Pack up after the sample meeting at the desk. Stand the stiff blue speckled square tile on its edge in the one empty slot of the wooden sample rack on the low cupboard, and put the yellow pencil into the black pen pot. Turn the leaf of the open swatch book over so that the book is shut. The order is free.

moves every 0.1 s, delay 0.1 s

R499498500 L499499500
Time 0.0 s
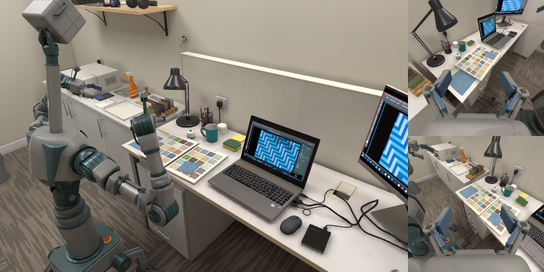C531 R440628506487538592599498514096e457683434 L357634601593536492491501400096e257673628

B499498501
B497493502
R499499498 L499498498 B494485504
B490477506
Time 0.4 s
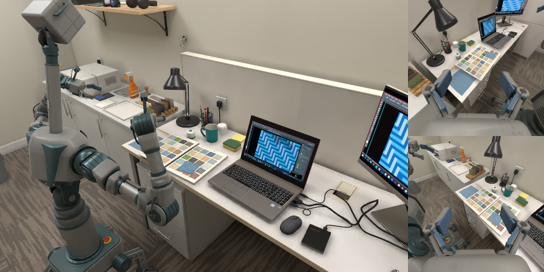C531 R440628506487538591599498515096e457683434 L357634600593535492491501400096e257673627

B487469508
B485462510
B482456511
B479452513
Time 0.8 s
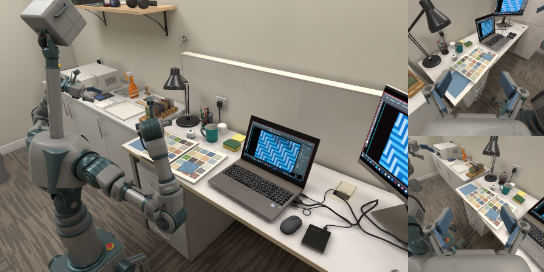C531 R448628495485538591598498517096e466684425 L362634587593536495494501400096e262672614

B478447514
B476442516
B475439517
B474437517
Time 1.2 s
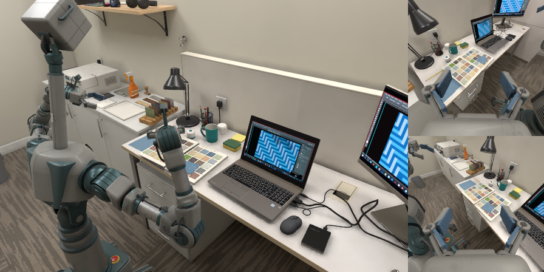C531 R461628478481538590598498522096e481684410 L371634566593536499498501400096e270672590

B473435517
B473434517
B473434517
B474436517
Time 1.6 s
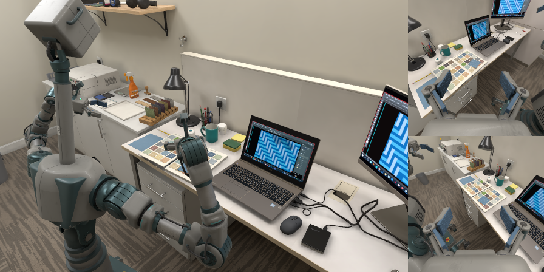C531 R478628458476538589596498527096e502683392 L384634542593536504503501400096e281672561

B475438517
B476441516
B477445515
B479450513
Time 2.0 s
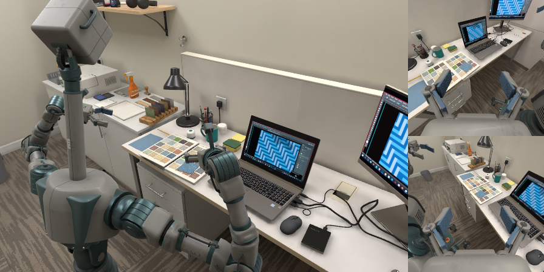C531 R496628441471538588595498532096e522683376 L397634520593536508508501400096e292672533

B481455512
B484461510
B487468509
B489475507
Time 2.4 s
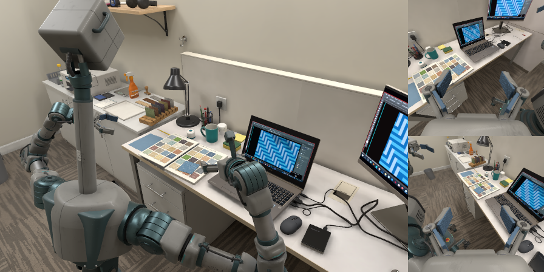C531 R508628429468538587594498535096e538683364 L407634505593536512512502401096e302673513

B492482505
B496490502
hold
hold
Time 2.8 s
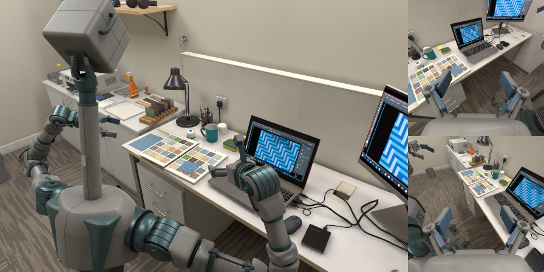C531 R513628425467538587593498536096e544682359 L411633499592536513513502401096e306673504

hold
hold
hold
hold
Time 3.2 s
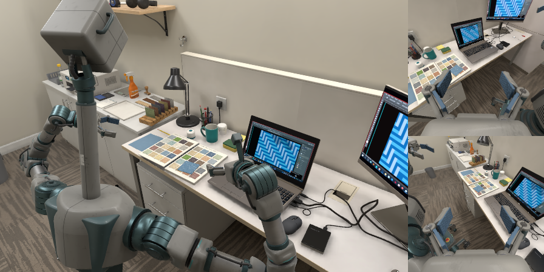C531 R512628426467538587593498536096e544683360 L410634500593536513513501401096e306673505

hold
hold
hold
hold
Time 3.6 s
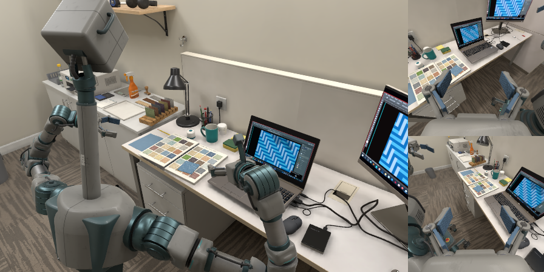C531 R512628426467538587593498536096e544683360 L410634500593536513513501401096e307672505

L500499498500501500500
L503498495498504499500e503501502
L507497490496508498500e504502503
L510494484493512496500e506502504
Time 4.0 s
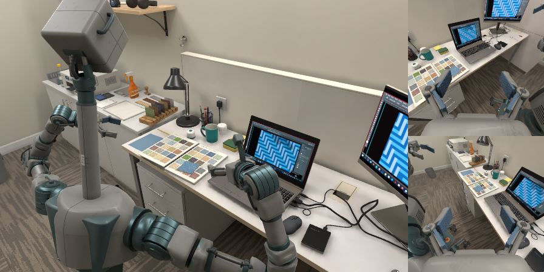C531 R512628426467538587593498536096e544683360 L412634499593535508509499400096e307672505

L513491479490516493500e507503504
L515487477487519491500e511504506
L517481478483520489500e514504508
L517474481479520486500e517505509
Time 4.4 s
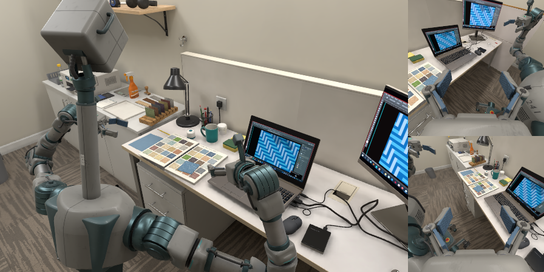C531 R512628426467538587593498536096e544683360 L419629490595524480483484403096e310673508

L518468488476519484500e516504509
L519464500472515483500e518505509
L523463515467510483500e519505509
L528468532463504485500e521507509
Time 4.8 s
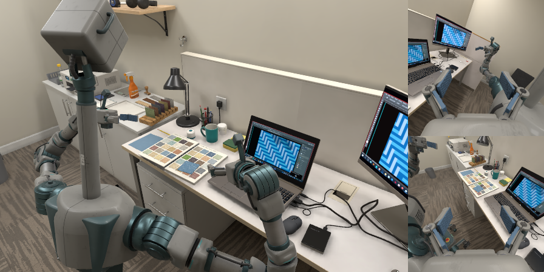C531 R512628426467538587593498536096e544683360 L428616488588489454454458422096e317674512

L535478549461497488500e523507509
L542494562461491494500e522506508
L547513571462486501500e523505508
L550534574463482508500
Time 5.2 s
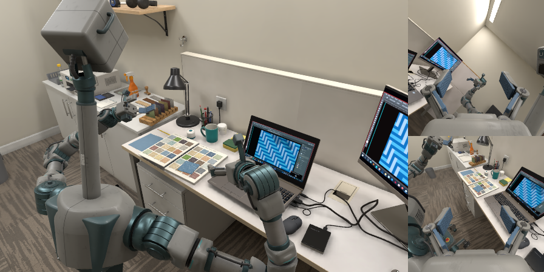C531 R512628426467538587593498536096e544683360 L444610510586455476449430450096e326675516

L551555572465480514500e522503506
L546572563469480520500e521502505
L539586552473482525500e520502504
L530592540477485528500e519500504
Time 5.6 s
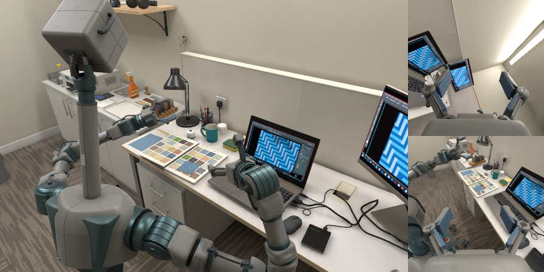C531 R512628426467538587593498536096e544683360 L464636540594474520477404481096e336676519

L521591528480487529500e518499503
L512586517483490529500e516498503
L504576508486493526500e514498502
L499564503489495523500e512498502
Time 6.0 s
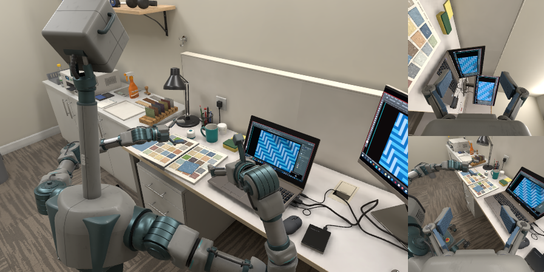C531 R512628426467538587593498536096e544683360 L472674552591520537517402509096e343677521

L497548499492497518500e511497502
L496533498494499513500e508498501
L496517498496499507500
L497505498498500503500
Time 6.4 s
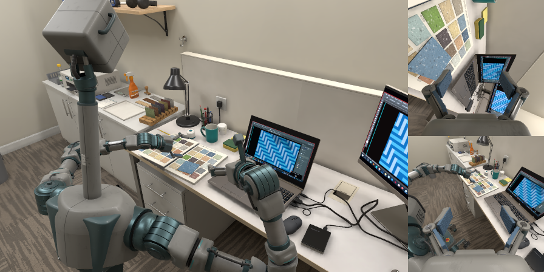C531 R512628426467538587593498536096e544683360 L471693552582544536538410522096e346677521

hold
hold
hold
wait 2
L499498499
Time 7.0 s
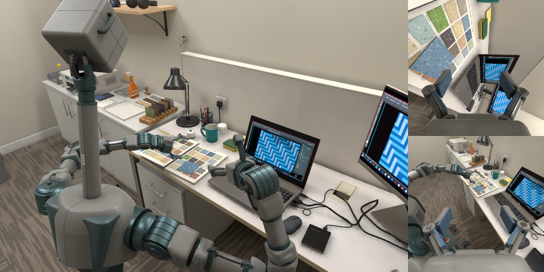C531 R512628426467538587593498536096e544683360 L471694551581546536540411523096e346676521

L499497499
hold
L498497499
hold
hold
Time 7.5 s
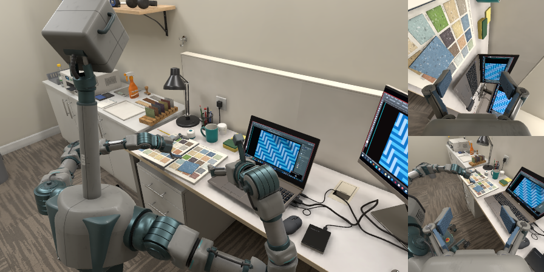C531 R512628426467538587593498536096e544683360 L470694551581546536540411523096e346676521

L500504500498498505488
L501509502495497510463
L503514504492496516500
L503519504490495521460
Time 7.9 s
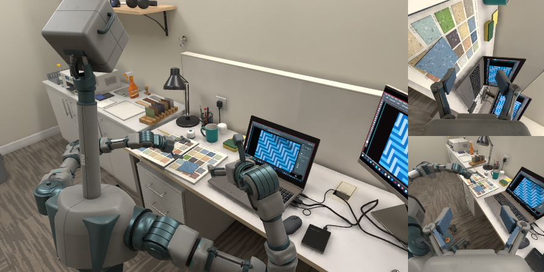C531 R512628426467538587593498536096e544683360 L471697552575555536547417529073e349674522

L503521504489494524470
L502521504489493525467
L502520504489493524500
L502519503489494521475
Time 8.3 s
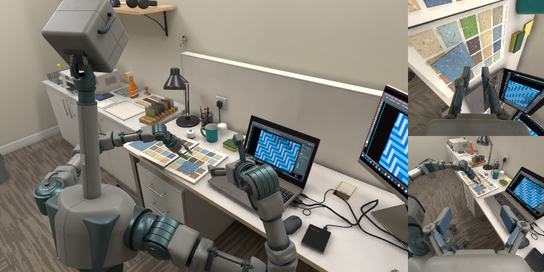C531 R512628426467538587593498536096e544683360 L472707555548583529568444547017e365667523

L501513502492496516500
L500508501495497511500
L498503500498498506500
hold
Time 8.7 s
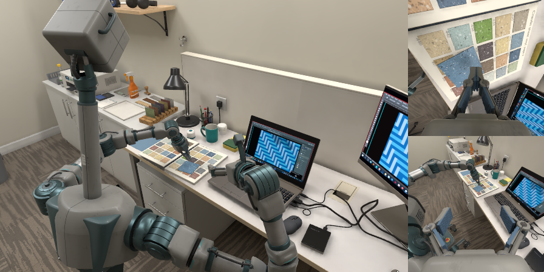C531 R512628426467538587593498536096e544683360 L473712556528594521575465557000e380665520

hold
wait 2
L500500499
L501503498
L501504498
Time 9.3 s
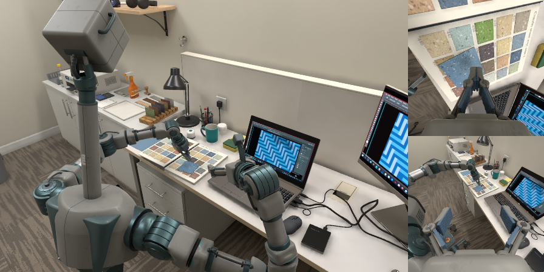C531 R512628426467538587593498536096e544683360 L473713556527594521575466557000e381665520

L501503498500501499500
L501503498
L501503498
L501503498
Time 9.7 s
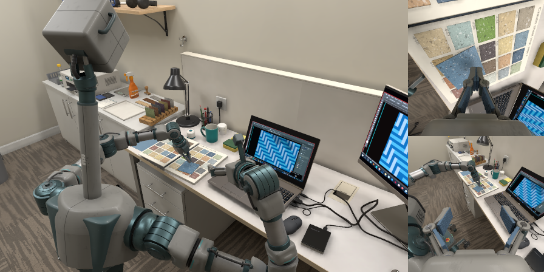C531 R512628426467538587593498536096e544683360 L474715555528594521575465556000e382666520

L501503498
L501503498
L500503498
L500504498
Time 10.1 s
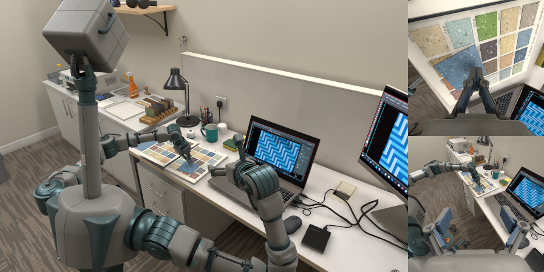C531 R512628426467538587593498536096e544683360 L475717555528594521575465556000e383667520

L500504499
L499504499
L499503499500501500500
L499503499
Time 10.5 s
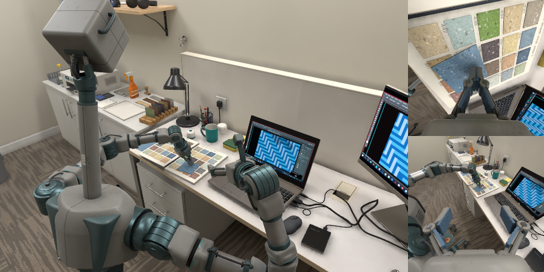C531 R512628426467538587593498536096e544683360 L476719554528594521575465556000e383669520

L499504499
L499498499
hold
hold
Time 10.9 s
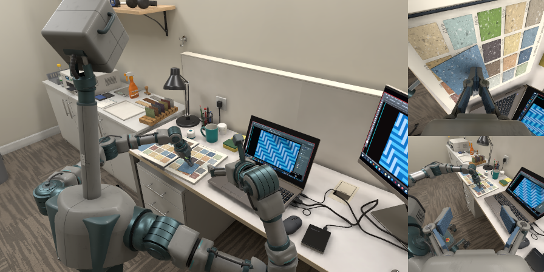C531 R512628426467538587593498536096e544683360 L476720554528594521576465555000e383669520

hold
hold
hold
L494500494
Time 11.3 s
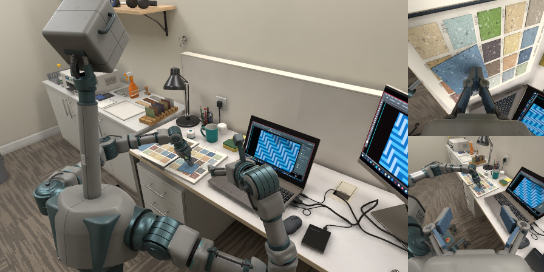C531 R512628426467538587593498536096e544683360 L476720554528594521576466555000e383669519

L489501489
L484501484
L482500481
L480500479
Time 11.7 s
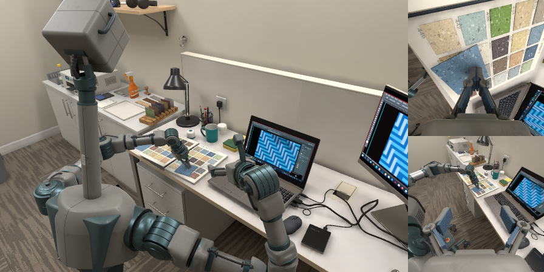C531 R512628426467538587593498536096e544683360 L472720549528594521576465555000e378669521

L481499479
L483494482500499499500
L485489484502497497510
L485492483509491491508
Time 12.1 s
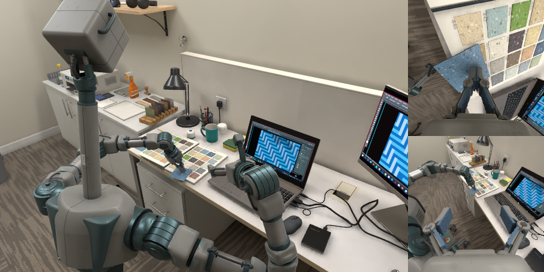C531 R512628426467538587593498536096e544683360 L465719541529593522574463556000e369669522

L485499479515486485510
L484504477518484482500
L484505478519484481507
L486505481521486480500e496523498
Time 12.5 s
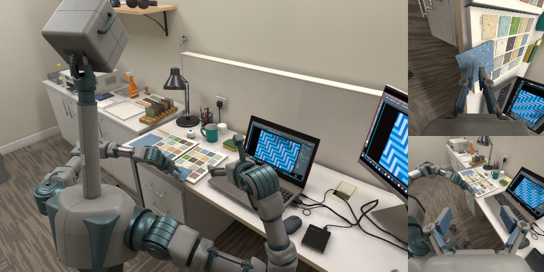C531 R512628426467538587593498536096e544683360 L459719531541577550552436556014e359672523

L487505484522488480507
L490506487524491481500
L492507489526494482508
L493506491526495483500
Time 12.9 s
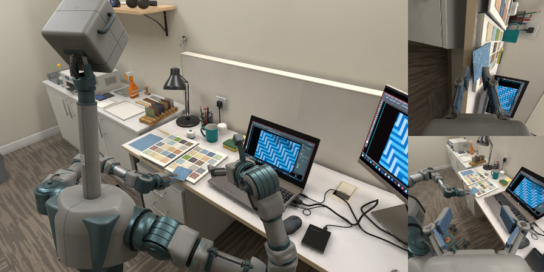C531 R512628426467538587593498536096e544683360 L455721525548541577522409535028e358684521

L494506492525496484503e513528491
L495505494520497487500e512520492
L496503496514498492500e509514494
L497501498507499496500
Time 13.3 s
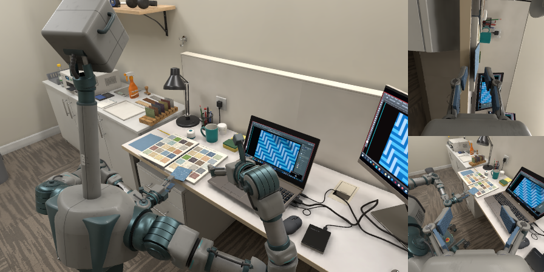C531 R512628426467538587593498536096e544683360 L453724521549504587501400504036e363695518

hold
hold
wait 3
L499499501
hold
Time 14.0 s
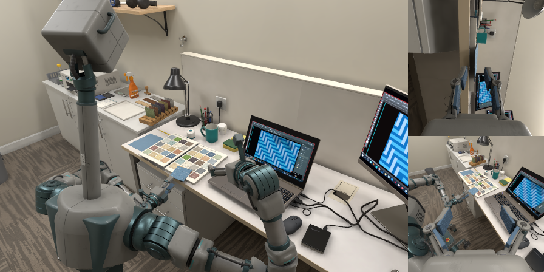C531 R512628426467538587593498536096e544683360 L453724521549500587500400500036e364697517

hold
hold
L499498505501499500500
L500498511501498500500
L502498516500497500500
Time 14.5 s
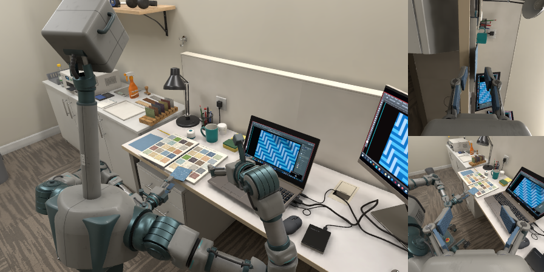C531 R512628426467538587593498536096e544683360 L453724522549500587500400500036e363697517

L504498518
L505498515
L504498509e504495502
L502499504
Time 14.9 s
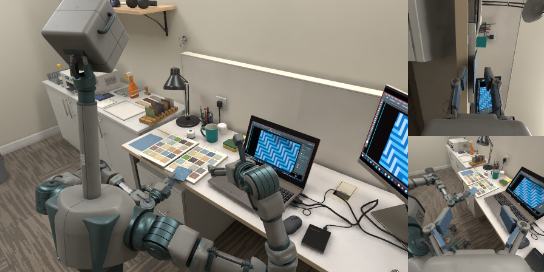C531 R512628426467538587593498536096e544683360 L454724529546500589500400500036e363696517

hold
hold
L499498500500500500464
hold
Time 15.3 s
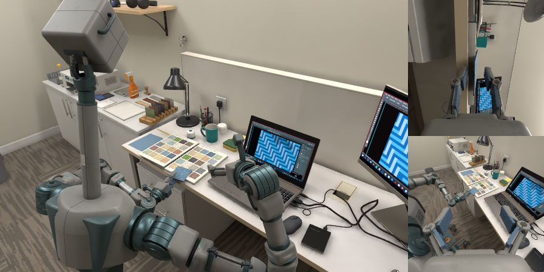C531 R512628426467538587593498536096e544683360 L455724530546500589500400500036e364695518

hold
hold
hold
hold
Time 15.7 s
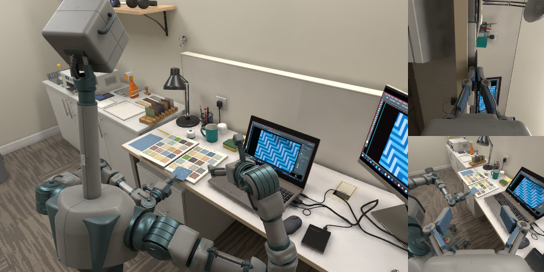C531 R512628426467538587593498536096e544683360 L455724531546500589500400500002e364695518

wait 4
L499498499
hold
hold
hold
R501500512503497497489 L498490498
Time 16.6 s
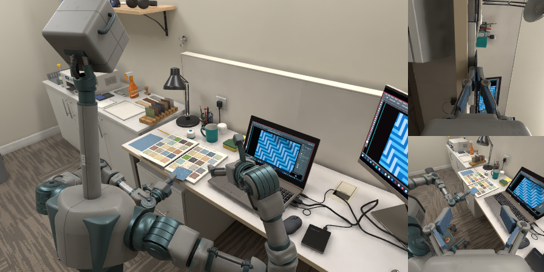C531 R512628426467538587593498536096e544683360 L455724530546500589500400500002e364695518

R505502525506494494478 L497481497499500499500
R508506535508492491500 L496474502490503497500
R508510542510491488476 L495471506480506494500
R509515548513492486500 L494474509472508492500e463474507
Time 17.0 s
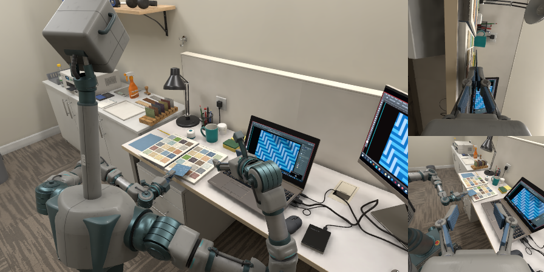C531 R515630438462533586588486544071e544685361 L454716531549508587497401511002e360692519

R509520551514492484486 L494479510469509491500e460473504
R508526552515493483500 L494481511468509491500e458474501
R507532552516494482486 L494480511467509490500e459476498
R504537549516495481500 L493479511466506490500e465477497
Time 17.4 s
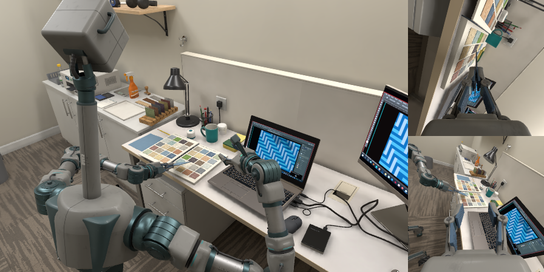C531 R517640460457523587576457549050e544689363 L452708535562536570488417554002e343681520

R501540546516496480485 L493478512465502490500e473478496
R497544543516497479500 L493476513466497491500e482479497
R493547539515498478489 L492474514467492492500e491480498
R489550534515499477500 L492476513469486495500
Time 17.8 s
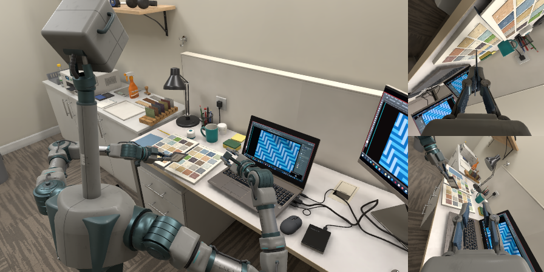C531 R517658480456513589556427539027e542699368 L449699540569555547477456586002e331671518

R485551531515499477500 L492477513471482497500
R481551525514499477500 L492479511473478500500
R477551521513500477500 L492480510475475502500
R476547515512501478500 L492481510476474504500
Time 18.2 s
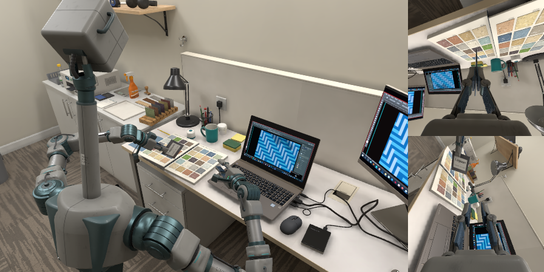C531 R510680492457506590528406519022e533716374 L445690546559570539449495586002e332664519

R476541510511501481500 L493481510477474504500e524483504
R478533506509500484500 L493482509477474504500e524482503
R482525503506500488500 L492481509477474504500e524484502
R490512501503500493500 L492481509478475504500e523486501
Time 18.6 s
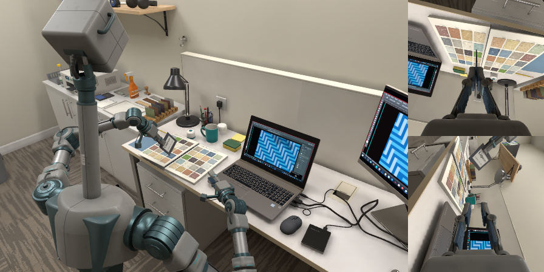C531 R500697496459500591504400502022e522729374 L442682550541586531420518557002e341657521

R495503499501500497500 L493482508480478503500e520487500
R499499499 L495487506486483503500
L496491504491489502500
L498495501496495501500
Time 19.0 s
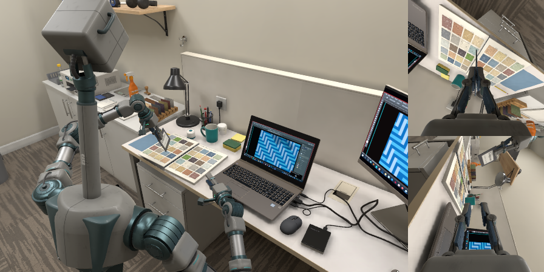C531 R499699496459500591500400500022e520731373 L440676554530593518407526525002e349651521

hold
hold
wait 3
R498497499
hold
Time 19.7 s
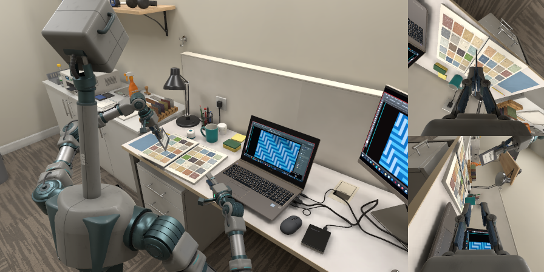C531 R499699496459500591500400500022e520730373 L440676554530594517406526522002e350650521

hold
hold
B500501499
B501505497
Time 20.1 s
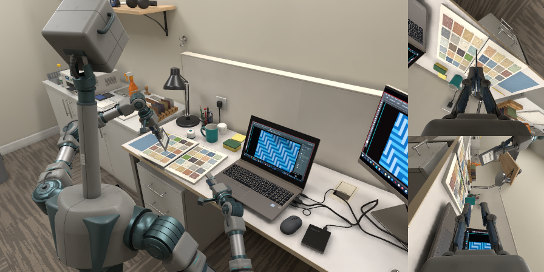C531 R498699496459500591500400500022e520730373 L440676554530594517406526522002e350650521

L498498500 B502512494
B503519491
B503525488
B504530485
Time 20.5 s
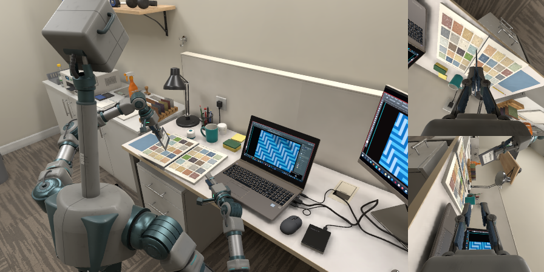C531 R497699497461500592500400500022e516730374 L439675556530594517406525523002e348650524

B505536483
B507541480
B508546477
B508550474
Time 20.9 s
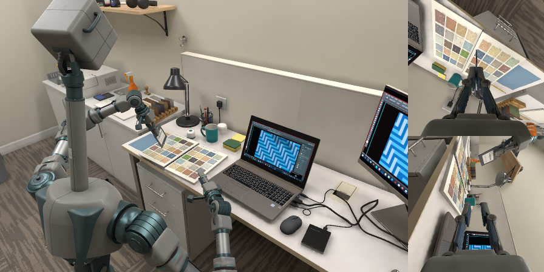C531 R489699501466500594500400500022e502730377 L434675562531594515408526528002e342650536

B509555472
B510559471
B510562469
B511565467
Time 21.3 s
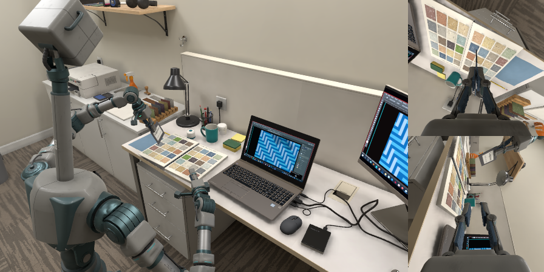C531 R478699507473500596500400500022e480730382 L428675573532594513410526536002e334650554

B511568466
B512570465
B512571465
B512572464
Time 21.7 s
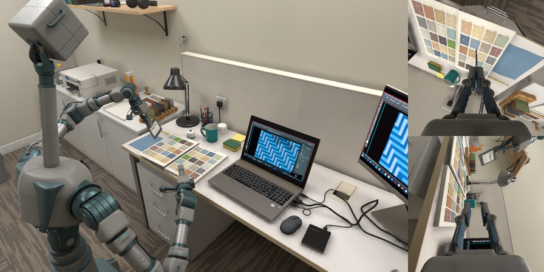C531 R464699516483500599500400500022e454730391 L421676587533594509414526545002e326650577

B512573463
B513573464
B513572464
B512571464
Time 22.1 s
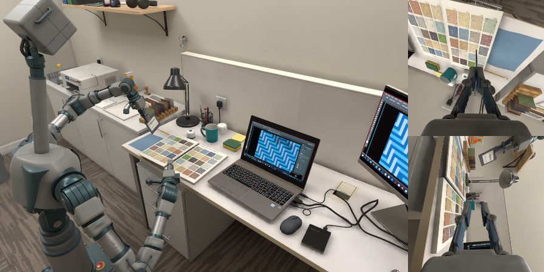C531 R451699527494500600500400500022e427730404 L416675602534594506420526554002e321650603

B512569465
B511567467
B511564468
B510561470
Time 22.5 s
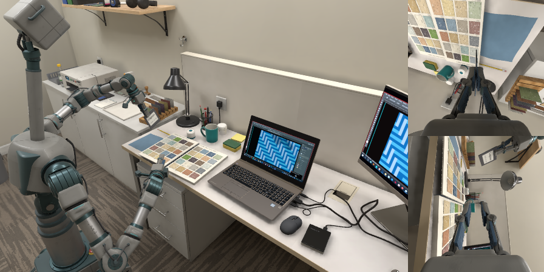C531 R439699540505500600500400500022e403730420 L413676618534594502426526562002e318650628

B509557471
B508553473
B508548476
B507544478
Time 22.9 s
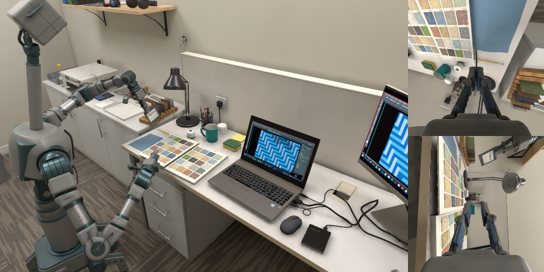C531 R430699551514501599500400501022e384730434 L411676631534594499432526568002e318650649

B506539481
B505533484
B504527487
B503521489
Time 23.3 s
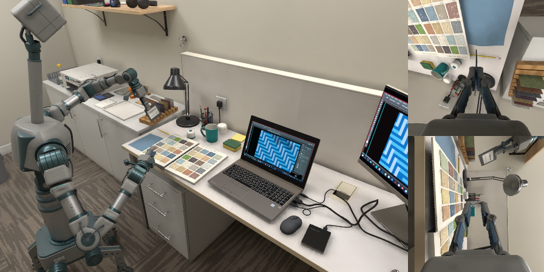C531 R425698559520501598500400501022e372730445 L410676640534594497436526572002e319650664

B503515492
L500498497500499500500 B502508496
hold
hold
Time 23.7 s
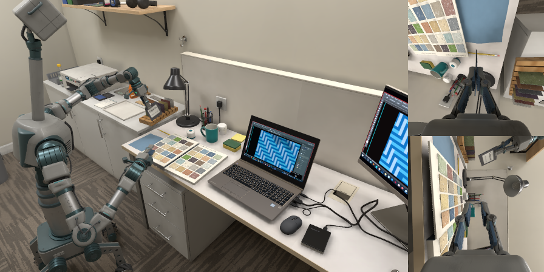C531 R423699562522501598500400501022e367730449 L411676644534594496437526573002e320650670

hold
hold
hold
hold
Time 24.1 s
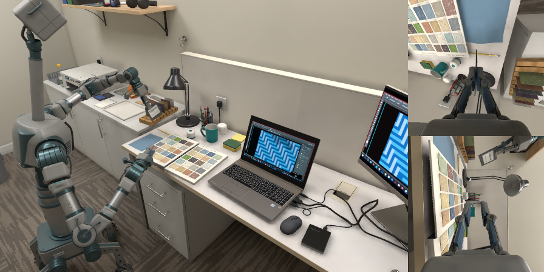C531 R424699561522500598500400500022e368730449 L411676643534594496437526573002e320650670

hold
hold
R492505504500499500500 L496500506499493501500
R483514509500498500500 L493502514498486502500
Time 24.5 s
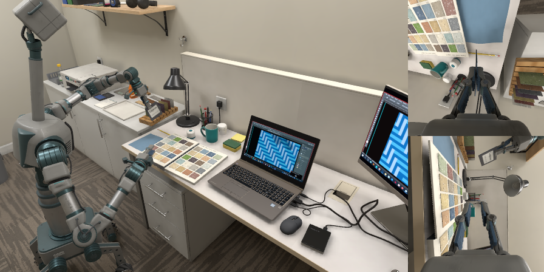C531 R424699562522500598500400500022e367730450 L411676643534594496437526573002e320650670

R472525515500496500500 L490503521496479504500
R464533520500495500500 L488503524496474505500
R462536522500495500500 L487504525496471505500
R464533520500495500500 L488504525496470505500
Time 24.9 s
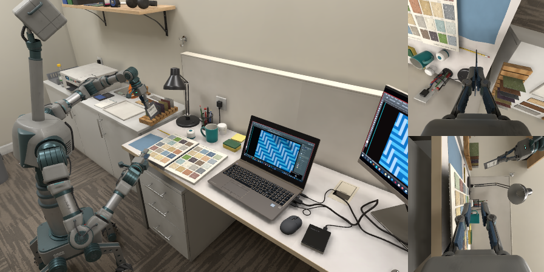C531 R413709567517500599500400500022e360735451 L407677651530595501417525550002e317651671

R472525515500496500500 L488504524495471505500e496498502
R482516509500497500500 L489504523495471505500
R491507504 L489503523496471505500
L489503522496471506500
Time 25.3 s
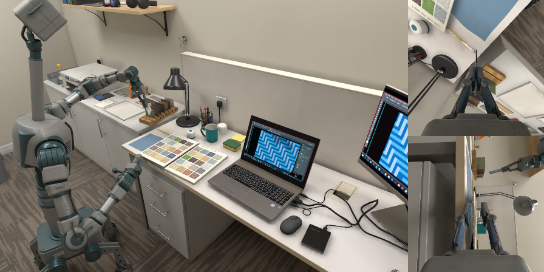C531 R401721573512499599500400499022e352739453 L402680661522597505403521507002e314650673

L488504522496471506500
L488504522496471505500
L488504523496471505500
L488504524496471505500e500499500
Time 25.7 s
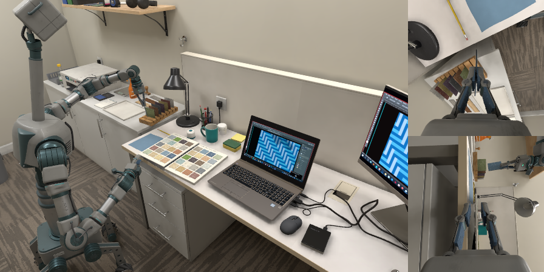C531 R401721573511500599500400500022e352739453 L397682671512599506408513463002e313651673

L489505524496471505500
L490507525496472505500
L495516525497478504500
L501523523498485503500
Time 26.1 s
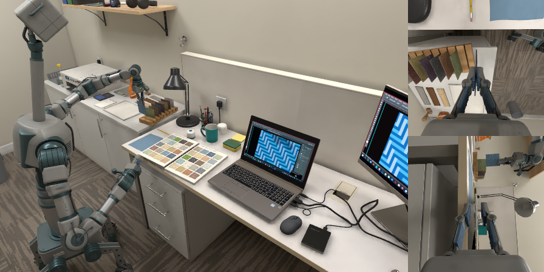C531 R401721573511500599500400500022e353740453 L392685682503600502432503427002e313651674

L504520516
L504512508500498500500
L501503502
hold
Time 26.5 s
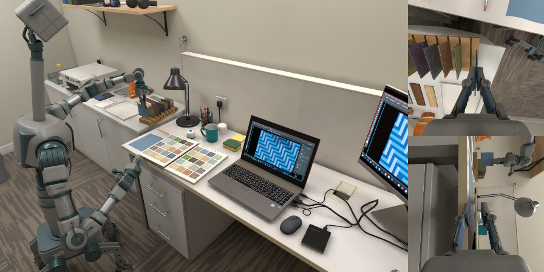C531 R401721574511500599500400500022e353740453 L393694690500600500443499418002e315655673

hold
L499499499
hold
hold
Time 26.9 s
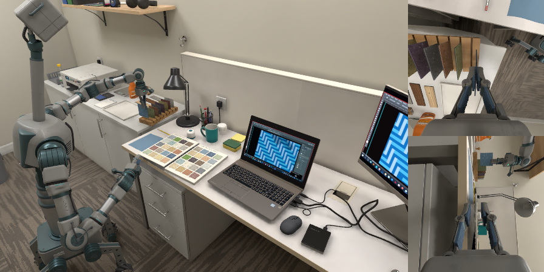C531 R400721574511500599500400500022e352740453 L393694690500600500443500418002e315655673

L500497498
R500499499
hold
hold
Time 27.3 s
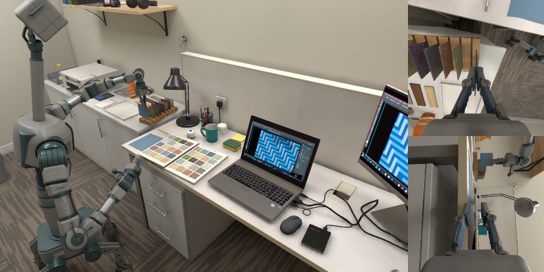C531 R401721573511500599500400500022e352740453 L393694690500600500443500418002e316655673

hold
L504501500501500501500
L509503501502501502500
L511504501503501503500
L509502501503501502500
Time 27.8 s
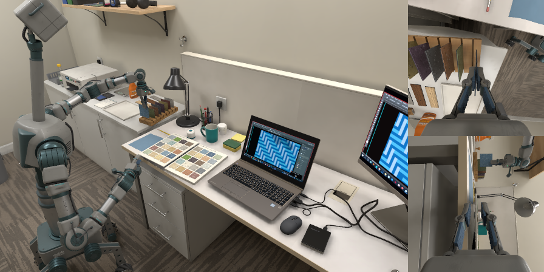C531 R401721573511500599500400500022e353740453 L395695690498600500442499418002e319655671

L504500499
R499498499 L501499499501500500500
hold
hold
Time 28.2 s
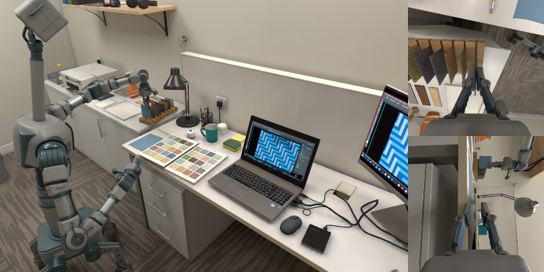C531 R401721573511500599500400500022e353740453 L398696691496600503442500419002e323655669

hold
L498500499
L498502499
L498503500
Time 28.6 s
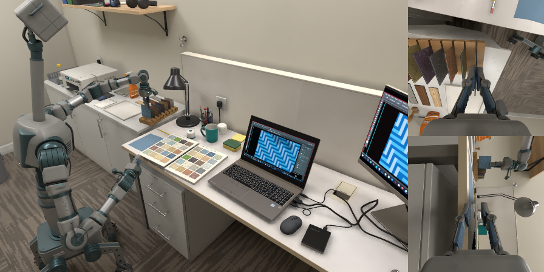C531 R401721573511500599500400500022e353740453 L398697691496600503442500419002e323655669

L499503500
L499503499
L499504499
L498504499
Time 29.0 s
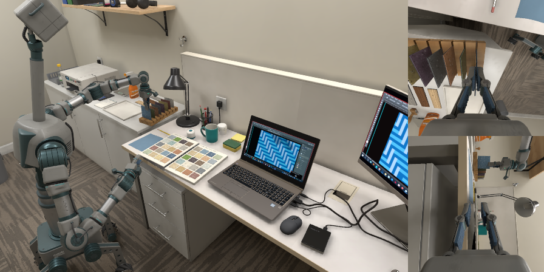C531 R401721573511500599500400500022e353740453 L398699691496600503442500419002e323657669

L498504500499500499500
L497503500498500498500
L497503501498500498500e497501500
L497503501499500498500
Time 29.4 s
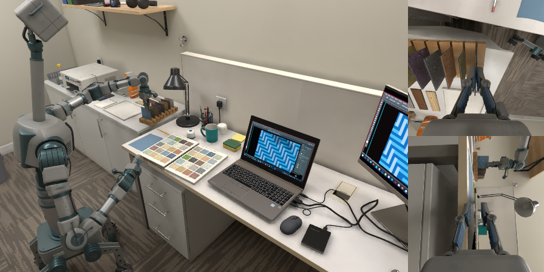C531 R401721573511500599500400500022e353740453 L397701691498600501442500419002e321658670

L497502500499500498500
L498505499
L500504499
L499503499
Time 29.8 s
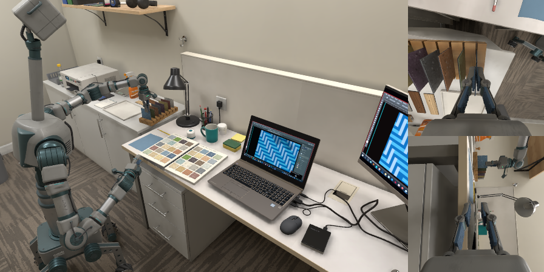C531 R401721573511500599500400500022e352739453 L397704692499600500442500419002e319659671

L499503499
L499504499
L499498499
hold
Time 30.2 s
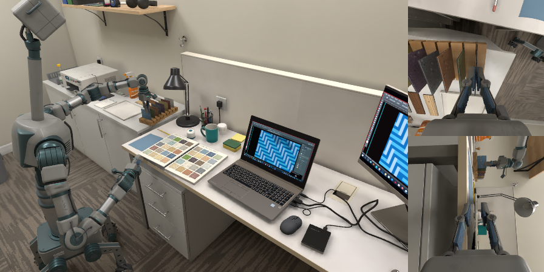C531 R401721573511500599500400500022e352738453 L397704692500600500442500419002e319659671

hold
hold
hold
hold
R501497505 L499499499500500500514
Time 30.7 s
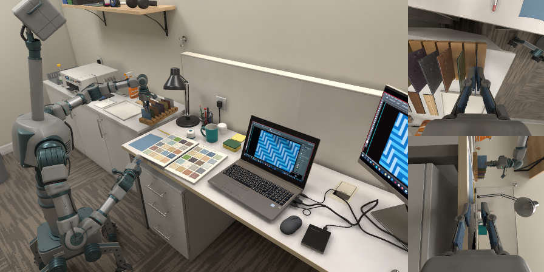C531 R401721573511500599500400500022e352739453 L397704692500600500442500419002e319659671

R504496510
R507496514
R509497515 L499497499
R509497512 L499488499
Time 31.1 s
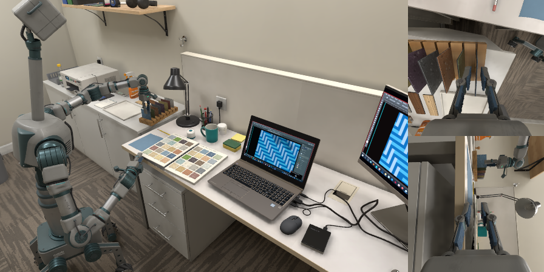C531 R403720578511500599500400500022e355740457 L397705692499600500442500419020e319659671

R507498508500500500487 L499478499500501500500
R503498504 L500471496501508500500
R500497500500500501500 L502470492503517500503
R500490498504500504500 L503479489505526500500
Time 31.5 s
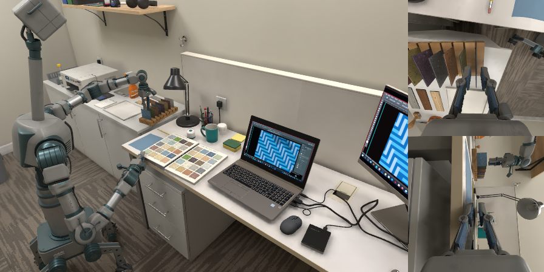C531 R405720582511500599500400500007e358741462 L397696691500600501435501424020e320656670

R502481497509500509500 L504491487507533500503
R505469495514500516500 L505497486507536500500e503496498
R508458492519501522500 L506498487506536500500
R513452488522501525500 L505497487506535500500
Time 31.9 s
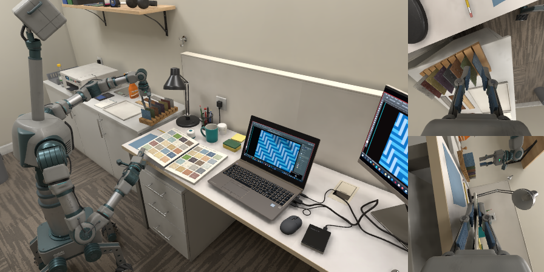C531 R407711581512488599519403486008e357742463 L400692686502599510407505464024e320653670

R517451485524501527500 L504498487506535500504
R523454480525501527500 L505497487506536499500
R527458476524501527500 L505498487506536500500
R531464473524501527500 L506499487506536500500e500499500
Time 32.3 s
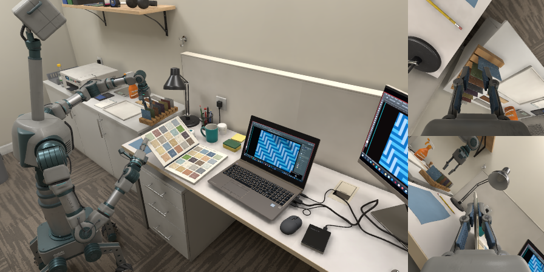C531 R416691574523464590556429457007e356744468 L403692681508598517402505517028e319653671

R534470470525501527500 L507500487506536500500
R536477468524501527500 L507502487504536501500
R538483467524501527500 L507505488503536501500
R540491465524501527500 L508508489502536502500
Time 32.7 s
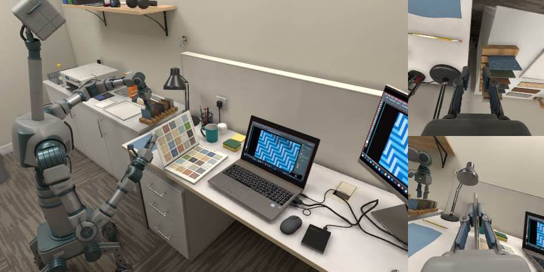C531 R431680561541450576577475442007e358744469 L406693676516597517425501566028e318653671

R540498464524502527500 L508509490502536503500e507505496
R540506465524502528500 L508511490501536503500e509505495
R539512466523502528510 L508512491500536504500e511507493
R535516470522502528500 L507513492500536504500
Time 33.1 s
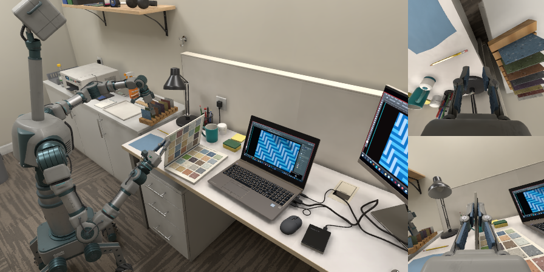C531 R450680547564450558576530442007e361742466 L410698672518598509470497595028e320656671

R531518473521504530525 L508514492500536504500
R526518478518506532500 L507514492500536504500
R522517482515506535521 L507513491501536504500
R519517486511506536500 L507514492501536504500
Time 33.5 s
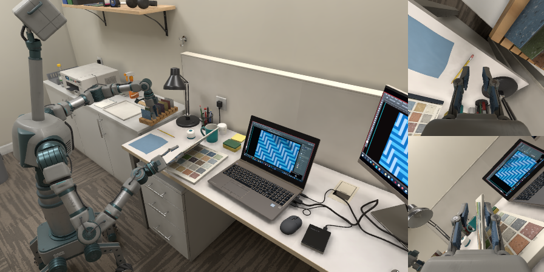C531 R463688537586472543548574453036e368735457 L414705669513599500524497597028e326659667

R517518489507506537513 L506517492500535504500
R516519491504504538500 L504523494500526503500e516509485
R515520492502503539500 L502528496500516501500
R513521493501501539500 L500521498500508500500
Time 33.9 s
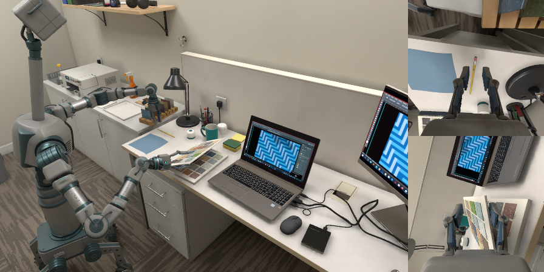C531 R472698533591521536496590458055e383719450 L417714666506600495563500577028e333663662

R512522494500499538500e531476512 L499513500
R509521495501498536500e527483517
R506519496502497531500e522488519 L498500500
R503513498502497523500 L498498501
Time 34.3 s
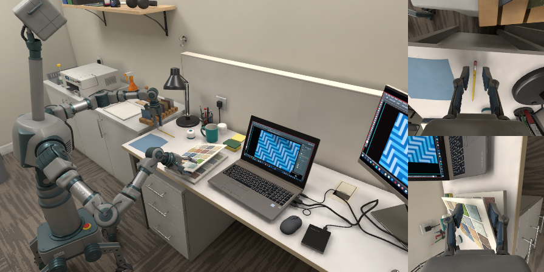C531 R478708530566566536450574455055e395708454 L418719665505600495567500574028e334666661

R500508499502497515500
R499503500501499507500
hold
hold
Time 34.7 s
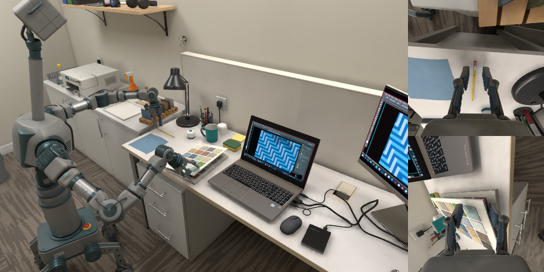C531 R479712529551577538438564454055e399705458 L418719665505600495567500575028e334666661

hold
hold
hold
L497499501
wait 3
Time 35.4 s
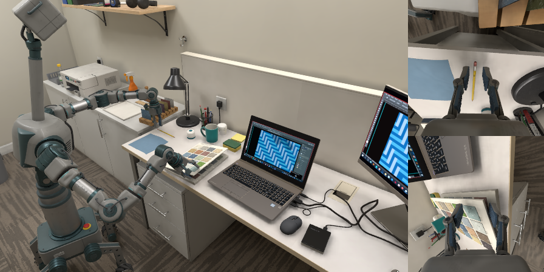C531 R479712529552577538438564454055e399705458 L418719666505600495567500575028e333666661

R499499501
R499501501
R499503501
R499503501
R499503501
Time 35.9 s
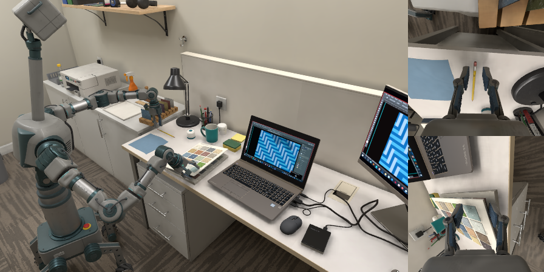C531 R479713529552577538438564454055e399706458 L418719666505600495567500575028e333666661

R499503501
R498503501
R498502501
R499498500
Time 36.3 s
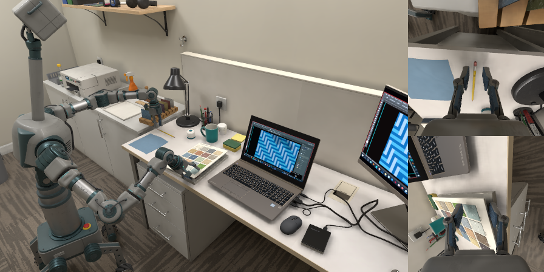C531 R479716530552577538439564454055e398707457 L418719666505600495567500575028e333666661

R499498501
hold
hold
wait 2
R497499499
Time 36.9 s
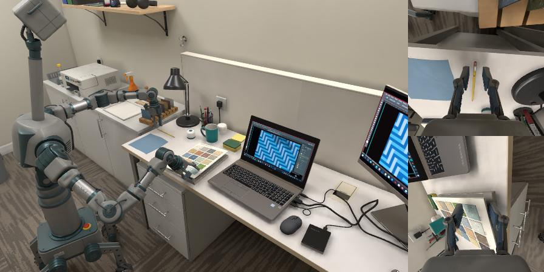C531 R479715529552577538438564454055e398707458 L417719666505600495567500575028e333666661

R496500498
R496501496
R496501495
R494501493
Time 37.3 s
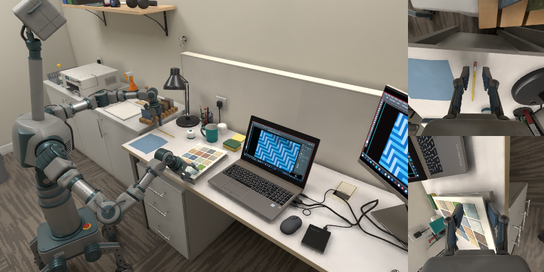C531 R478716529552576538439565455054e397707456 L417719666505600495567500575028e333666661

R492499492
R494493492
R496490490
R496486487
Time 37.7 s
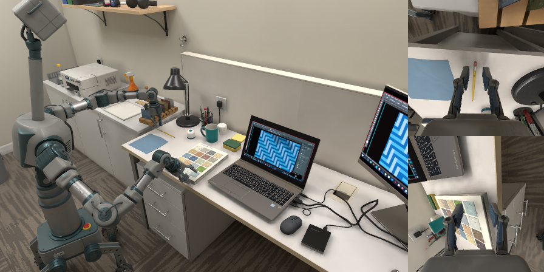C531 R476715525552576538438564455055e395706453 L417719666505600495567500575028e333666661

R496482484
R499479482
R501480482
R505479482
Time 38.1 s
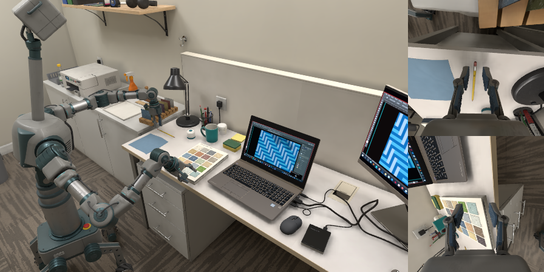C531 R476709518552576538439564455055e394702448 L417719666505600495567500575028e333666661

R507479482
R506482484
R504487489
R502492494
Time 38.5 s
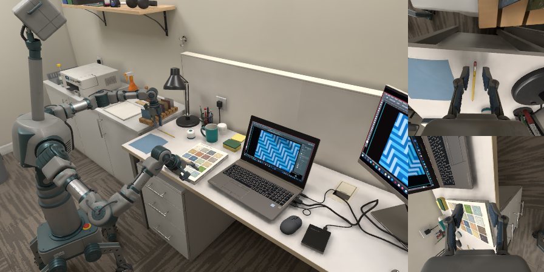C531 R479701511552577538438564454055e395698446 L417719666505600495567500575028e333666661

hold
hold
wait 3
R498498501
hold
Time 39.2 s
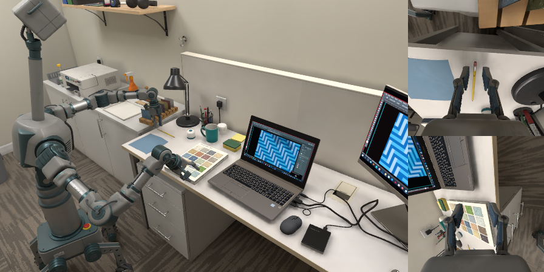C531 R480700510552577538438564454055e396697445 L418719666505600495567500575028e333666661

R498498501
hold
hold
hold
L499500499
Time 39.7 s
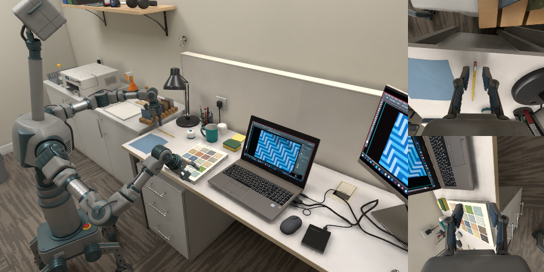C531 R479700510552577538438564454055e396697446 L417719666505600495567500575028e333666661

L499503498500501500500
L499504497500502500500
L500503498
L500503498500501500500
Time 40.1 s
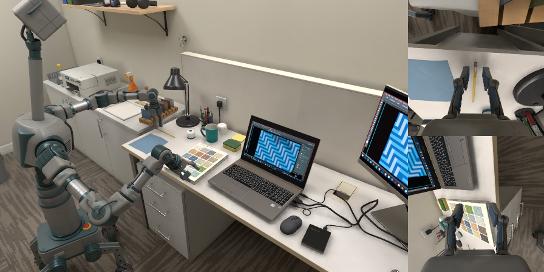C531 R479700510552577538438564454055e396697446 L418721665505600495568500574028e334667661

L499504498501502500500
L499504498
L499503498
L499503499
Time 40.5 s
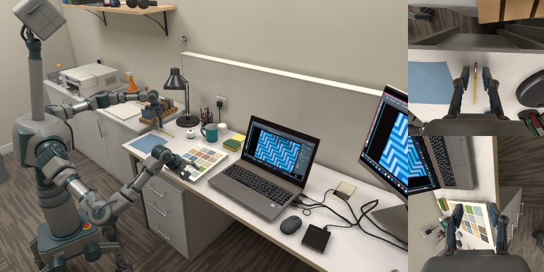C531 R479700510552577538438564454055e396697446 L418723664505600496569500572028e334668660

L498504499
L498504500
L498504500
L498498500
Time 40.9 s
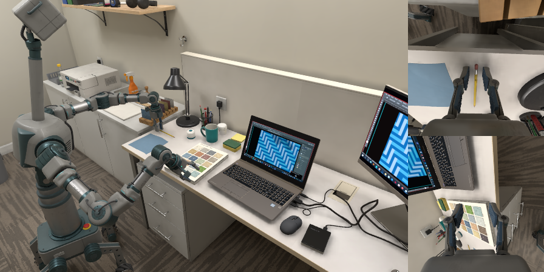C531 R479700510552577538438564454055e396697446 L418725664505600496569500572028e335669660

L498498500500500500497
hold
hold
hold
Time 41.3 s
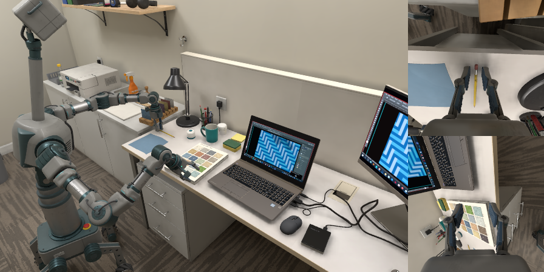C531 R479700510552577538438564454055e396697446 L418725664505600496569500572025e334669660

hold
hold
L499499500499500500475
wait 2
L498498500
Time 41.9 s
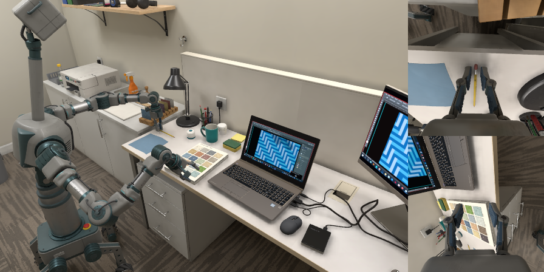C531 R479700510552577538438564454055e396697446 L419725664505600495569500572012e335669660

hold
hold
hold
hold
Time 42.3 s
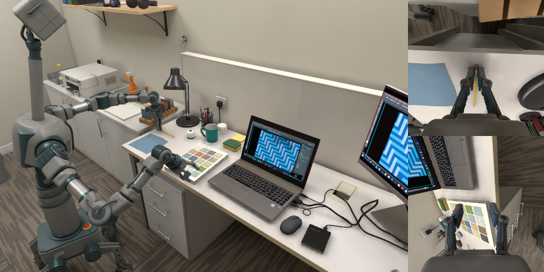C531 R479700510552577538438564454055e396697446 L419725664505600495569500572007e335669660

L498489500
L496477500501502499500
L486465499503507498500
L475458499505513496500
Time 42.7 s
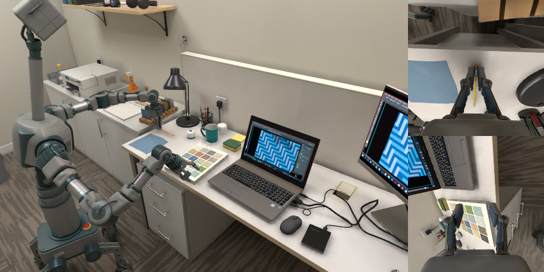C531 R480701510552577538438564454055e396697446 L418721664505600496570499572007e334667661

L461458500508522494500
L450461500511530493500e453482532
L446464499512533493500
L446465499512534493500
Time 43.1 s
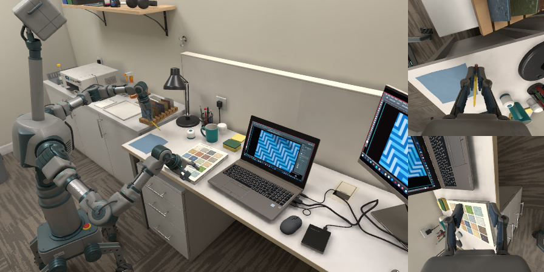C531 R479700510552577538438564454055e396697446 L403704663514599506588485546007e316660673

L447466499513534493500
L447466499513534493500
L447466498513534493500
L447465498512534492500
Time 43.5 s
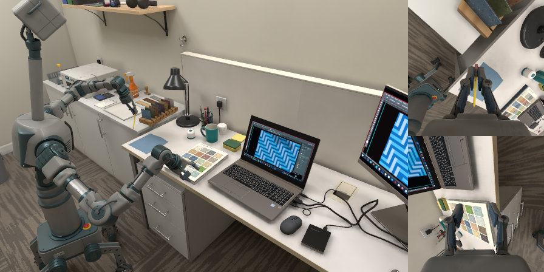C531 R479700510552577538438564454055e396697446 L381689661530594515595471494007e291656681

L450468498511531493500e443498503
L455471499510527494500
L467478499508520496500
L479487499505513498500
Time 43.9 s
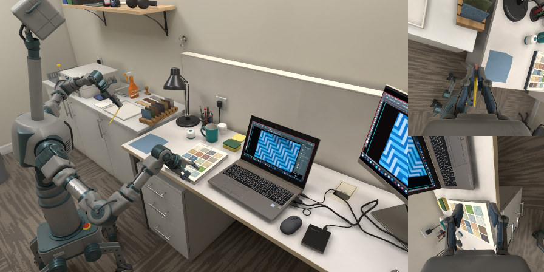C531 R479700510552576538439564454055e395696446 L360676659546588514579467448007e265656682

L490493500
L496496500500502500500
hold
hold
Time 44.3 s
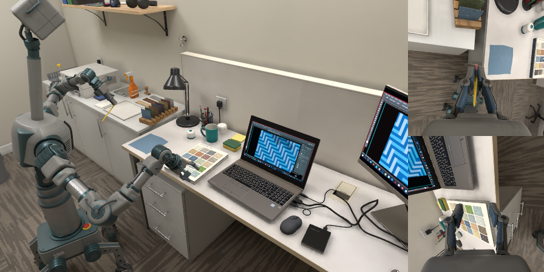C531 R479700510552577538438564454055e395696446 L354673659549586512571468438007e259656681

hold
L499499500
L500499500
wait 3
B501499500
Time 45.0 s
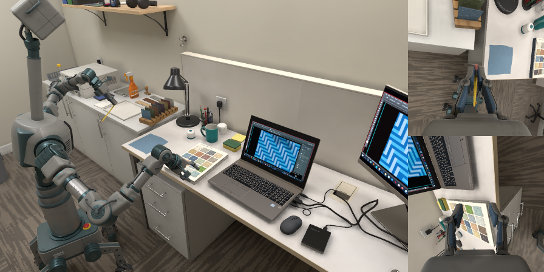C531 R479700510552577538438564454055e395696446 L355673659549586512571468438007e259656681

B502495500
B505489501
B508483502
B511477502
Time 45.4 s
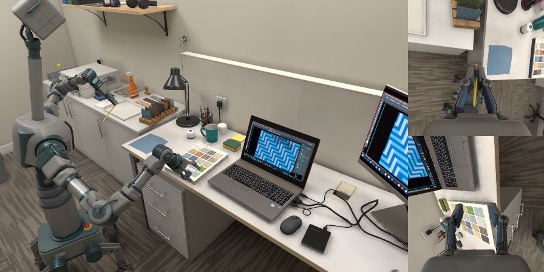C531 R482700509552577538439564454055e398696444 L357673658549586511571467438007e261656679

B513471502
L501498496 B516466503
B518462504
B521457504
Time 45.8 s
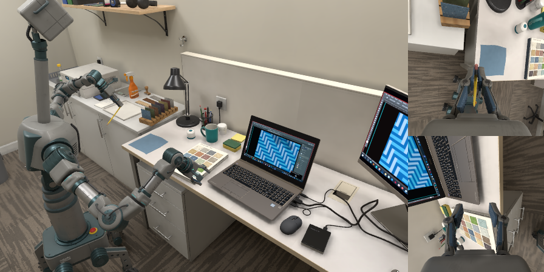C531 R494700502552577538439564454055e409696437 L368673649549586512572468438007e271656672

B523453504
B525449504
B526445505
B527442505
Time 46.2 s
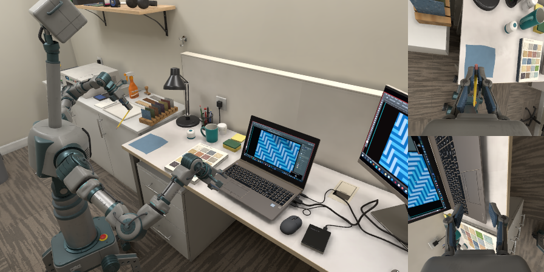C531 R513700491551577539439564453055e428696426 L386673637549586512573468439007e288656659

B529440505
B530438505
B531436506
B532434506
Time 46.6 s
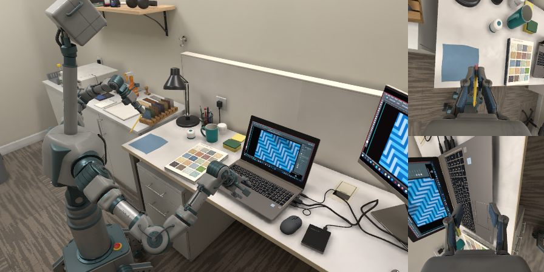C531 R538700478550577540440564452055e453696412 L408673621548586513574468440007e309656642

B532433506
B531434505
B532434505
B531435506
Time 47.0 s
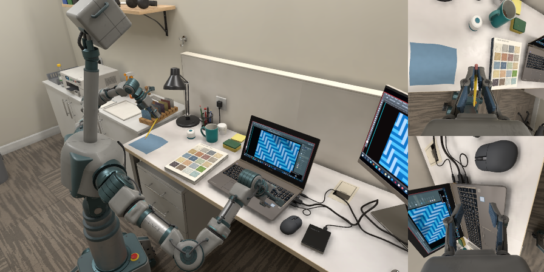C531 R565700463550577541441564451055e482696396 L433673604548586514575468442007e333656624

B530437506
B530439505
B529441505
B527444505
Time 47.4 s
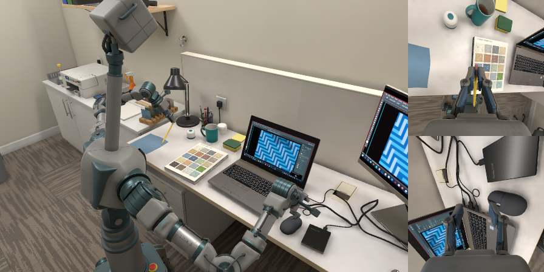C531 R591700450549577542442564450055e509696382 L456673589548586515576468443007e356656607

B525447505
B523451504
B521455504
B519460503
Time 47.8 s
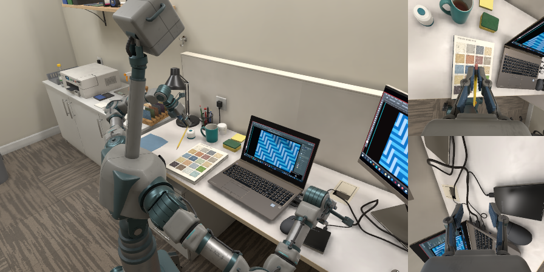C531 R613701440548577542442564449055e532696370 L476673577548586516576468444007e376656593

B517465503
B515470503
B512475502
B509481501
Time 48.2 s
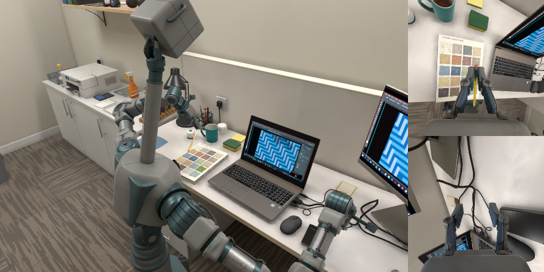C531 R627701434548577543443564449055e548696362 L489673569547587516577468445007e390656583

B506487501
B503492501
hold
hold
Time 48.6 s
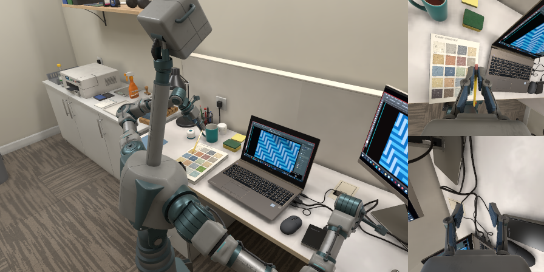C531 R632701431548577543443564449055e554696359 L493673567547587516577468445007e395656580

hold
hold
hold
hold
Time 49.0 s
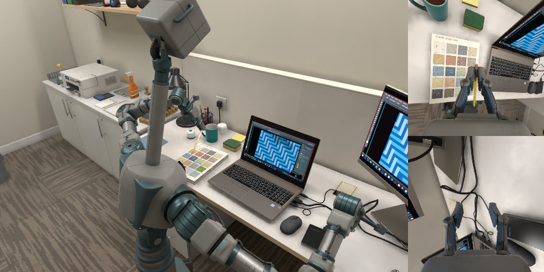C531 R631700432548577543443564449055e554696359 L493673567548586516577468445007e395656580

hold
hold
L501495509504499499500
L504491520508497498500
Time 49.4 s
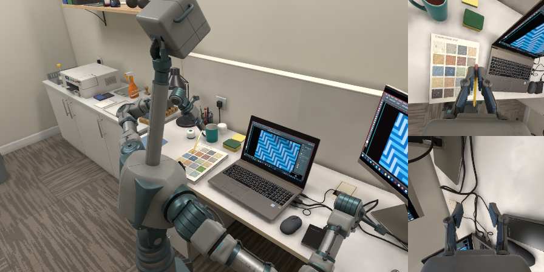C531 R631700431548577543443564449055e554696359 L493673567548586517577468445007e396656580

L508486533514495497500
L511482544519493496500
L513478552522492496500
L514476556525491495500
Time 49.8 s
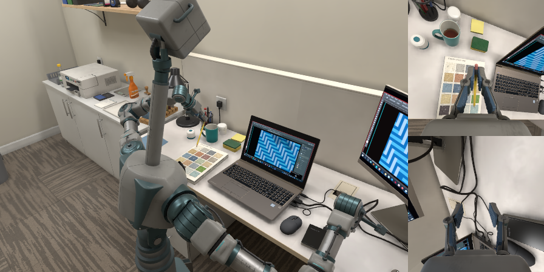C531 R631700431548577543443564449055e554696359 L497667583548578539580478445007e398656580

L515475558526491495500
L514475557526491495500
L513477553524491495500e511497503
L510480545521493495500e511499500
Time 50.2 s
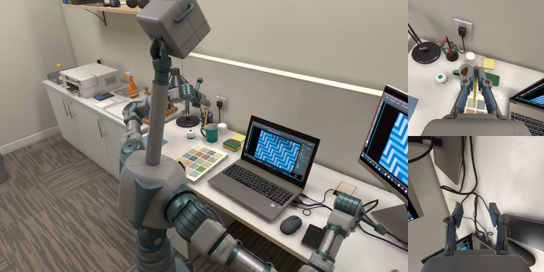C531 R631700431548577543443564449055e554696359 L502657608544556570586494450007e403655582

L507484533516495496500e510500501
L504490520510497498500e507502501
L501494509
L499498502502500499500
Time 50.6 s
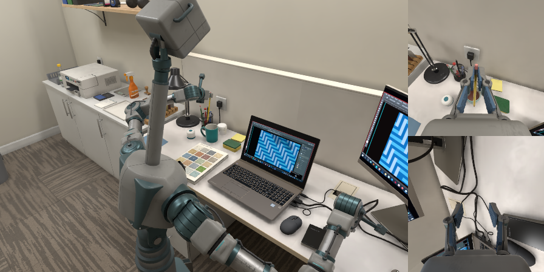C531 R631700431548577543443564449055e554696359 L505651621541540582589500455007e406655582

hold
L499499500
L499498501500499500500
L499498509502497499500
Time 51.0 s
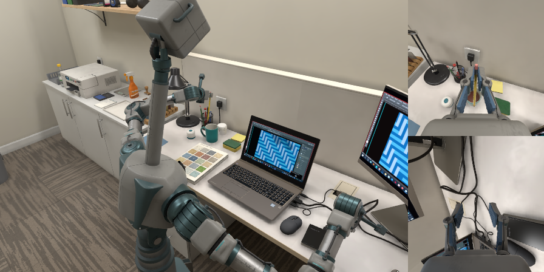C531 R631700431548577543443564449055e554696359 L505651621541539582589500455007e406655582

L499497519505494498500
L498496533509491497500
L497495543513488495500
L497495549514486495500
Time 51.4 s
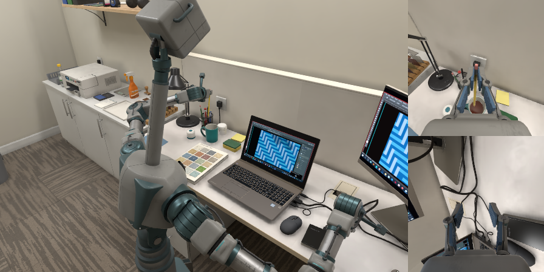C531 R631700431548577543443564449055e554696359 L505650632533530590594501465007e408656582

L497495550513486495500
L497496548510489496500
L497498546506491497500e519501500
L498501542503493499500e520498499
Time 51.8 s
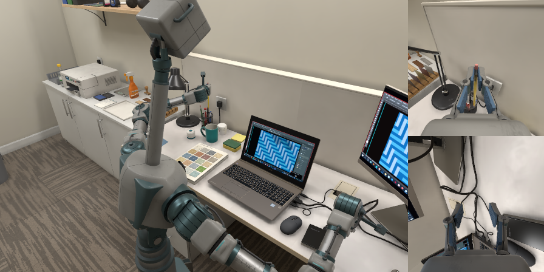C531 R631700432548577543443564449055e554696359 L503649653517513598598500483007e415658583

L500505536502495500500
L500516522
L499527508
L499531501
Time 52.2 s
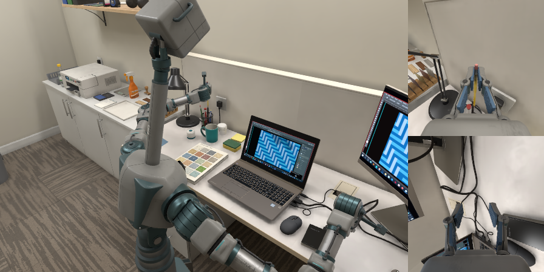C531 R631700431548577543443564449055e554696359 L503654666511511599599500489007e422659584

L499531500
L500530500
L501530500499500500500
L502529501499500501500
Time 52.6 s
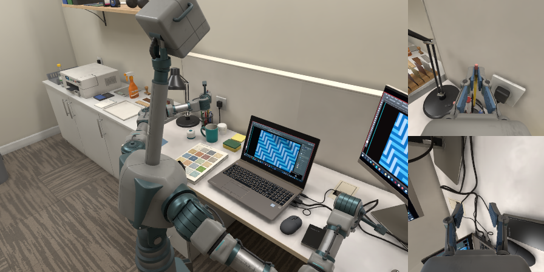C531 R631700431548577543443564449055e554696359 L503668667511511599599500488007e421664584

L503527501499500502500
L505525501499500502500
L505524501499500502500
L503519501499500502500
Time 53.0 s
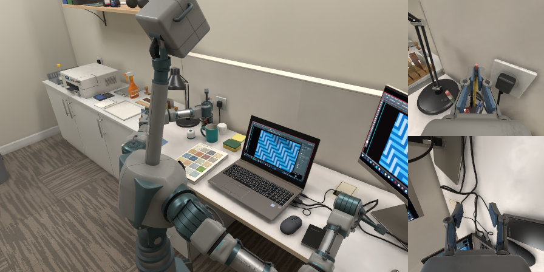C531 R631700431548577543443564449055e554696359 L505681668511512599599502489007e423668584

L502514501499500502500e512502500
L502511500499500502500
L502508500499500502500
L500505500
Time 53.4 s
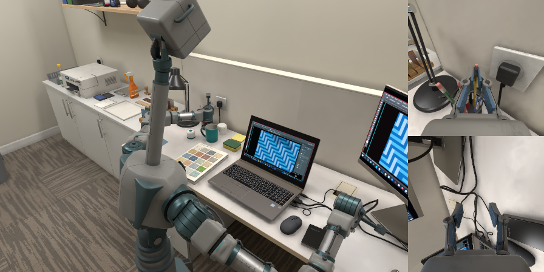C531 R631700432548577543443564449055e554696359 L507688668511514598599506488007e426670584

hold
hold
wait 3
L499497499
hold
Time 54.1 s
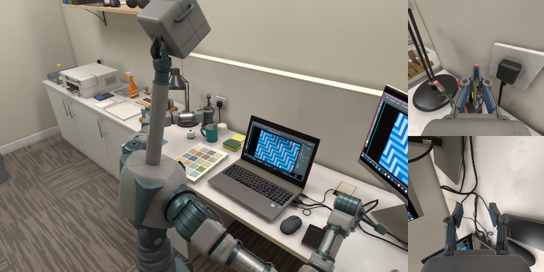C531 R631700431548577543443564449055e554696359 L507689668510515598599506489007e427670584

hold
L499498499
hold
L499498499500500500510
L499499499500500500507
hold
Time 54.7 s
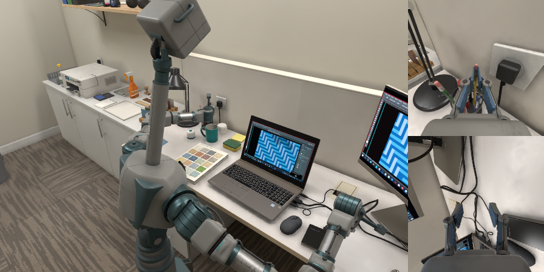C531 R631700431548577543443564449055e554696359 L507688668510515598599506489009e427670584

hold
L499498499500500500509
hold
L499498500
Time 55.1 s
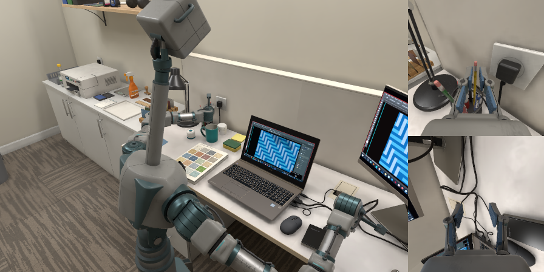C531 R631700431548577543443564449055e554696359 L507689668510515598599506489014e427670584

hold
L499498498
L498495491
L497492483
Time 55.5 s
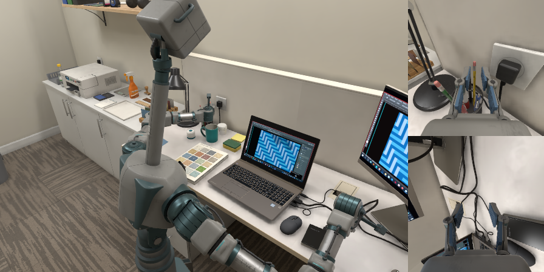C531 R631700432548577543443564449055e554696359 L507688668510515598599506489023e427670584

L496489475
L496487467500500500509
L498487458
L500487450500500500517
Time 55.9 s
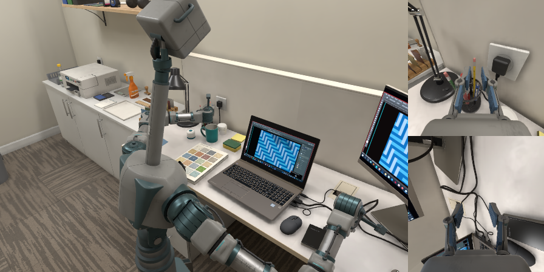C531 R631700431548577543443564449055e554696359 L506685658511515598599506488025e422669584

L502487445
L502487444500499500508
L502488449e513495499
L502490458
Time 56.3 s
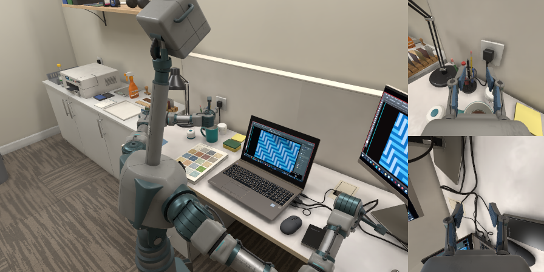C531 R631700431548577543443564449055e554696359 L507680635511515598599506488048e420668584

L501492470
L501496481
L501497491
L499498497500500500503
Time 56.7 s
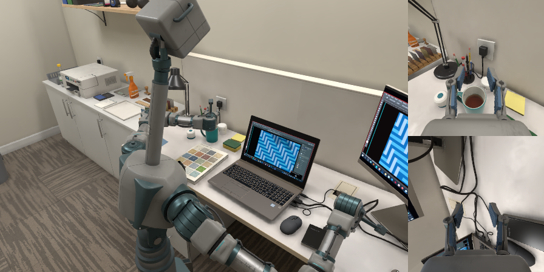C531 R631700431548577543443564449055e554696359 L509677621511515598599506488048e423667584

hold
hold
hold
hold
hold
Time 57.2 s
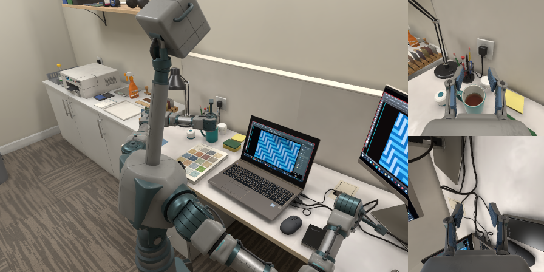C531 R631700431548577543443564449055e554696359 L509677620511515598599506488051e424666584

L499499500
hold
hold
hold
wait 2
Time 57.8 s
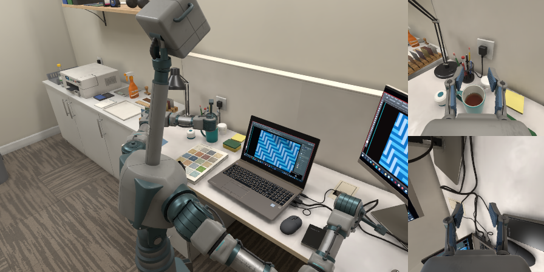C531 R631700431548577543443564449055e554696359 L509677620511515598599506488051e424667584

hold
hold
hold
hold
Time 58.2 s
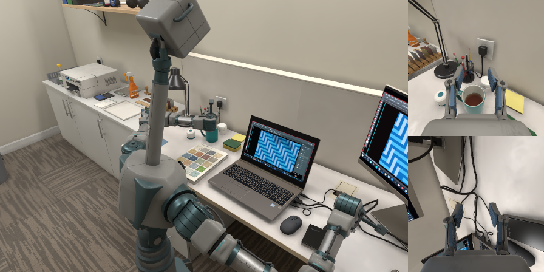C531 R631700431548577543443564449055e554696359 L509677620511515598599506488051e424667584

hold
hold
hold
hold
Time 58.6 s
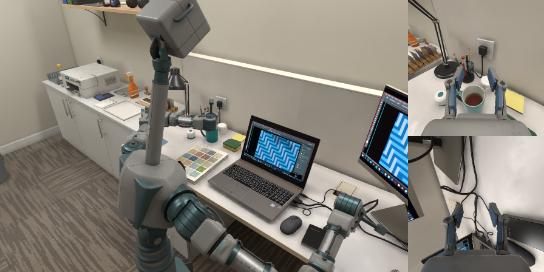C531 R631700431548577543443564449055e554696359 L509677620511515598599506488051e424667584

done
